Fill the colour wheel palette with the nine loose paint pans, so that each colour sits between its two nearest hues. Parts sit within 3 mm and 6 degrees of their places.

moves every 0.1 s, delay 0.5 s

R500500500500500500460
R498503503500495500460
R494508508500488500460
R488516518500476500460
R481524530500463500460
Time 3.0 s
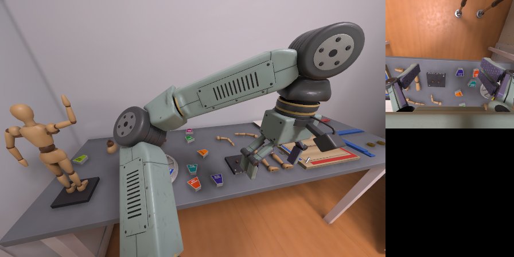C529 R547563305500600500403500474120e467543315

R475527540500457500460
R473527546500458500500
R474524548500462500500
R474522551501465500500
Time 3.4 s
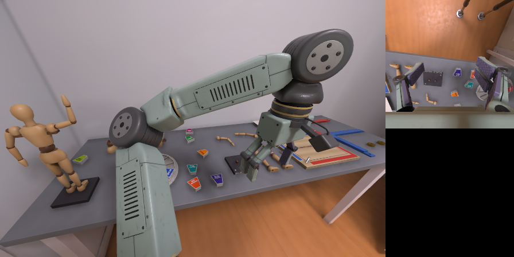C529 R544567309500600500410500457098e462543314

R473519552501469500500
R474517552501472500500
R474516553501474500500
R474515553501477500500
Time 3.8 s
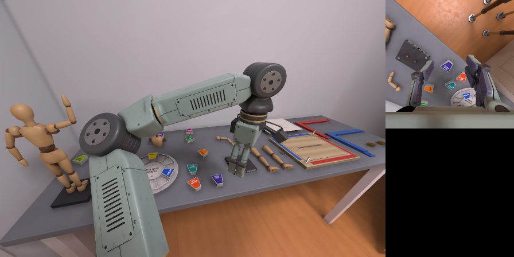C529 R533578328500600499451499413062e450545308

R473514553501478500500
R473514554501479500500
R474513555501480500500
R475512554501482501500
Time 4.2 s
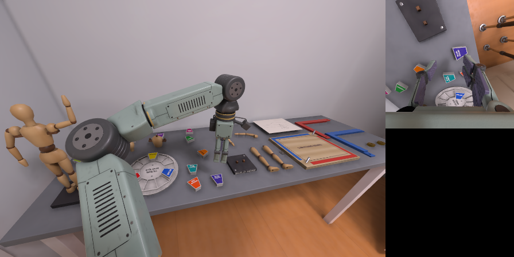C529 R522586350500600499493499400058e446548307

R474511555501482501500
R474510556501483500500
R475510553502485500500
R476509552502486501500
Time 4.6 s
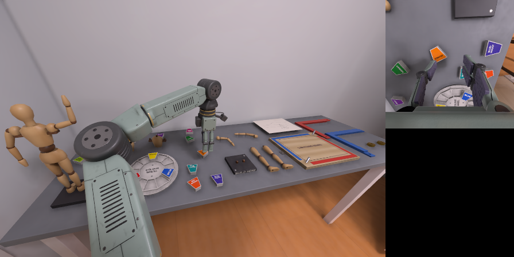C529 R510592372501600499524499403058e448552310

R481507542501489501500
R488505529501493500500
R494502515502497500500
R499500506501499501500
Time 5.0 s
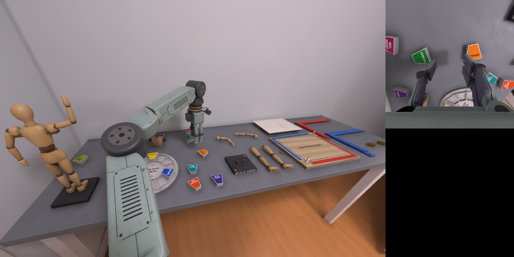C529 R498597395501600499548499412058e457556318

hold
hold
hold
hold
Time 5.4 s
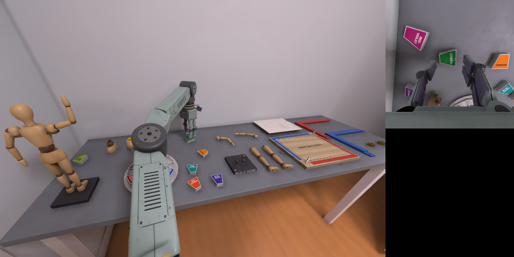C529 R492599408501600499558499419058e468559323

R500511499
R500521499501499500500
R499523499
R500515500500500500480
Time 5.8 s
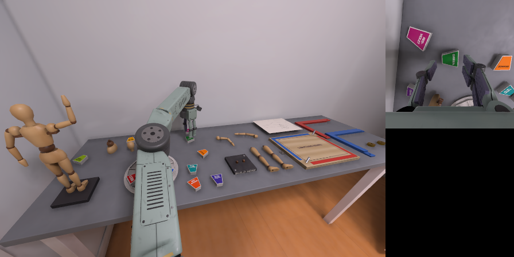C529 R492599408500600500559500419058e470559324

R500508500
R500504500
hold
R500500500
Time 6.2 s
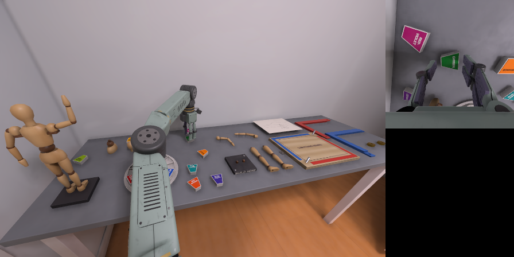C529 R492606408500600500559501420058e465562323

hold
R500499500
R500492500500500500494
R500483500
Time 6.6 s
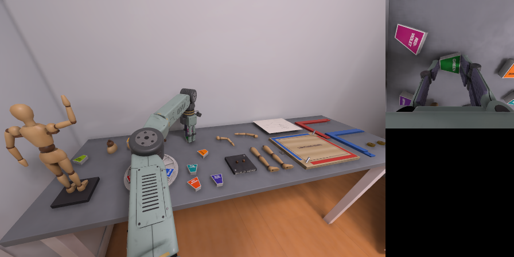C529 R492608408500600500559500419044e465563323

R500475500
R501474500
R501483500
R500494500
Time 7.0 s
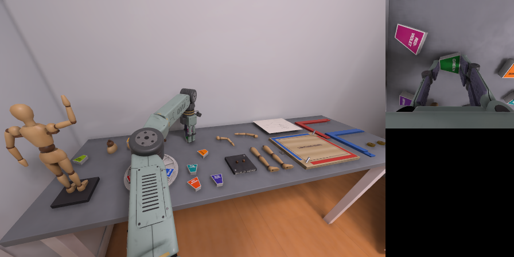C529 R492607408500600500559500419043e465562323

hold
R500500500
R500499498500498500500
R496497493500492500500
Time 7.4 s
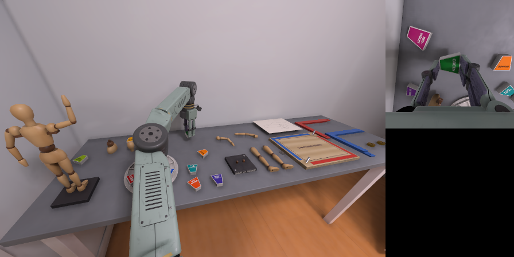C529 R492598408500600500559500419043e469559323

R492494485500484500500
R484492471500471499500
R479493459500460499500
R475496452500453499500
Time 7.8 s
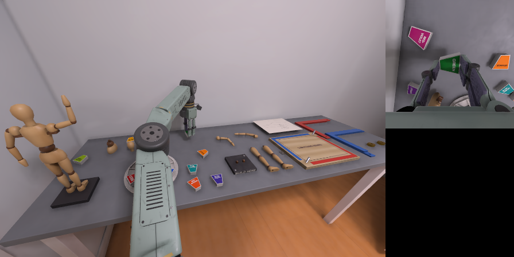C529 R492598408500600500560500420043e469558323

R475500450499450499500
R474502449498449499500e456489458
R474503449498449499500e460494458
R475506451499451499500e462504461
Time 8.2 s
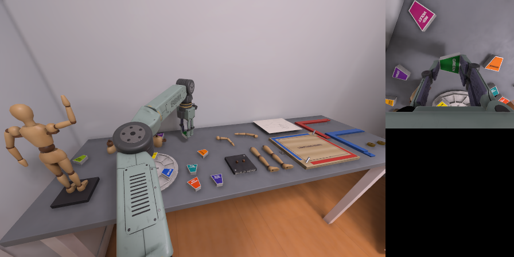C529 R486595397500600501586501449043e453554314

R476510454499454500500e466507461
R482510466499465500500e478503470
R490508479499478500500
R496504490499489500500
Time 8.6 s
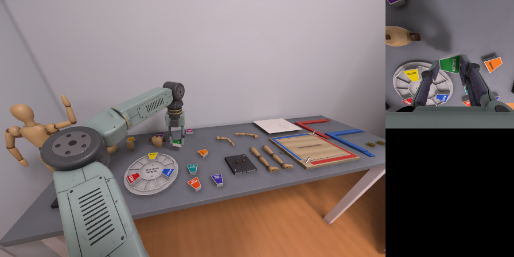C529 R477595378500600501599500510043e438550301

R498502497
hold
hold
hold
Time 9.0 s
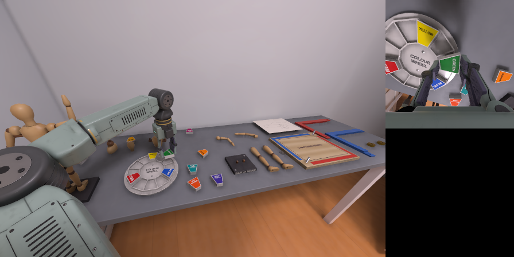C529 R469599361500600501577500564043e424551285

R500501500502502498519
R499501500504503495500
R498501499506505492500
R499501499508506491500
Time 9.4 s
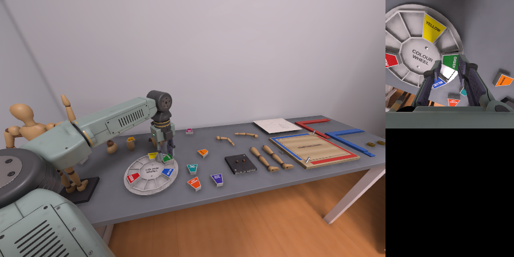C529 R468600360500600500573500568037e423550282

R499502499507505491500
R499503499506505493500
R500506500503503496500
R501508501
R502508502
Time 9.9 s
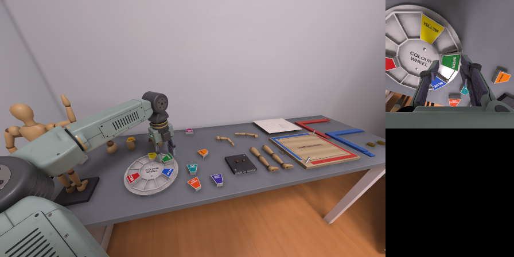C529 R468600360506600505576492565052e420553279

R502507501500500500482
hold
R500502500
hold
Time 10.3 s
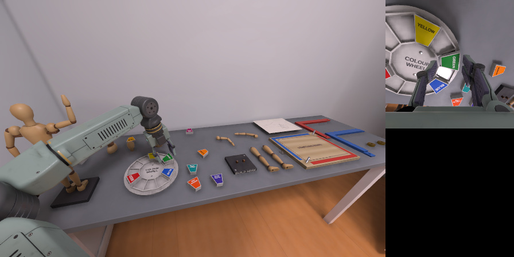C529 R467601359517598513579479558056e415559274

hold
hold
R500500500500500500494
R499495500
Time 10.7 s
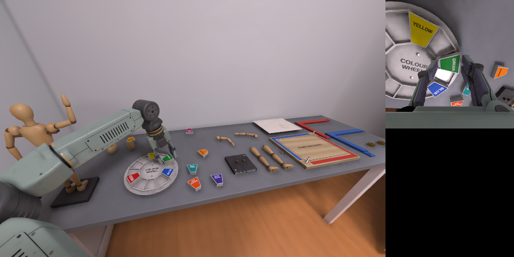C529 R468604360517598513579479558046e414561274

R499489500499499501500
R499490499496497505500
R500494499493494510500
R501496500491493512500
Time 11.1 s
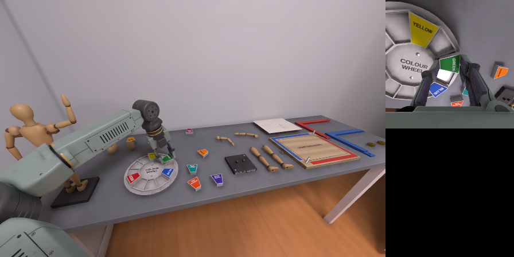C529 R468604360517598513579479558043e414561274

R501496500492494511500
R500498500495496506500
hold
hold
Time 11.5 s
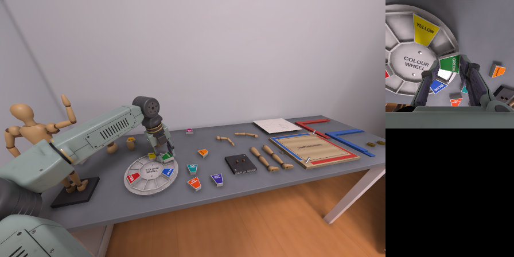C529 R468601360512599510578484561043e418555277

hold
R501505500
R501509500
R501510500
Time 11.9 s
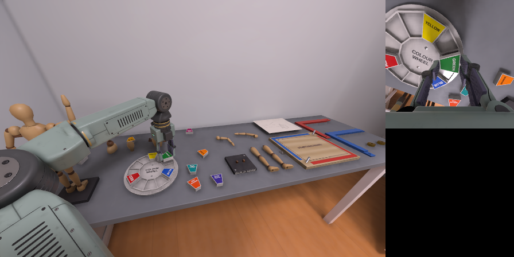C529 R468600360500600500573500568043e423550282

R500509500
R500508500
R500507500
hold
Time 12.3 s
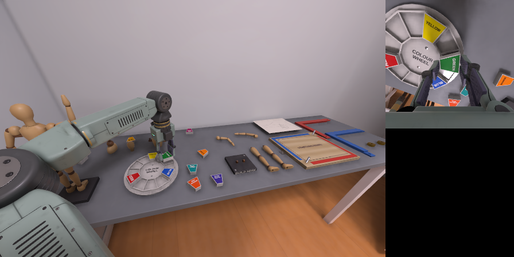C529 R468601360500600500574500568043e422551282

R500501500
hold
hold
R500501500500500500511
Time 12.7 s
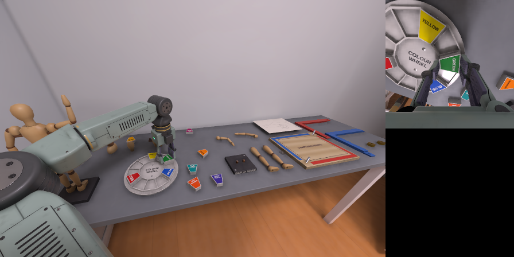C529 R468604360500600500574500568043e422552282

hold
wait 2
R500500500
hold
R500496500500500500504
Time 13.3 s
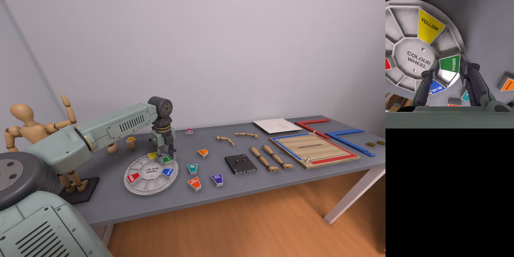C529 R468605360500600500574500568045e422552282

R500488500
R503482499500497500500e503497502
R510483496499491500500e502502505
R524486492499479500500e505497507
R541488486500464500500
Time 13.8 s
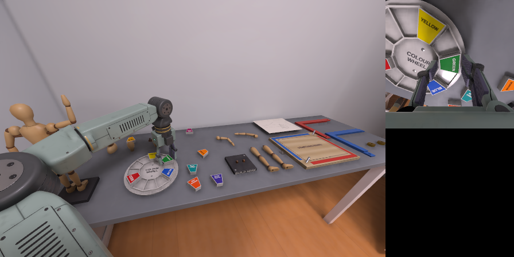C529 R468605360500600500574500568054e422552282

R552492481500453500500
R553500480500451500500e516485509
R546507483500457499500e512497513
R531512489499471499500e505508514
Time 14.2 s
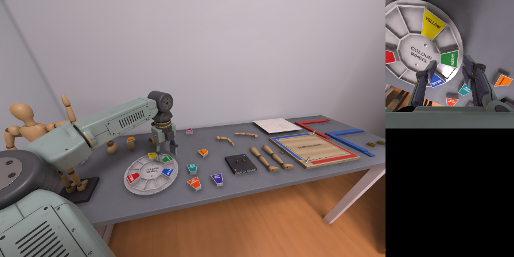C529 R470599359500600500569500572058e423551283

R516510494499484499500e501510511
R506506497e499508506
R502502499500498500500e499503501
R500500500
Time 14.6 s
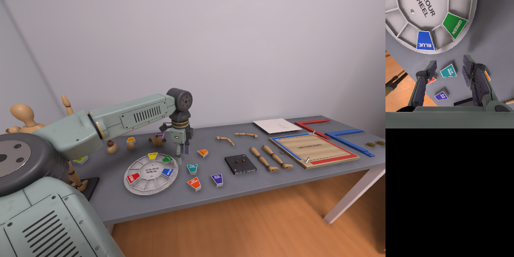C529 R492597351499600500508500600058e430544287

hold
hold
R500509500e495513504
R500519500e492524508
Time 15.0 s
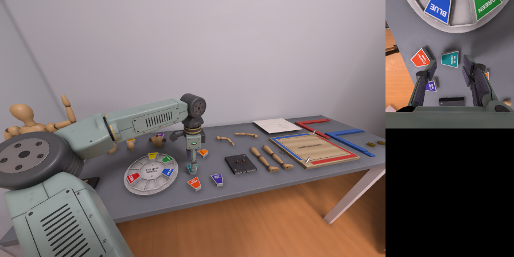C529 R498600349500600499488501599058e430546290

R501521500e493521507
R500515500500500500480
R500508499
R499504500
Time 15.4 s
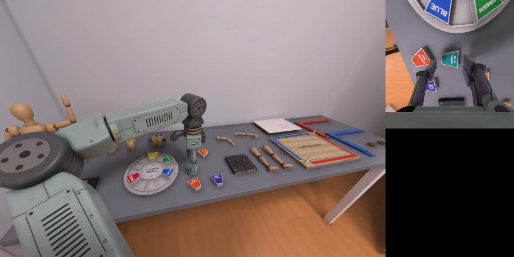C529 R498600349500600500487500599058e429548291

R500501500
hold
hold
R500499500500500500494
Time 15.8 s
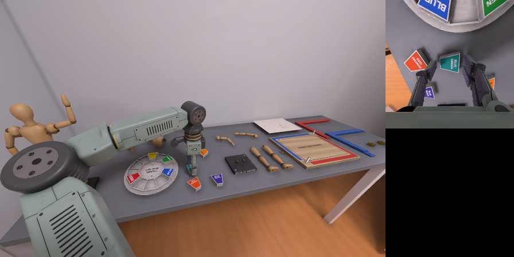C529 R498608349500600500487500599055e428554293

R500492500
R500483500
R500476500
R500475500
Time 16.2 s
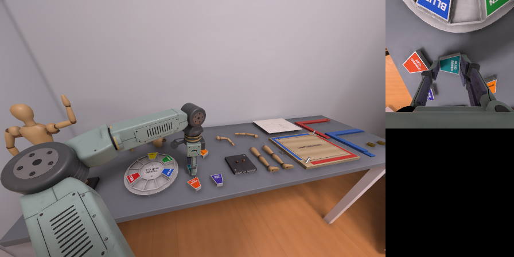C529 R498608349500600500487500599043e428554293

R500483500
R500494500
hold
hold
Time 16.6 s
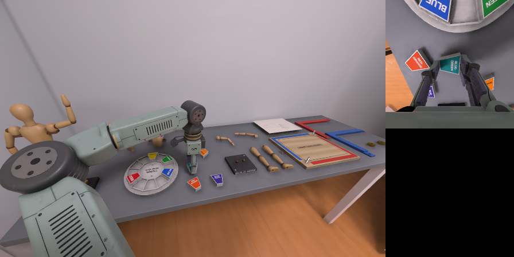C529 R498603349500600500487500599043e429551292

R495498501500508500500
R489495501500519500500
R479495502500533500500e488518497
R472496503500546500500e485525496
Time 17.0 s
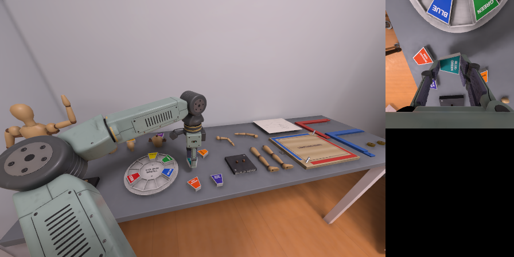C529 R498598349500600500487500599043e429549292

R467499503500554500500e485527495
R466502503500556500500e486522492
R467505503500555500500e488502483
R470507503500551501500e490492480
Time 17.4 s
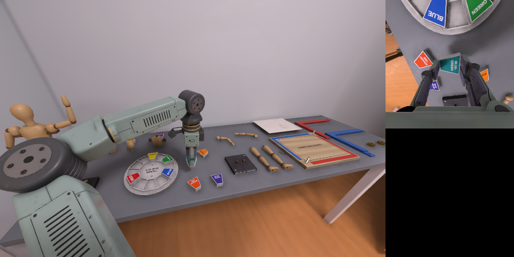C529 R495596349500600500506500600043e427553291

R477507502500539501500e494492485
R486508502500525500500e496494489
R494510501500512500500e497498493
R498512500
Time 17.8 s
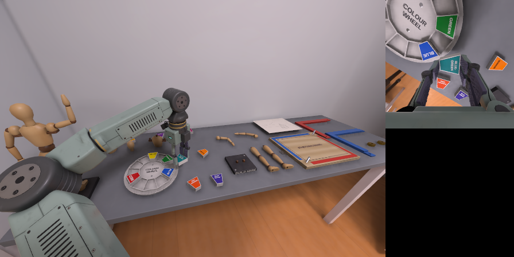C529 R483596350501600500568500574043e422561289

R500512500
R500510500
R500508500
R500506500
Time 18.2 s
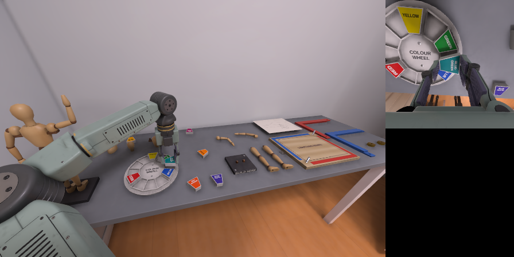C529 R473600351500600499597500523043e419558281

R501504500
hold
R500501500
hold
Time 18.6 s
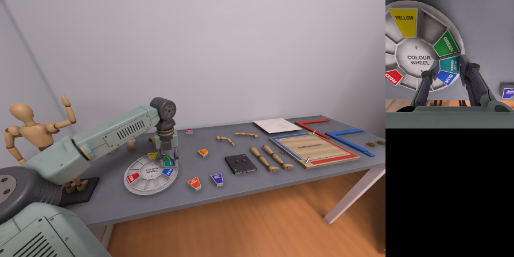C529 R472604351500600499598501521043e418560281

R500501500500500500511
hold
hold
hold
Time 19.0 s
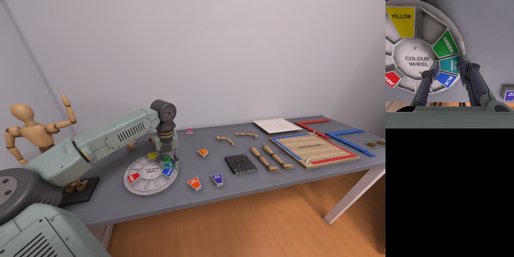C529 R472606351500600500598501522043e418561281

R500498500500500500504
R500492500
R499485500500501500500
R494484498500506500500
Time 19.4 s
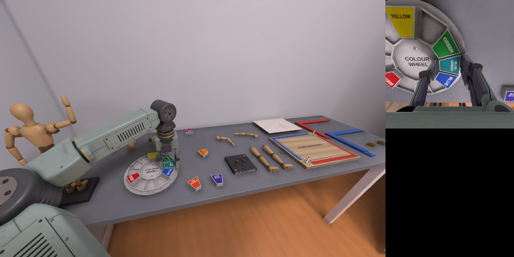C529 R472606351500600500598501522054e418561281

R485486494500513499500
R471485489500524499500e489501478
R458483484500535499500e487496467
R453484482500540500500e489490462
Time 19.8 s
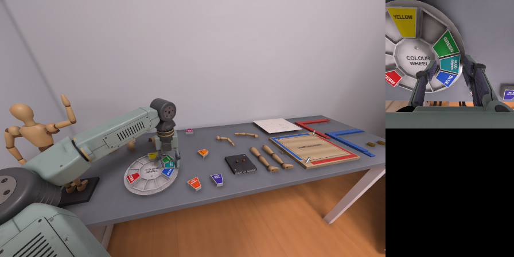C529 R472604351499600500598501522058e418560281

R453487482500540500500e490494465
R464493487500530500500e492503477
R477498492500520501500e496501485
R490501496499510501500e500495492
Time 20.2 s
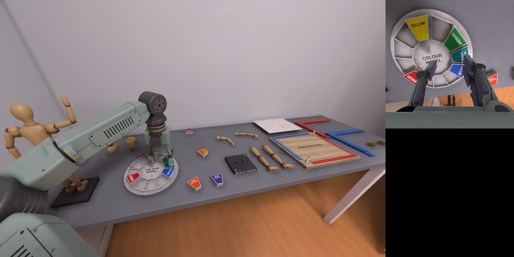C529 R461596347501600500599499488058e415559273

Re501495497
hold
hold
B501499500
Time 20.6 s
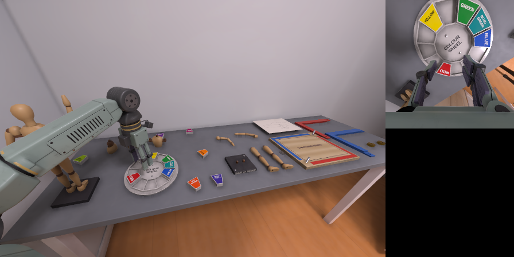C529 R446592341501600500584500446058e411558261

B505495500
B511489501
R500500501 B517483502
B522477502
B526473502
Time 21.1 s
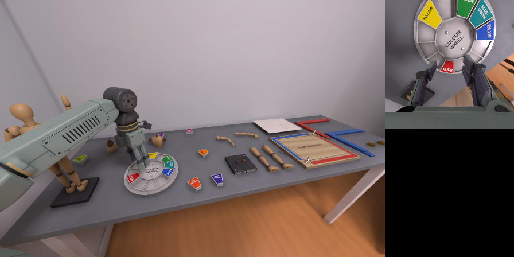C529 R445593340500600499583499444058e412557261

B530469503
B534465503
B538462503
B540460503
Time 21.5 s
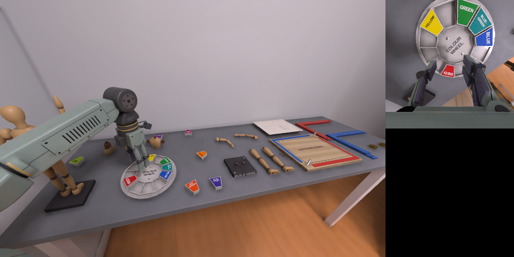C529 R445592340500600500583499444058e412557261

B541458504
B541457504
B542457504
B541458504
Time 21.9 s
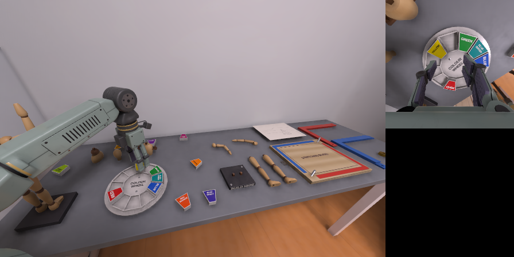C529 R445592340500600500583499444058e412557261

B539460503
B536463503
B534466503
B530469503
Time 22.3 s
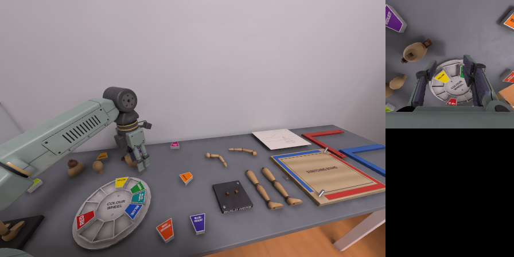C529 R445592340500600499583499444058e413557263

B526473502
B521479502
B515485501
B510490501
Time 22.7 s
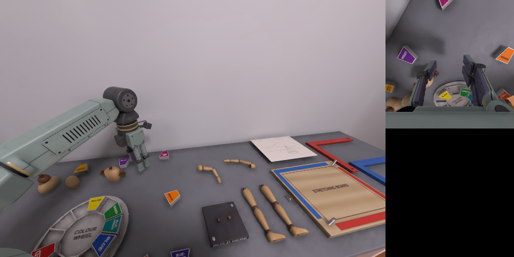C529 R445592340500600499583499444058e412557261

hold
hold
hold
hold
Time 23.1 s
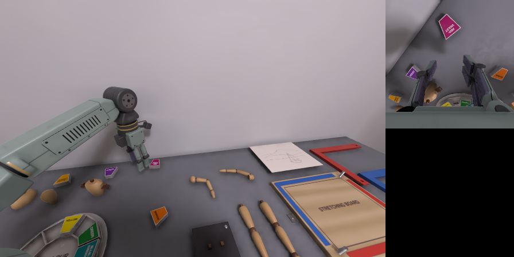C529 R445592340500600499583499444058e411556260

hold
hold
R490500499500502500500
R478500499500505500500
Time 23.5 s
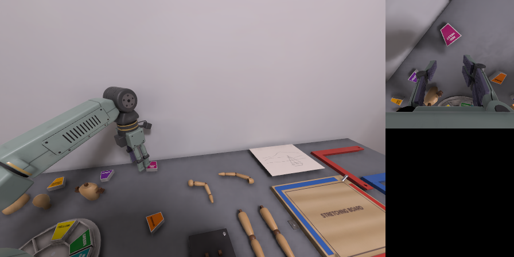C529 R445592340500600499583499444058e412556260

R459500497500509500500e497499484
R445501496500512500500e497497478
R437503494500514500500e496503482
R432506493500515500500e497503483
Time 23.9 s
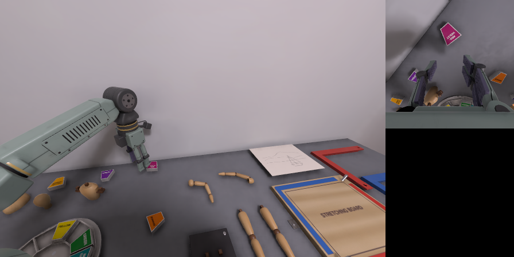C529 R444592340500600499582499443058e412557260

R432507493501515500500e499498485
R432505492501514501500e498502491
R433506491501514501500
R433509490500514501500
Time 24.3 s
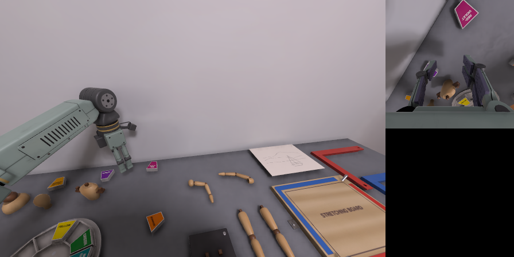C529 R422593339500600499572499430058e410558253

R435509490500514501500
R440509490500513501500
R457508493500510502500
R472506495500506502500
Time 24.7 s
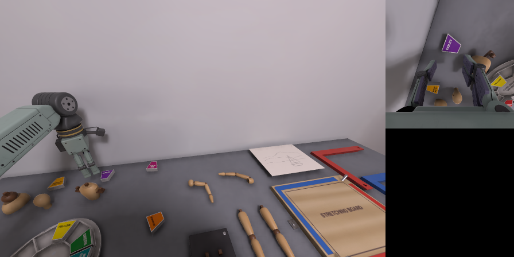C529 R397595335501600500557499418058e409558250

R487503498
R496501500500501501500
hold
hold
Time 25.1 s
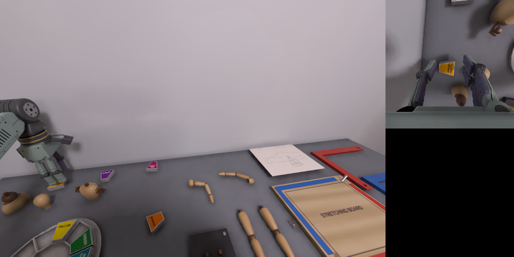C529 R371599331501600500541499409058e408562252

R500509501
R500518502
R500520501
R501515500500499500480
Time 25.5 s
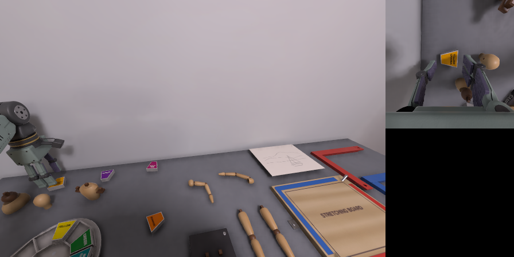C529 R366600330500600500537500407058e408563254

R501508500
R500504500
hold
hold
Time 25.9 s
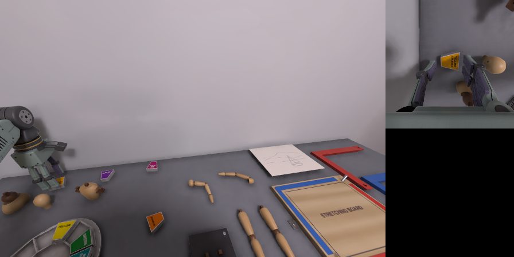C529 R366605330500600500537500407058e408565253

hold
R500498500
R500491500500500500494
R500483500
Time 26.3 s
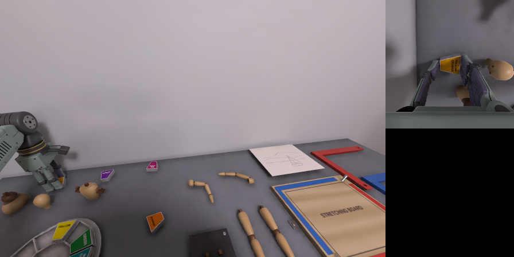C529 R366608330500600500538500407044e407567252

R500476500
R500475501
R500482501
hold
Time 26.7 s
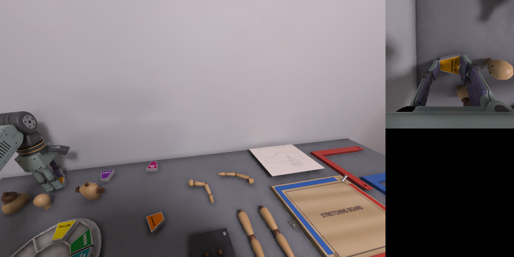C529 R366608330500600500538500407043e407567252

hold
hold
R504497496500492500500
R508494491500482500500
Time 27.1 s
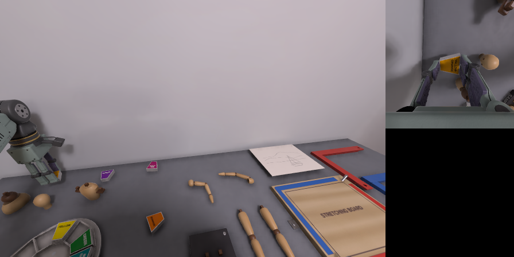C529 R366598330500600500538500407043e408563254

R514491484500468500500
R519490479500456499500
R521491476500449499500
R521493475500445500500
R520497475500445500500
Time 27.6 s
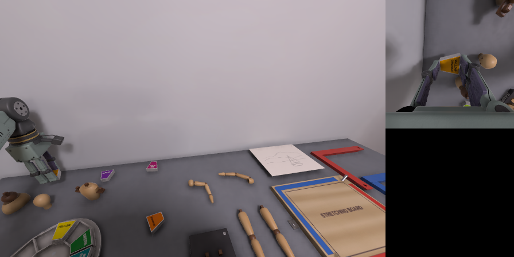C529 R367597330500600500541500409043e409561254

R519499476500444499500
R518500476500444499500
R517500476500445499500
R517501475500445499500e506498472
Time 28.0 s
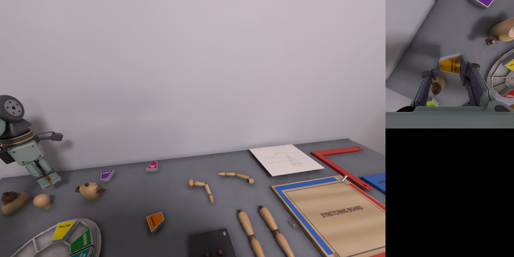C529 R375593321499600500590500456043e409557239

R516501476500445500500e506501473
R515502476500445500500e505504474
R516502476500445499500e508500474
R516505475500445499500e509502472
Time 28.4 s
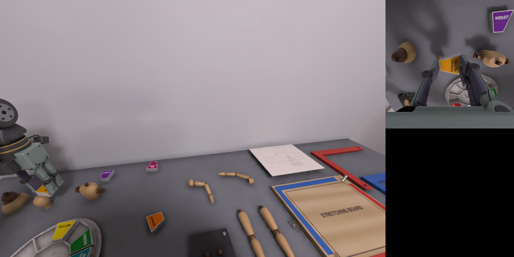C529 R383593310499600500594501535043e413552226

R515507474500445499500e509503473
R514509475500447499500e512499473
R514511477500450499500e510505475
R511510482499463500500e506508482
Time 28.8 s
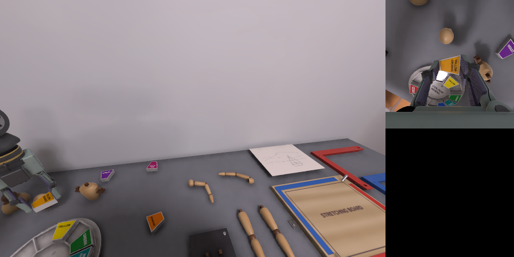C529 R390593300499600500539500592043e416553214

R507509488499476500500e504505488
R503510494500488499500
R501513498
R500513500500500500500
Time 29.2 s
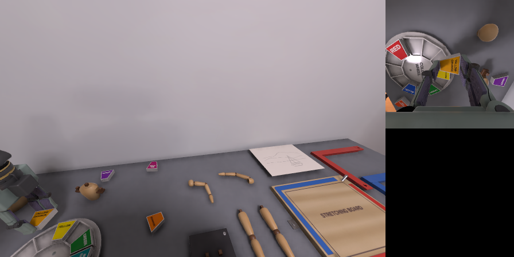C529 R396597289500600500462500592043e420553202

R500510501
R500507500
R500506500
hold
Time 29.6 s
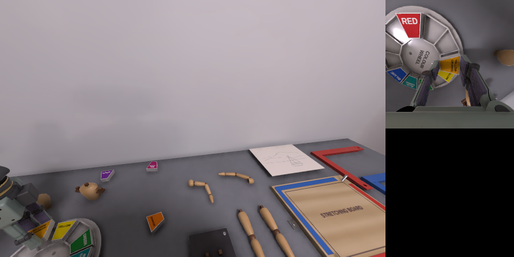C529 R399600285500600500436500577043e421555199

R500501500
hold
hold
R500501500500500500511
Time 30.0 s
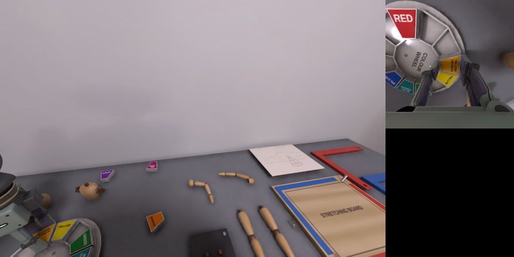C529 R399605285500600500436500577043e421557198

hold
hold
hold
R500495500500500500504
R500487500
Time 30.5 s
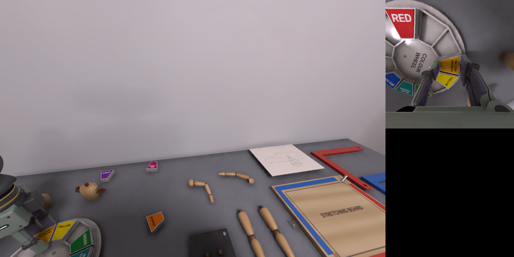C529 R399606285500600500436500577043e421557198

R498484503500504500500
R494486508500511500500
R488487516500524500500
R481482525500538500500
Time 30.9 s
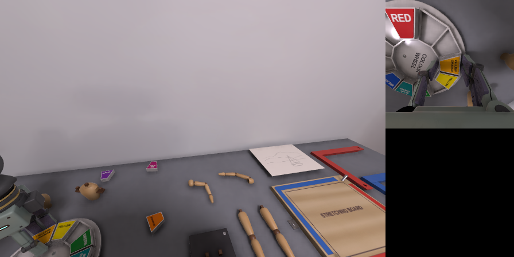C529 R399605285500600500436500577057e421557198

R477479529500548500500
R476478530500553500500
R477481527500554500500e491494536
R478483524501554500500e494492533
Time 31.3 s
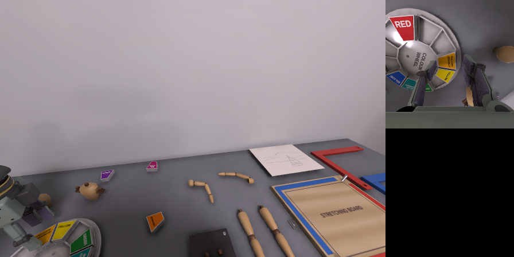C529 R397600287500600501445500584058e420556200

R479484521501555500500
R480487518500554499500e498493529
R480489515500555499500e499492528
R480491511500554499500e498497526
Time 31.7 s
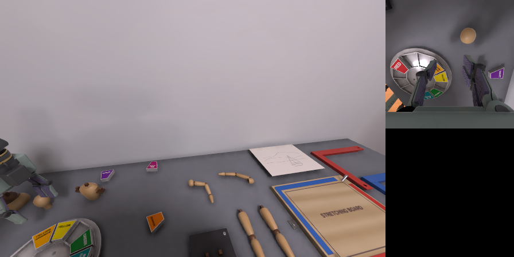C529 R387590300502600500522500598058e413556219

R473494509499554499500
R462496506498551499500
R454498501498550500500
R451503494498548500500
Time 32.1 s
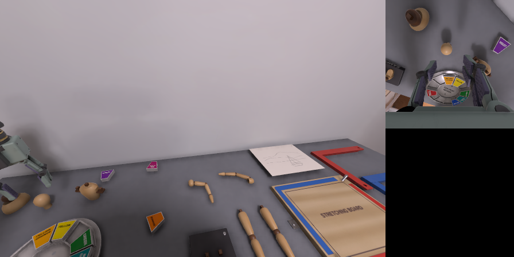C529 R379585308503600499580498561058e411555229

R452507488498546501500
R456512485498544501500
R461515483499542502500
R467516483499538502500
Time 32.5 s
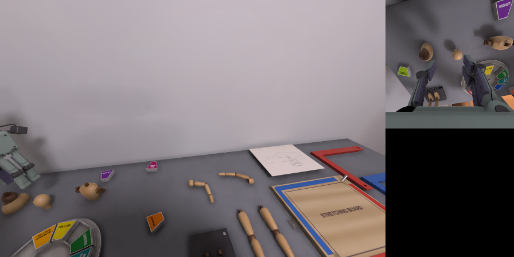C529 R366582311504600495599496488058e410555242

R470516482499536502500
R473516484499534501500
R475517484500533501500
R477516486500531501500
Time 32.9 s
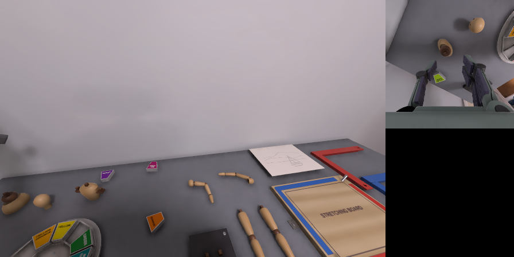C529 R347586306500600491571494430058e411556254

R478516485500531501500
R479516487500530501500
R482514488500526501500
R487509491500519501500
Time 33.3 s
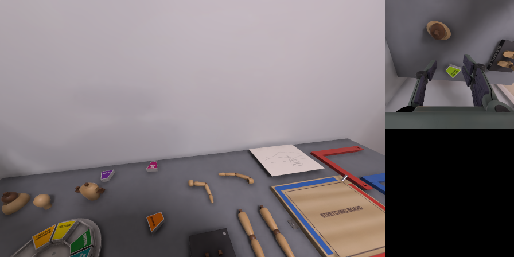C529 R334594298494600493521494402058e409560255

R492505495499511500500
R496503498499505500500
hold
hold
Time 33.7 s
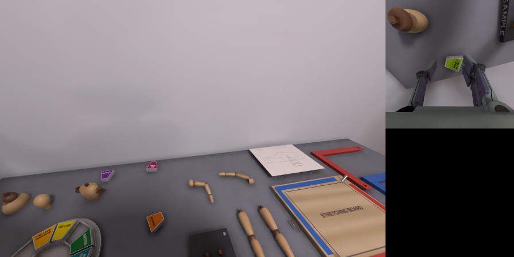C529 R326600293491599496483494402058e408563254

hold
R499507500
R498513500
R498515500
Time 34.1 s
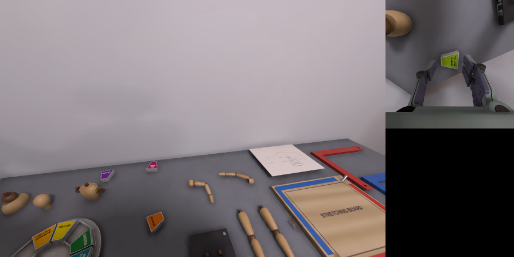C529 R323602291490599497469494405058e408564256

R498512501501500500480
R499507500
R500503500
R500501501
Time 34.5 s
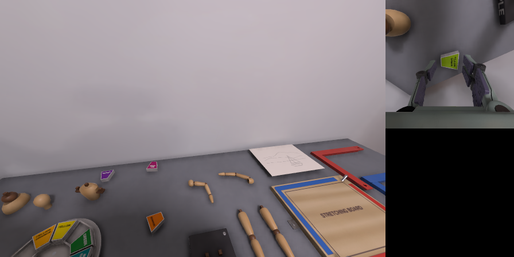C529 R323605291490599497469494405058e408566255

hold
hold
R500499500
R501493500500500500494
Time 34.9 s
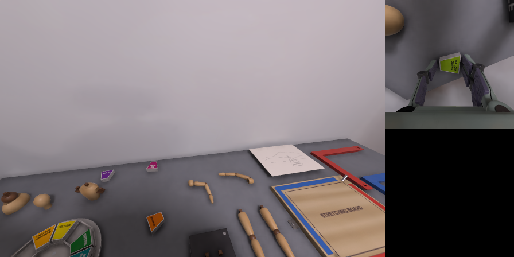C529 R322608291490599497469494405052e407567253

R502486499
R502483499
R502485499
R501491500
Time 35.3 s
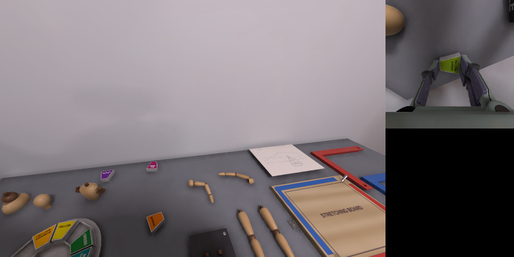C529 R322608291490599497469494405043e407567253

hold
R500500500
hold
R501499500
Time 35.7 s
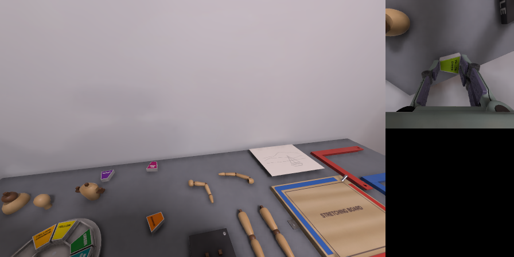C529 R323603291490599498469495405043e408565255

R503497502500496500500
R507493506500490500500
R514487511500482500500
R520482515500476500500
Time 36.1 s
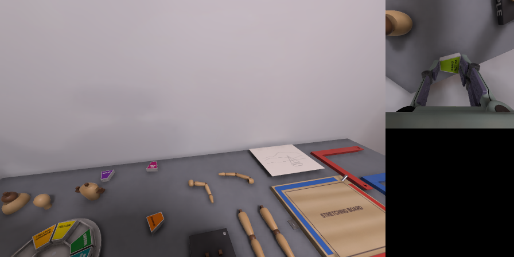C529 R323601291490599497469494405043e408564256

R524480516500471500500
R527479518500468500500
R530479518500466500500
R534479519500464499500
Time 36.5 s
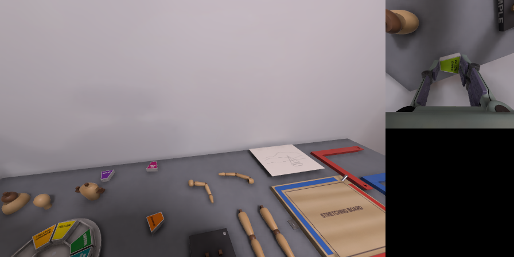C529 R325599292490599496479494402043e408563255

R538481518500463499500
R542483517500463499500
R550488512500460500500e503489478
R555495505501459499500e503487468
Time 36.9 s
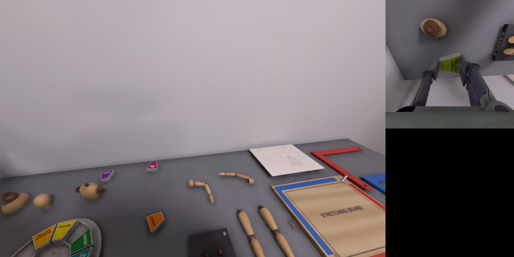C529 R337589301492599492528494404043e410557254

R557502497501455499500e503488461
R555507491501453498500e502496460
R553511486501452498500e500506458
R550514483500453498500e502507458
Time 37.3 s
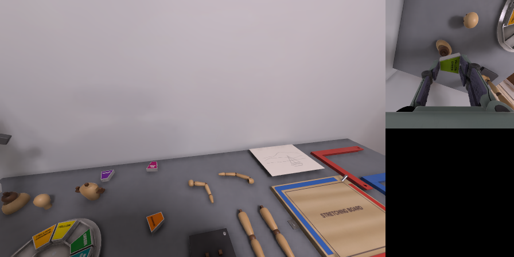C529 R352583307497599489569494428043e411554252

R550516480500452498500e506503456
R551518478501451498500e510502454
R552520477501450499500e513503452
R553521476500449499500e514507453
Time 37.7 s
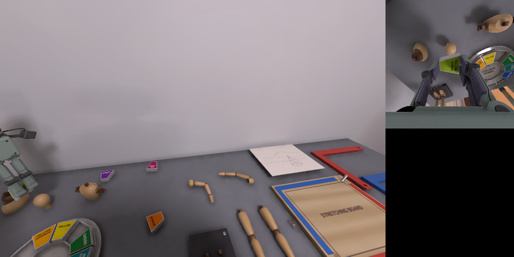C529 R378584305504600491600495493043e412550232

R550520477500452498500e516505458
R538516483501463498500e516501468
R525510489500476499500e509503480
R511504495500488499500e502505492
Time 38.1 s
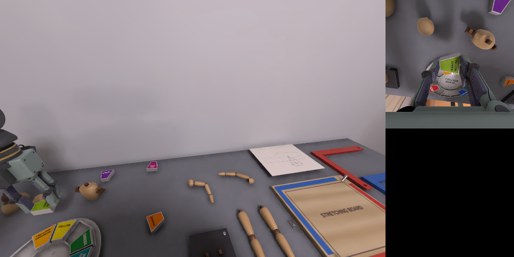C529 R397591297509600496585495553043e415551218

R503501499
hold
hold
R500506500
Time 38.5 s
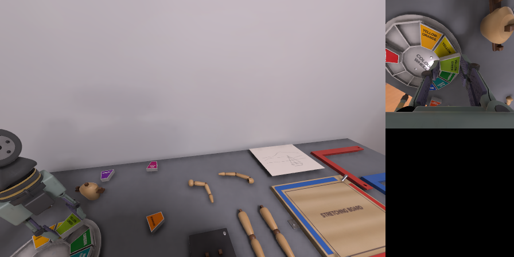C529 R417599289510600502537495593043e422553199

R500512501
R500513501
R499510500
R499508499
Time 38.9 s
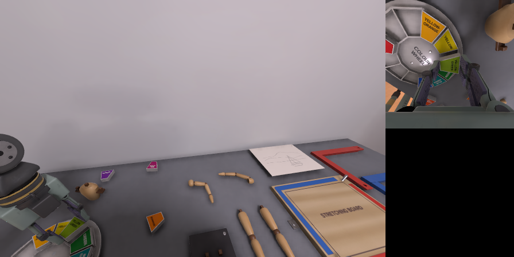C529 R418599288510599503533494594043e422554198

R500507500
hold
R500502500
hold
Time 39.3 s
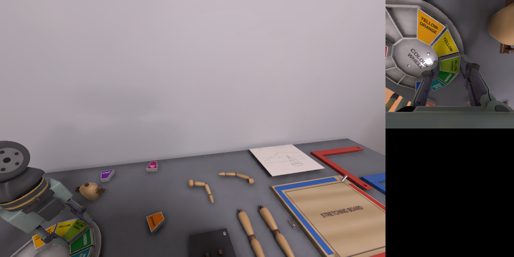C529 R418604289510599503533494594043e422555198

hold
R500500500
hold
hold
hold
R500500500500500500511
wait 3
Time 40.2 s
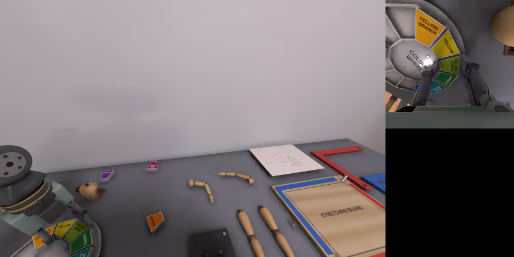C529 R417605288510599503533494594043e422556198

R500497500500500500504
R500490500
R500485502499499500500
R499483509496498502500
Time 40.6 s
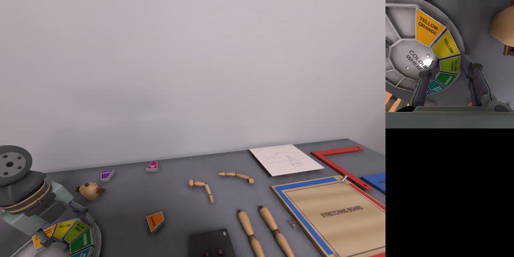C529 R417605288510599503533494594054e422556198

R498482520495496503500e488492530
R499476534497492502500e481499543
R500475547499487502500e481499551
R504480556500483503500e483498557
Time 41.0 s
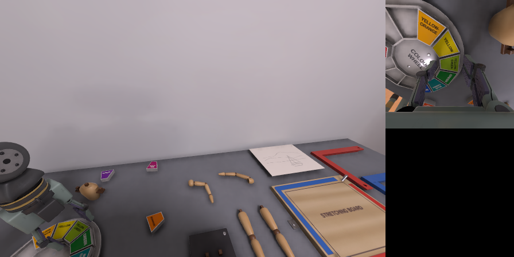C529 R417603288510599503533494594058e422555198

R504491559500480503500e488497557
R498500562500478504500e494493557
R489509559501478504500
R480519550501482503500
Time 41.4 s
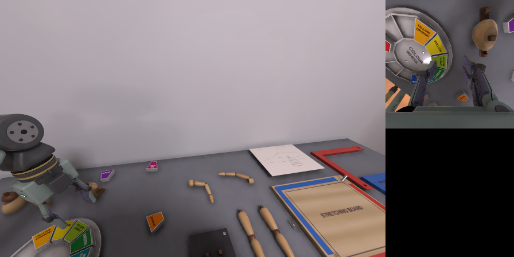C529 R417592302507600499522500598058e416551215

R476525538501487503500
R482523524501492502500
R488515513501496501500
R494507505
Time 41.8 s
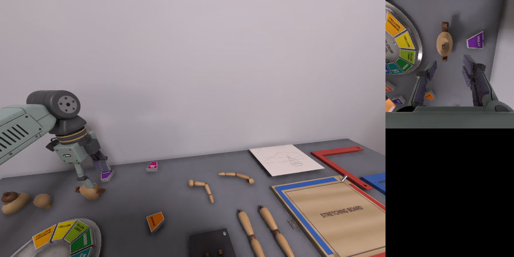C529 R416591327503600499491501600058e412549239

hold
hold
hold
R500510500500499500500
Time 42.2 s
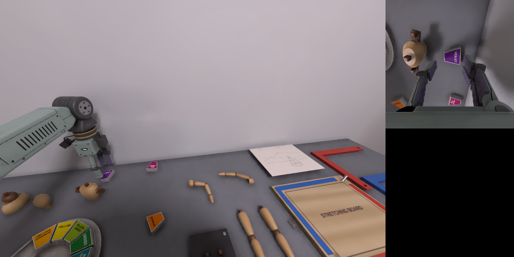C529 R408600339501600499478501597058e412552250

R500519500500498500500
R499520499500498500500
R499515499500499500480
R500508500
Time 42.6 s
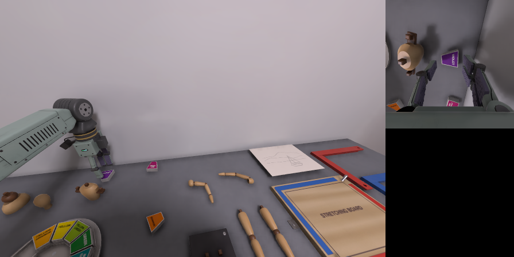C529 R408600339500600500478500597058e411552250

R500504500
R500501500
hold
hold
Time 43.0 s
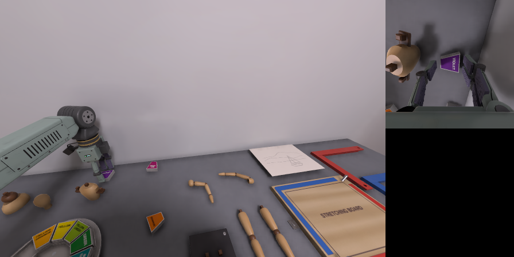C529 R408607339500600500476500597058e411555249

R500499500
R500492500500500500494
R500483500
R500476500
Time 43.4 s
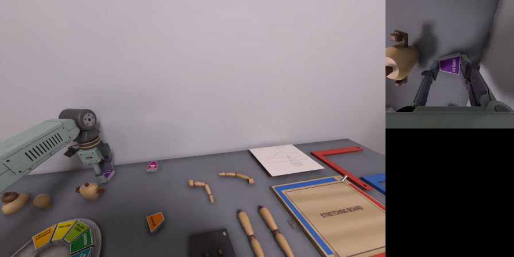C529 R408608339500600500475500597043e410556249

R500474500
R500483500
hold
hold
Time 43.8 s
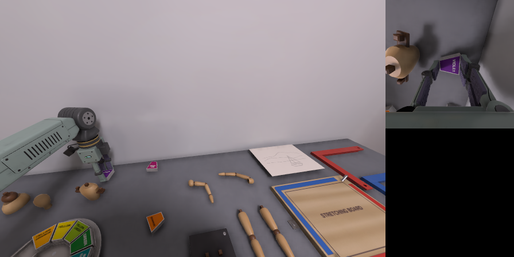C529 R408605339501600500475500597043e411554249

R500500500
B499500499
B491498495
B477494487
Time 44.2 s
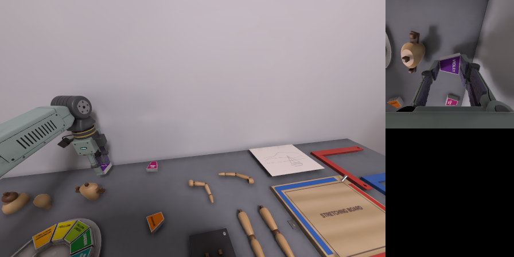C529 R408598339500600500476500597043e412551250

B462491478
B451488472
B447488469
B450488471
B457490475
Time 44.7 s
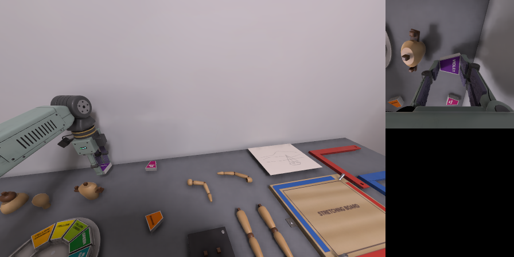C530 R408598339501600499475501597043e413551250

B472493484
B489497494
B497497506
B497493520
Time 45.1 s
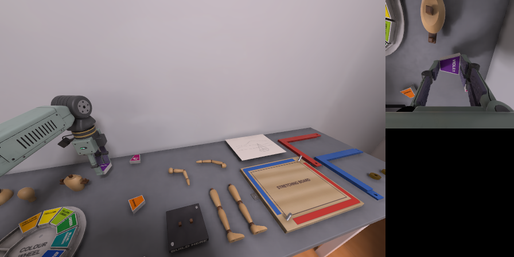C529 R408598339500600500476500597043e410551251

B493487534
B489481546
B486475557
B484472565
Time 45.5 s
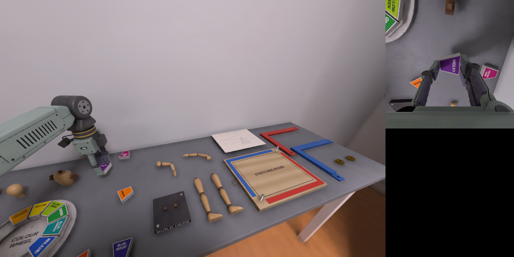C529 R408598339500600500476500597043e412551250

B483470570
B483469572
B483469572
B484470570
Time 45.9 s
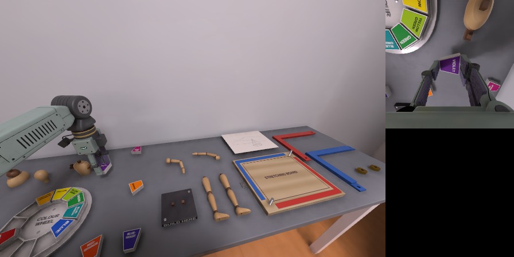C529 R408598339500600500476500597043e412551252

B485474563
B487477556
B489481545
R500500500500500501500 B492487532
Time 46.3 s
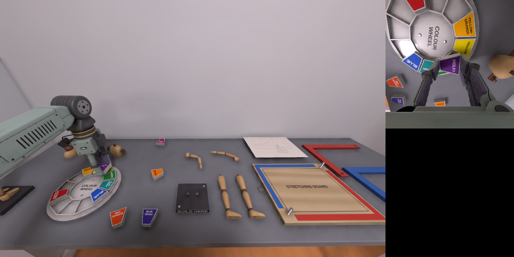C529 R408598339501600500476500597043e412551253

B496493517
hold
hold
hold
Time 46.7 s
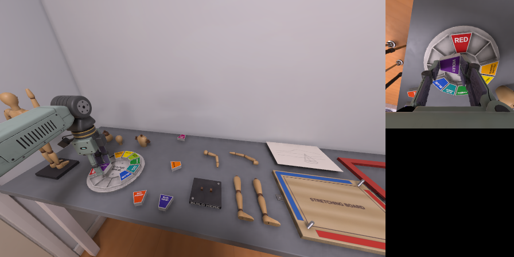C529 R408598339501600500475500597043e412551252

hold
hold
R501500500500507500500
R501499500500517500500
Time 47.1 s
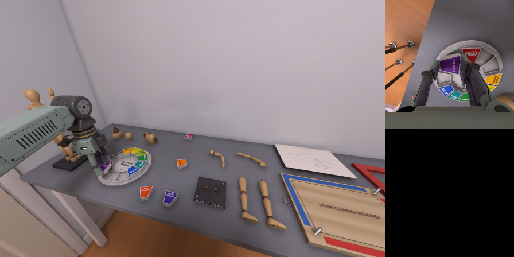C529 R408598339500600500476500597043e412551250

R502499500500530500500
R504499500500541500500
R504500499500548500500
R504500499500551500500
R504500499500551500500
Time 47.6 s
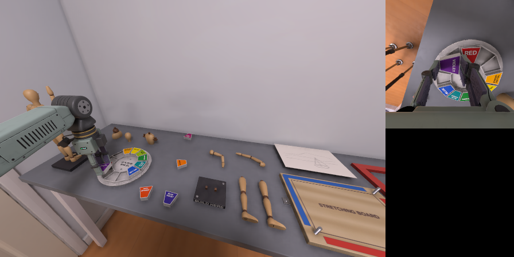C529 R408598339500600500479500598043e412551250

R504500500500552500500
R504500500500551500500
R504501499500552500500e498506501
R505501499500551500500e500499499
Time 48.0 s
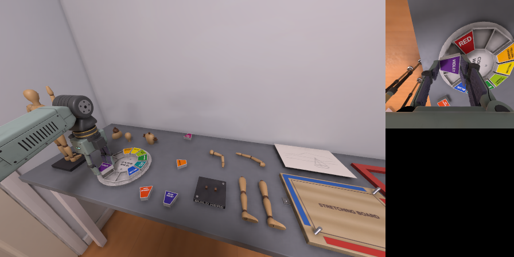C529 R409598339500600500534500594043e411555250

R505501499500552500500e500500500
R504501500500552500500e500500500
R504501500500552500500e501497500
R504500499500551500500
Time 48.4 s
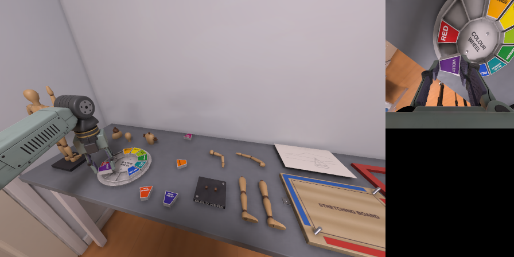C529 R411598339500600501593500536043e409560251

R504501499500553500500e500500500
R504502499500552500500e500499500
R504501499500551500500e499503501
R504502499500550500500e499503501
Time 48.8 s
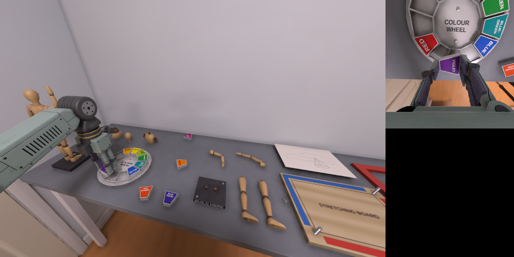C529 R413598338500600500595500470043e409560251

R503502500500546500500e501496499
R503502500500536500500
R502501500500522500500
R501501500500511500500
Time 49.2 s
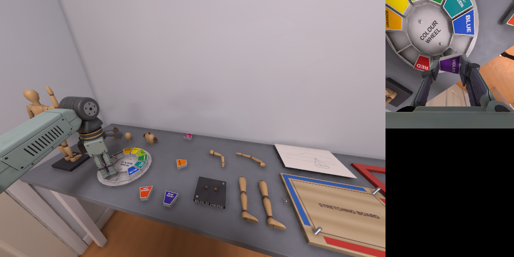C529 R415599338500600500540500408043e409560250

hold
hold
hold
R500506500
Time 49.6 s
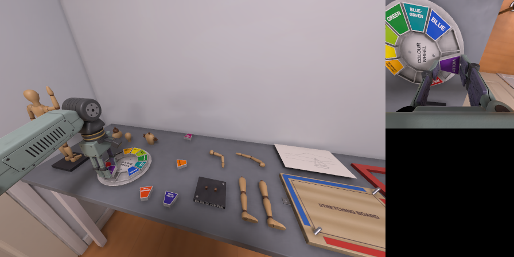C529 R416599338500600500486500401043e409560250

R499512500
R499514500
R500511500
R500508500
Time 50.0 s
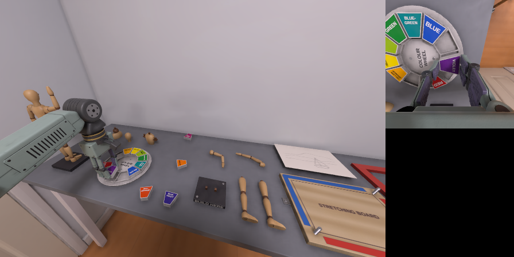C529 R416600338500600500477500403043e409561250

R500506500
R500504500
R500501500
hold
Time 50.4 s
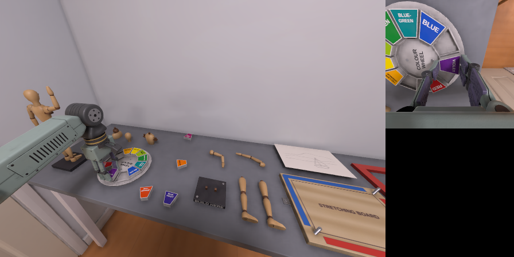C529 R416605338500600500477500403043e408563250

hold
R500501500499500500511
hold
hold
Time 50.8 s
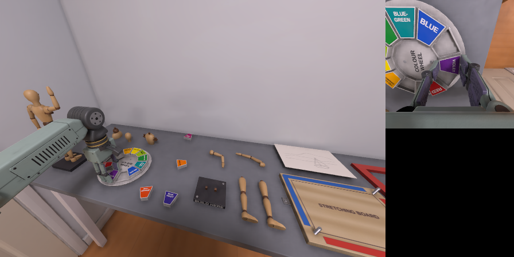C529 R416606338500600500477500403043e407564250

hold
hold
hold
hold
hold
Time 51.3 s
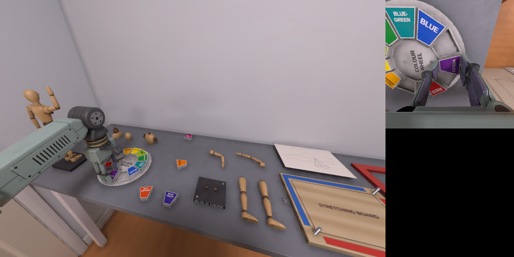C529 R416606338500600500477500403043e408564250

R500495500500500500504
R500487500
R504484501500502500500
R512486504500506500500
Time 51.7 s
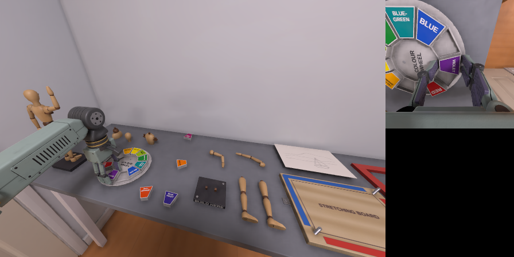C529 R416606338500600499477500403054e408564250

R525488507500512500500
R541485511500519500500
R553486514500524500500
R559491516500528500500
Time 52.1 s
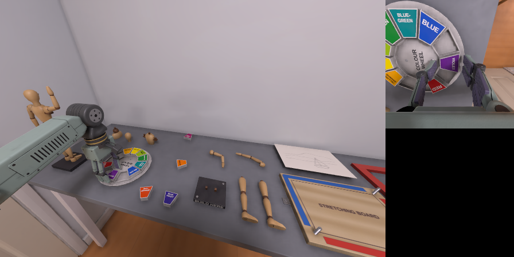C529 R416603338500600500477500403058e408562250

R561495517500529500500
R561497517500529499500e513496536
R561499516500529499500
R561501516500529499500
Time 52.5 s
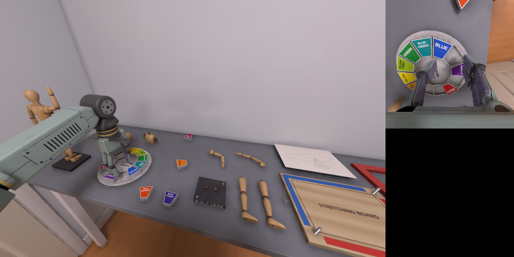C529 R432596342500600500453500412058e410559258

R558505516500527499500
R556511516500526500500
R546513513500522500500
R532511508500515499500
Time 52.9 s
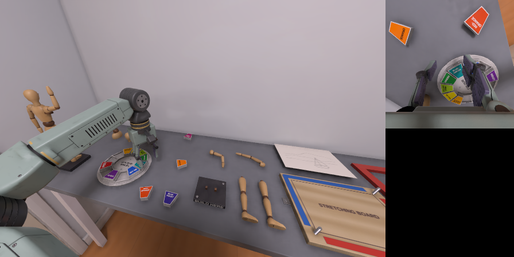C529 R458595350500600499420499440058e416557274

R516507504501507499500
hold
R501501501
hold
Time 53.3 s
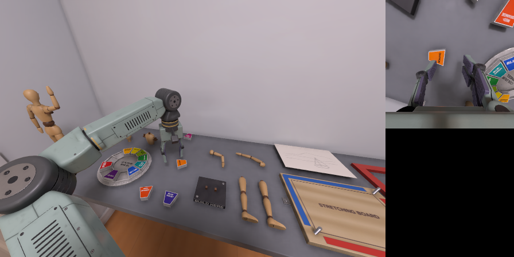C529 R481598356499600499403499474058e424559291

hold
R499509500
R499518500
R499521500
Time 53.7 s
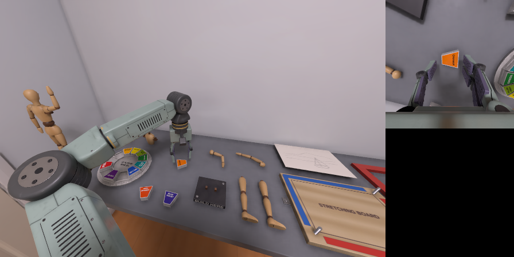C529 R486600357500600500402500481058e426560293

R500515500500500500480
R500509499
hold
R500501500
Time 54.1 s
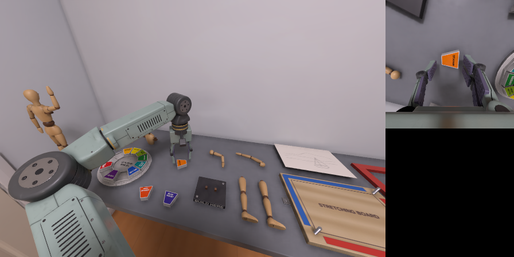C529 R485604357500600500402500480058e425562293

hold
hold
R500499501
R500492500500500500494
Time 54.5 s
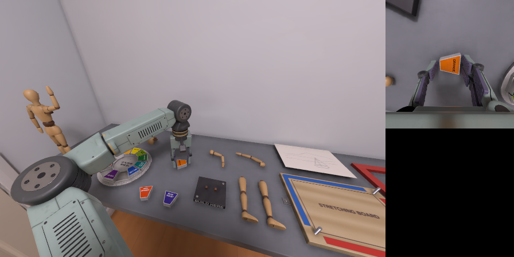C529 R485608357500600500402500480050e424564293

R500483500
R500476500
R500475500
R500483500
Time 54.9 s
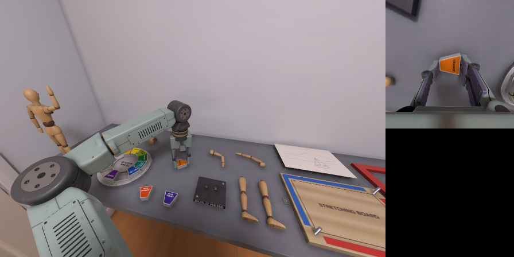C529 R485608357500600500402500480043e424564293

hold
hold
hold
hold
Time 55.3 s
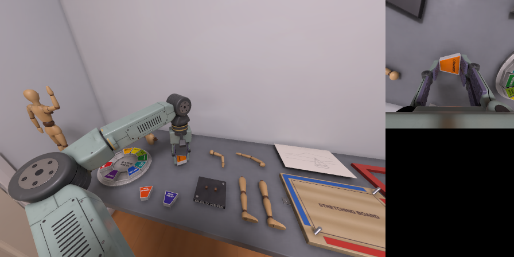C529 R485601357500600500402500480043e425561293

R496499501500492500500
R491497501500483500500
R483495502500469500500
R478494503500457500500
R474495504500450500500
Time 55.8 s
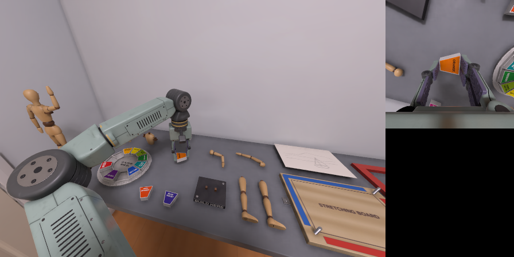C529 R485598357500600500402500480043e426559293

R473496505500447500500e497483483
R472497505500446500500e498482483
R472497505501447500500
R473498504501447500500e495498490
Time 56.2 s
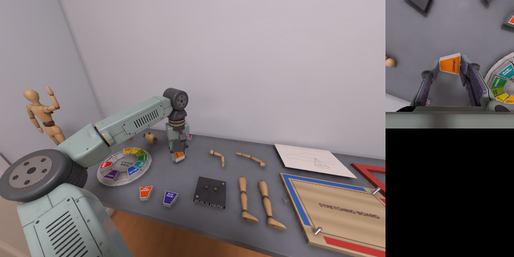C529 R480597358500600500414500450043e425556289

R473499504500447500500e495502493
R473500504500446500500e498496493
R472500504500446501500e496501494
R473500504500447501500e496503496
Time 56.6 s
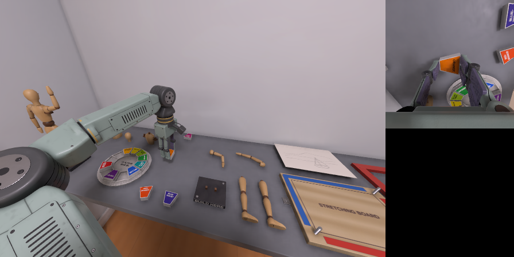C529 R469595360500600500474500403043e423549283

R472501505500446500500
R472500505500446500500e498499495
R473500504500447500500e497503497
R473501504500446501500e499500497
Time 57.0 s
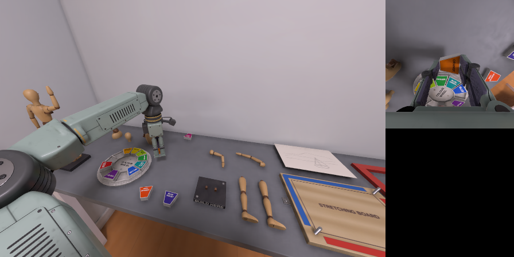C529 R457595362501600500550500413043e422549279

R474501504500447501500
R473500505501446501500e499501499
R473500505501447500500e497505499
R472502504500446500500
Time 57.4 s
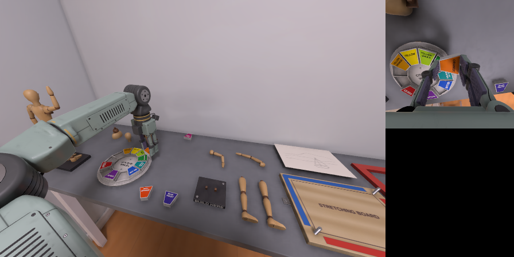C529 R445595364501600500597499475043e420550278

R473502504500446500500
R473502504500447501500
R473503504500447501500e500504504
R473504504500447500500e498509505
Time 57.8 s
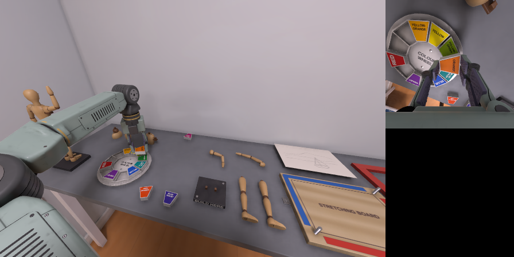C529 R434595365500600501586500550043e420550277

R473506505500447500500e500506506
R474506505500449501500
R476507504500452501500
R482505502501464500500
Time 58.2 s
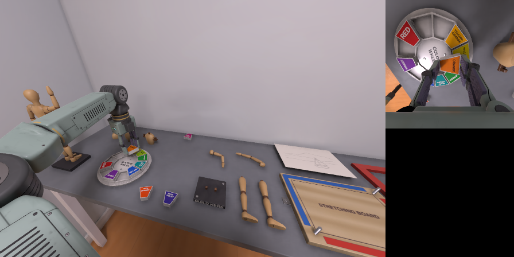C529 R423596367500600500534500594043e421549277

R489504501501478500500
R495507501500490501500
R499512501
R500513500500500500500
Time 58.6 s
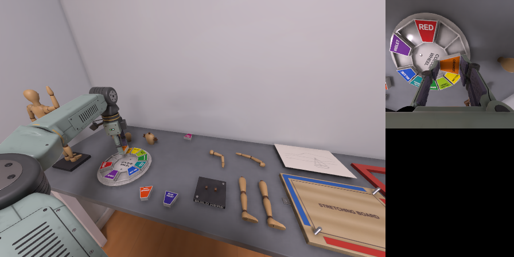C529 R412598369500600499458500591043e421551280

R500510499
R500507500
R500507500
hold
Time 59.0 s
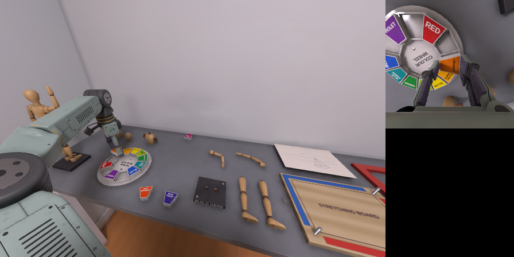C529 R406601370499600500427500569043e421552281

hold
R500501500500500500511
hold
hold
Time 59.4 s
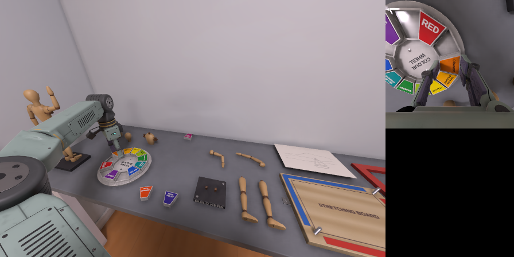C529 R406606369500600500427500569043e420554281

hold
R500498500500500500503
R500491500
R501485499
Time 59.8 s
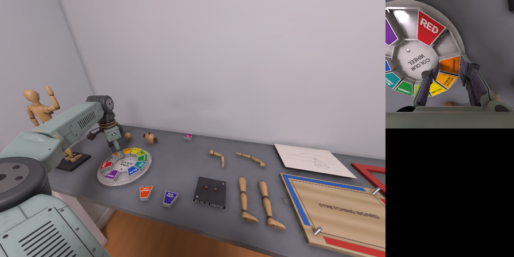C529 R406606369500600500427500569045e420554280

R506484495500502500500
R512487488500505500500
R523487476500509500500e491493475
R532485466500513500500e487496466
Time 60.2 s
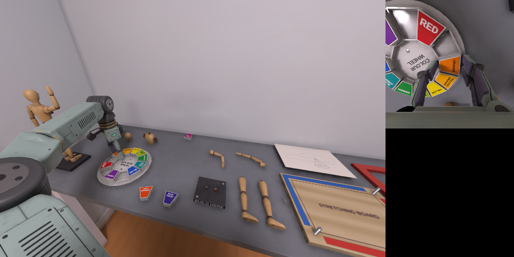C529 R406606369500600500427500569057e420554280

R538488460500516500500e488495462
R541493457499517499500e488501464
R543496456499517499500e487509467
R543498456499518499500e490507469
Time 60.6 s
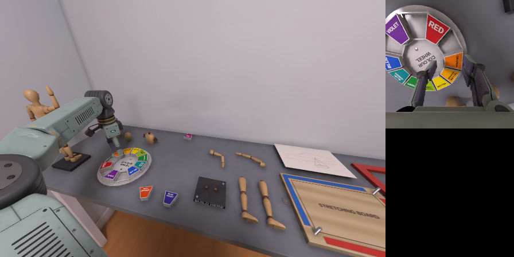C529 R409600367500600500430500571058e420550278

R543500456499518499500e493504471
R542503456499518499500
R540508459499517499500
R537512462499515499500
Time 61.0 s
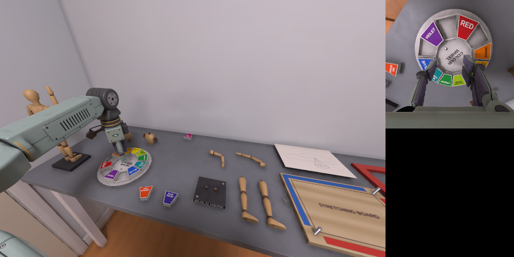C529 R427595349499600501449499586058e414550259

R527512473499511499500
R516510483499507499500
R507506493
hold
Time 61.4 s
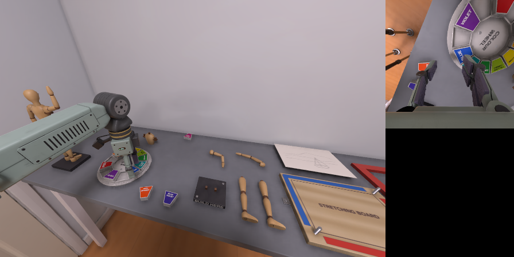C529 R442595333499600501470499595058e412551249

R501500500499500499500
hold
R500502500
R500510500
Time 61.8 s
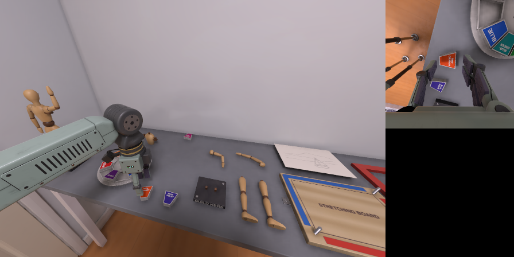C529 R454600321499600501487499599058e411553243

R500518500
R500518500
R500514500500500500480
R500509500
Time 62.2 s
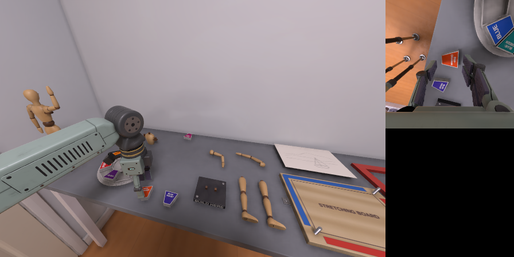C529 R455600320500600500487500599058e411553243

hold
hold
R500500500
hold
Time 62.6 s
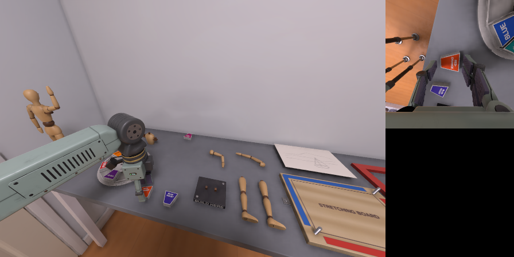C529 R455606320500600500487500599058e410555243

R500499500
R500492500e500500501
R500483500
R500476500
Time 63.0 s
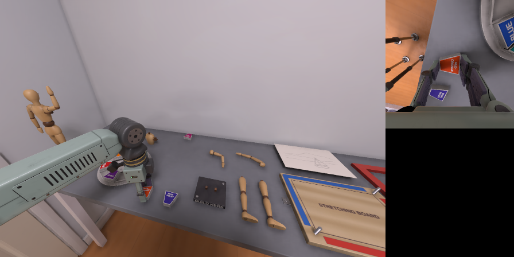C529 R455608320500600500487500599044e410556243

R500474500
R500483500
hold
hold
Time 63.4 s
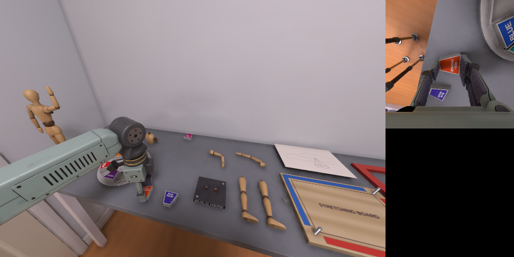C529 R455606320500600500487500599043e410556243

R500500500
R499499501500499500500
R494497505500496500500
R486495511500491500500
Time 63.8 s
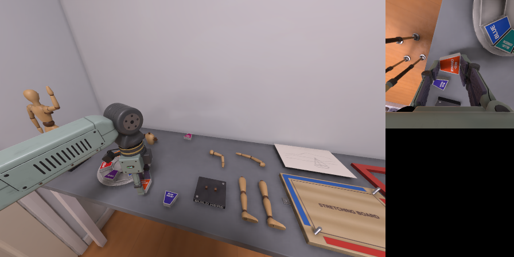C529 R455598320500600500487500599043e411552243

R474493520500483500500
R464493528500476500500
R457495534501472500500e504494515
R455498535501471501500e503497519
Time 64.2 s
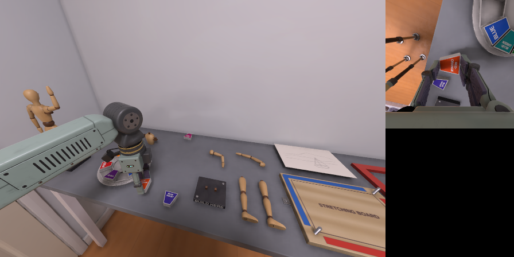C529 R454597321500600500485500599043e411552243

R453500536501469501500
R454501536501469501500
R453503537501469501500
R455505536500470501500
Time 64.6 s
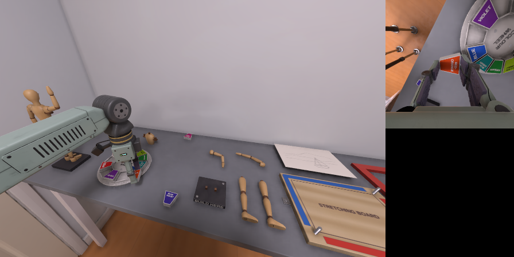C529 R440595332501600499455501589043e413549247

R456507534500471501500
R459509532501474502500
R469510524501480502500
R482509514501488501500
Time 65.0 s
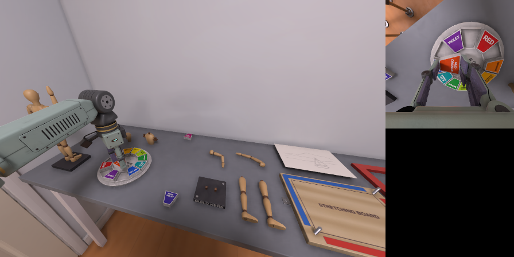C529 R423595345501600499424501565043e414548255

R492510507501494501500
R498513502
R500513500
R500510500
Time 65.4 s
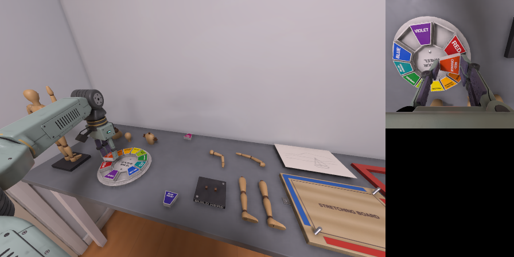C529 R405598358501600499405501531043e417550269

R500507500
R500506500
R500504500
hold
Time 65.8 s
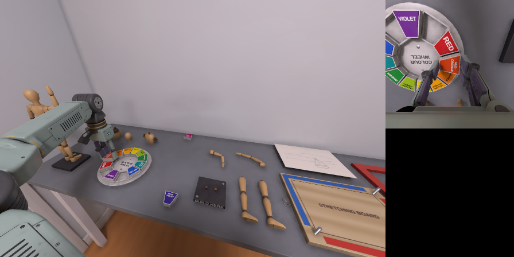C529 R402603361500600500403500523043e417553273

hold
R500501500500500500511
hold
hold
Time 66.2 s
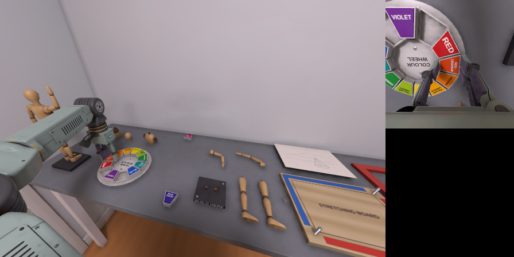C529 R402606361500600500403500523043e416554272

hold
hold
hold
R500495500500500500504
R500488500
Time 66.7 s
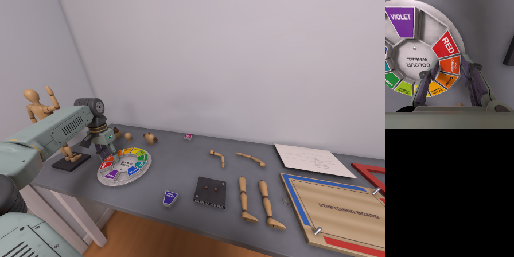C529 R402606361500600500403500523054e416554272

R504484498500503500500
R511487493500507500500
R523488485500513500500
R538486477500522500500
R548487471499529500500e495493472
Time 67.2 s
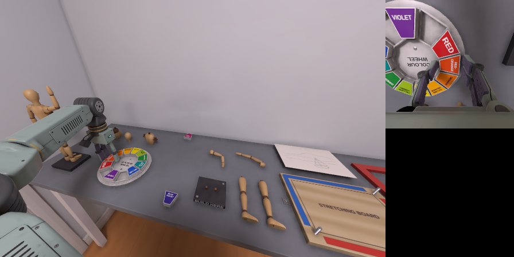C529 R402604361500600500403500523057e416553272

R554490467499533500500
R556494465499534499500
R556496465499534499500
R556498466499534499500
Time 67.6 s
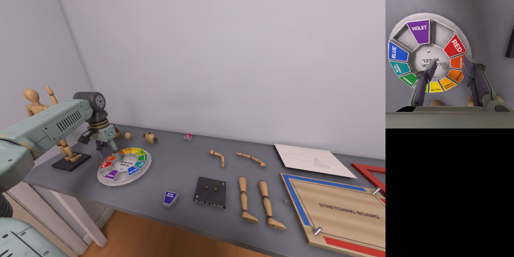C529 R411598355499600501409499542058e416549265

R557500465499534499500
R557501465499534499500
R556502466499533499500e495510499
R555506467499533499500
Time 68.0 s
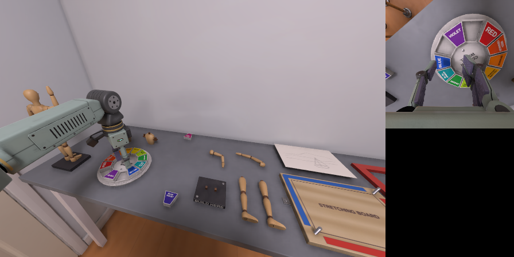C529 R432595343499600501434499575058e415547256

R553511467499532499500
R544512473499527499500
R529510482499517498500
R517507490499510498500
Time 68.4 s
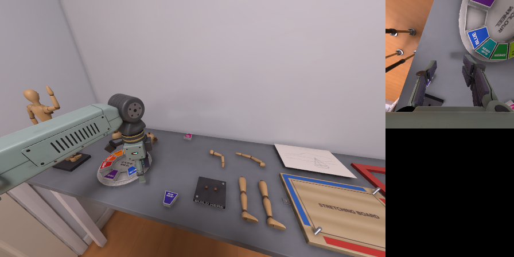C529 R455595328498600501478499598058e414548250

R507503497499504499500
hold
R500500500
hold
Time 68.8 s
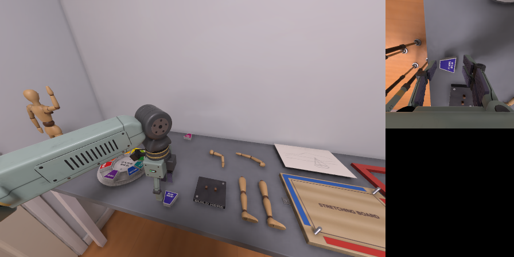C529 R476599315499600501522499598058e412552253

R500505500
R500514501
R499519501
R499518500
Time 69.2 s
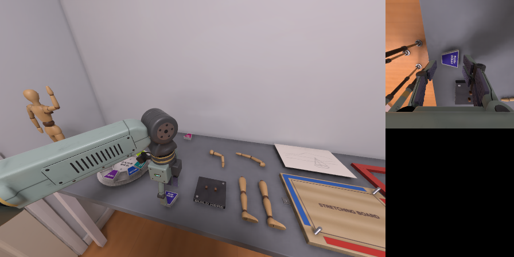C529 R478600315500600500525500597058e412552254

R500512499500500500480
R500506500
hold
hold
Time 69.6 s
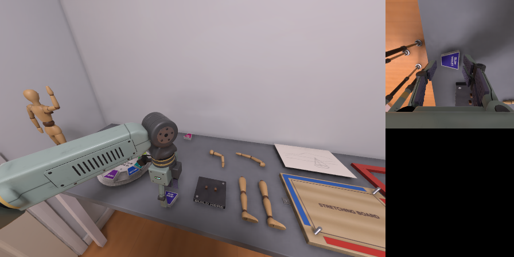C529 R478605315500600500525500597058e411554255

hold
hold
R500495500
R500487500500500500494
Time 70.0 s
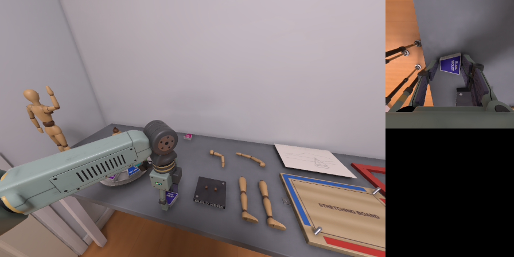C529 R478608315500600500525500597050e411555255

R500480500e502495500
R500474500e503493501
R500478500
R500489500
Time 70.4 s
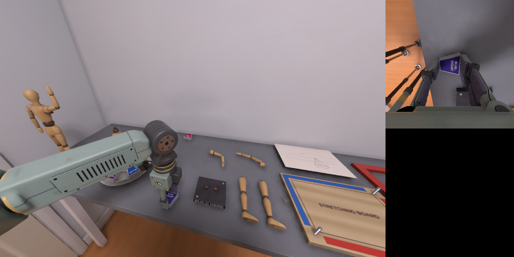C529 R478608315500600500525500597043e411555255

hold
hold
hold
R494498503500508500500
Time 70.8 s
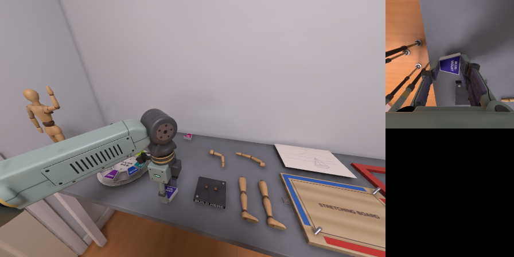C529 R478599315500600500525500597043e412553254

R488495506500518500500
R478493510500531500500
R470493514500543500500e493519500
R464495517500551500500e493521499
R462497517500554501500
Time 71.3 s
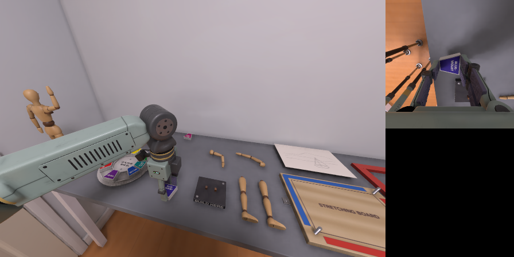C529 R478598315500600500525500597043e412552254

R464500516501552501500e495519501
R466501516501550501500e498502493
R465501516500551501500e499496491
R465501516500552500500e500496494
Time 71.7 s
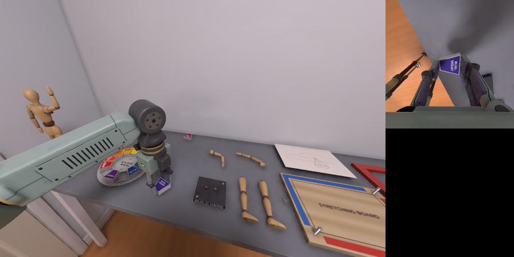C529 R470595319501600500563500578043e410559255

R465502517501551500500e501494494
R464503516501552500500e502491495
R465506516501551501500e504484494
R465509516501551500500e505481495
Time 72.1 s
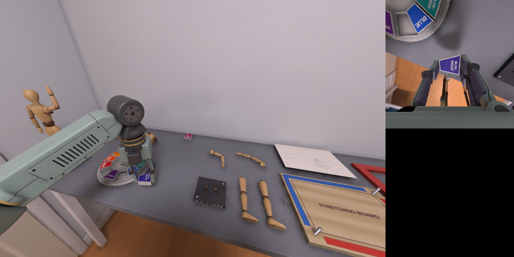C529 R454595325500600500599500513043e408566255

R472509513501541500500e503490499
R481507509501528501500
R490508505500516501500
R497511501500507501500
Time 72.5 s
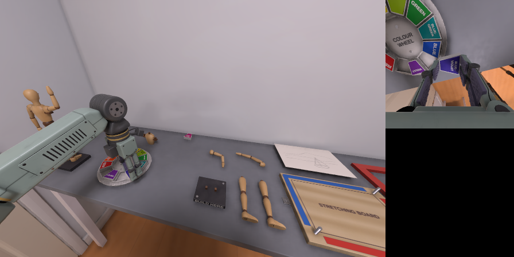C529 R437596333501600500575499434043e408562252

R500513500
R500512500
R500508500
R500506500
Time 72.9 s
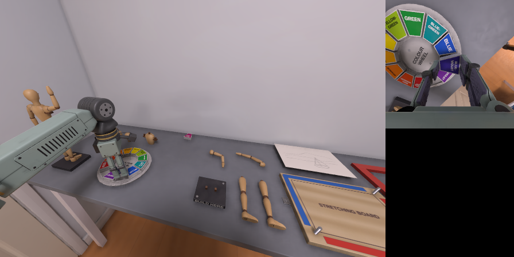C529 R426599338500600500532500405043e409561252

R500504500
R500502500
hold
hold
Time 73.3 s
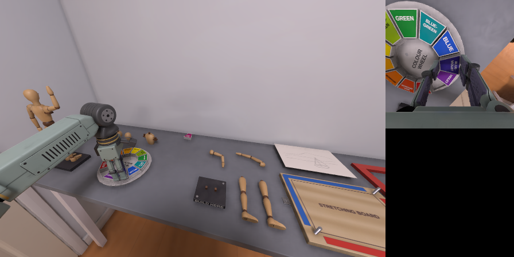C529 R426605338500600500528500404043e408563252

R500501500500500500511
hold
hold
hold
R500498500
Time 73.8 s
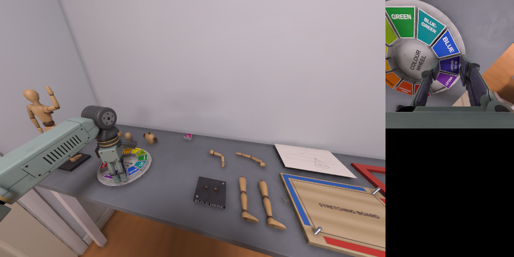C529 R426606338500600500528500404043e408564252

R500490500
R502484501
R507486507500501500500
R513491515500502500500
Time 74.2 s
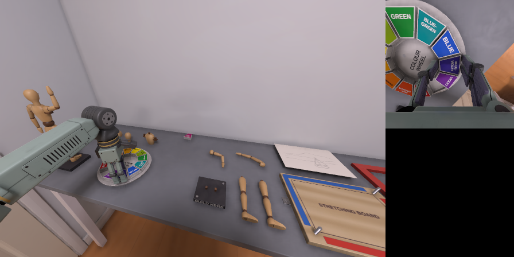C529 R426606338500600500528500404054e408564252

R524490527500505500500
R533487537501510500500
R538488543502517500500
R540491545502522500500
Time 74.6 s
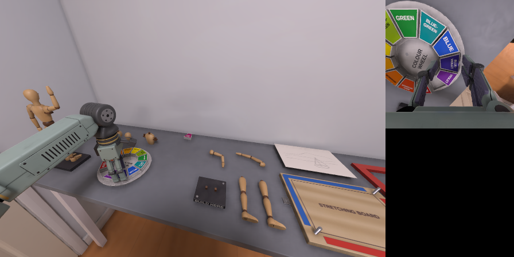C529 R426602338500600500528500404054e408562252

R540494545502519500500
R542496547502516500500
R540499545502512500500
R539500545502511500500
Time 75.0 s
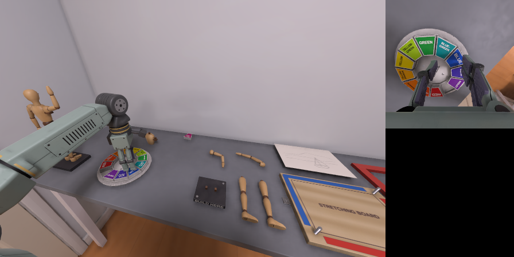C529 R435598349500600500521500402054e412559264

R537501543502510500500
R534502540502510500500
R531504536502510500500
R529505534502509500500
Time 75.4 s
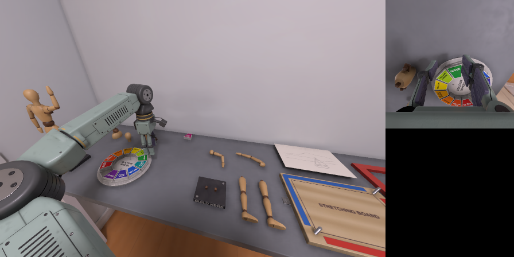C529 R455594371501600502491502400054e425558291

R526505531502508499500
R525506530502507499500
R522507528502504500500
R521507526
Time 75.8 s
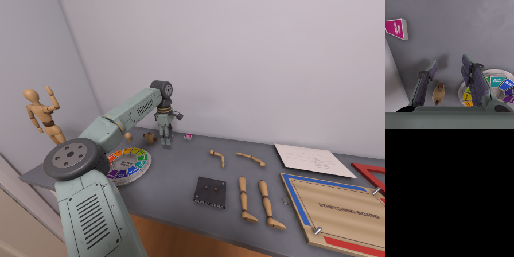C529 R468595387501600503478503403054e436558303

R521508525
R519508523
R513506517501500500500
R507504510
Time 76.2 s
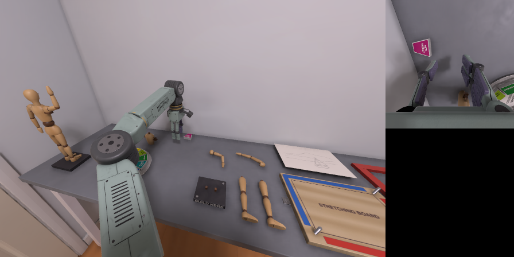C529 R481597402503600505465505406054e453560317

R503501504
hold
hold
hold
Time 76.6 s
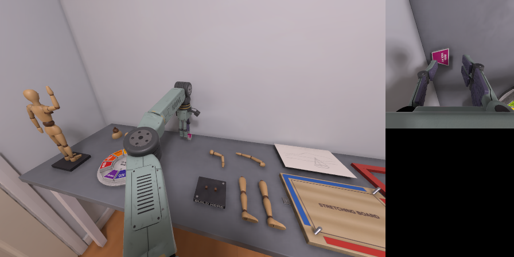C529 R489600411503600505465506407054e465562323

R500505503
R501511504
R502513504
R501512503
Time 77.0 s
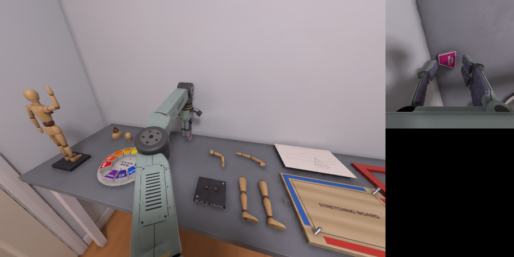C529 R491601413503600506465506407054e469562325

R500511502
R500510501500500500484
R500506500
hold
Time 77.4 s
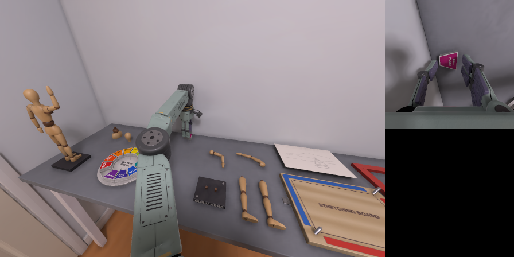C529 R491604414503600506465506407054e469564325

hold
hold
R500500500
R500499500500500500494
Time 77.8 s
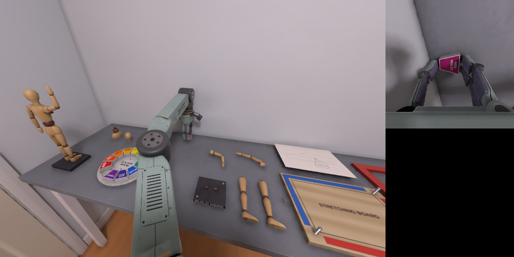C529 R491608415503600506465506407049e469566325

R500492499
R499484498
R498478496
R498477495
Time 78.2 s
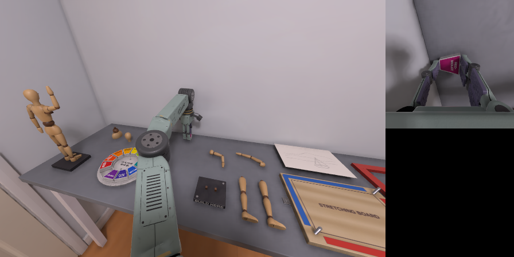C529 R491608415503600506465507407043e469566325

R499485496
hold
hold
hold
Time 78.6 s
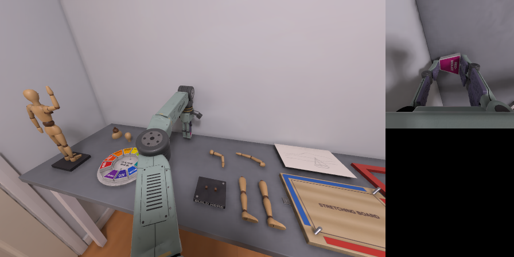C529 R491602414503600506465507407043e469563325

R493498495
R485496488
R472493477
R463492469500501500500
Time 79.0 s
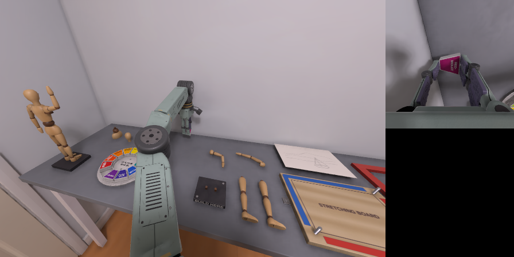C529 R491599413503600506465507407043e469561324

R455492463500504500500
R453494461499506499500
R452497460499507499500
R453499461499508500500
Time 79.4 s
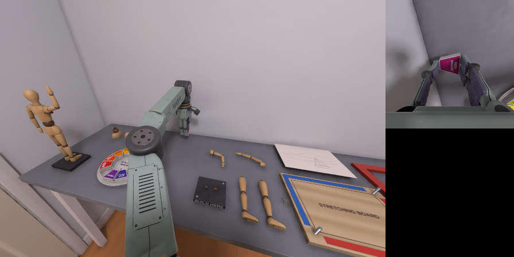C529 R487598410503600506465507407043e464561323

R453499461499508500500
R453500461499507500500
R453500461499507500500
R453501461499508500500
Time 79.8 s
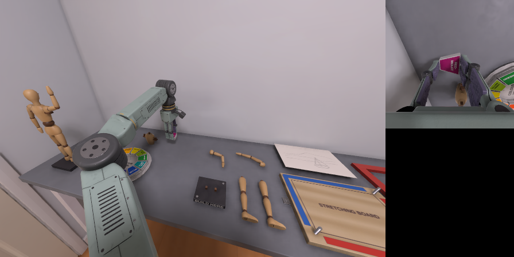C529 R468595394503600507459508409043e442559309

R453501461499508500500e476502458
R452502461499507500500e481494456
R454503462499507500500e484496457
R454504462499507500500
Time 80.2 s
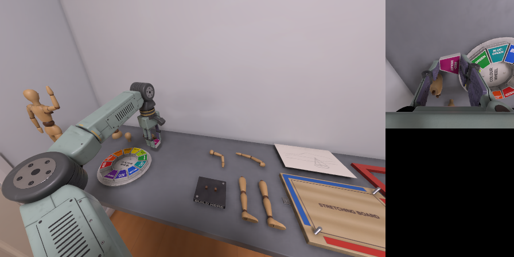C529 R446595375504600507448508415043e421561288

R455507463499507500500
R459508466500506500500
R469508474500505500500e495500473
R481507484e499493482
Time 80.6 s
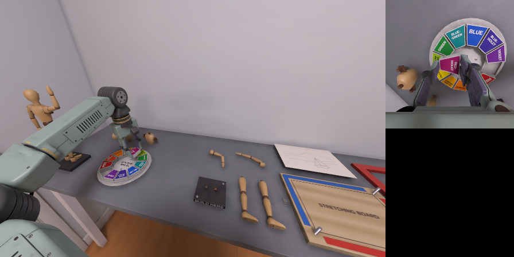C529 R426596359504600506439507421043e413560269

R492508493499501501500e501493491
R498512498
R500512500
R500510500
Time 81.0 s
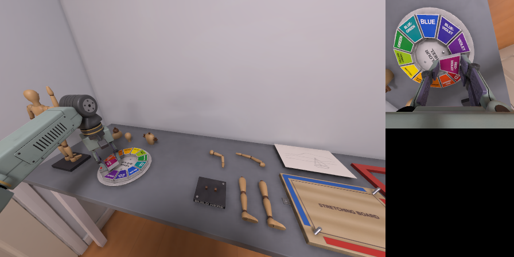C529 R409599344505600505432508427043e408563254

R500508500
R500507500
hold
hold
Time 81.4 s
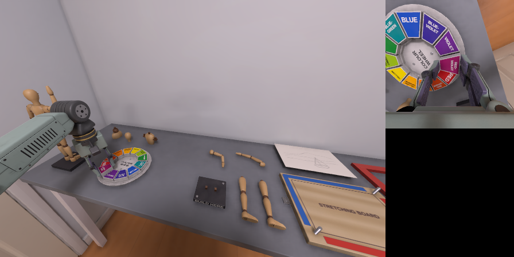C529 R407603342505600504431506428043e408562252

R500501501500500500511
hold
hold
hold
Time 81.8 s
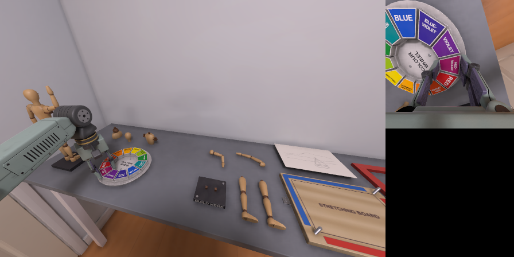C529 R407606342505600505431506427043e408564251

R500498499500500500503
R500491500
R500484500
R500484500498500502500
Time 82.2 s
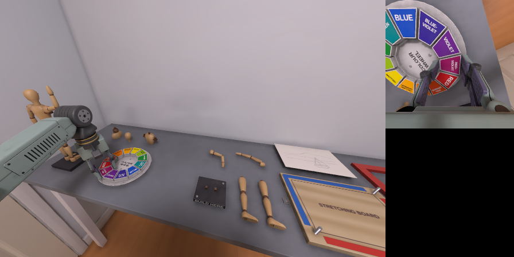C529 R407606343505600504431506427051e408564252

R501484501496500504500
R501478501496500504500
R500472500
R500476500
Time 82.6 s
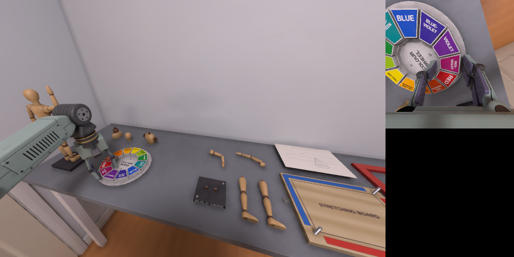C529 R407603343505600505431506427057e408563252

R500485500
R500493500
R500498500
hold
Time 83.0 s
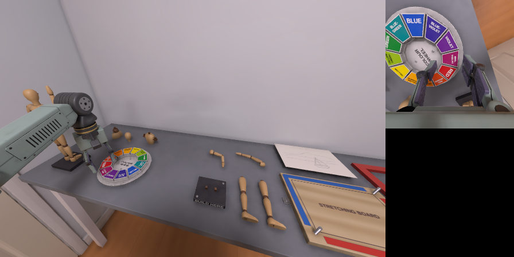C529 R407593343500600500431500427057e411556256

hold
R500500500
hold
hold
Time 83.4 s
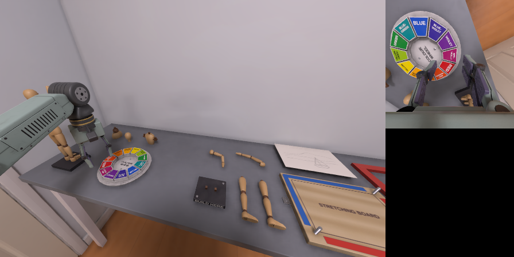C529 R407589343500600500431500427057e412554256

hold
hold
hold
hold
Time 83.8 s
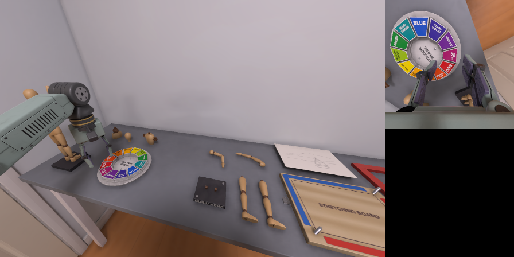C529 R407589343500600500431500427057e412554256

hold
hold
hold
hold
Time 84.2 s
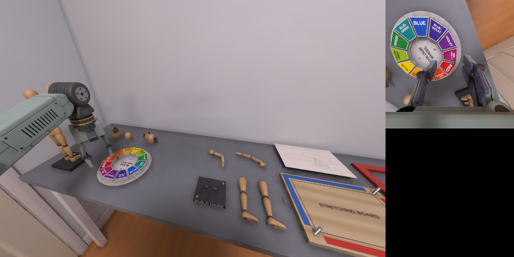C529 R407589343500600500431500427057e412554256

done
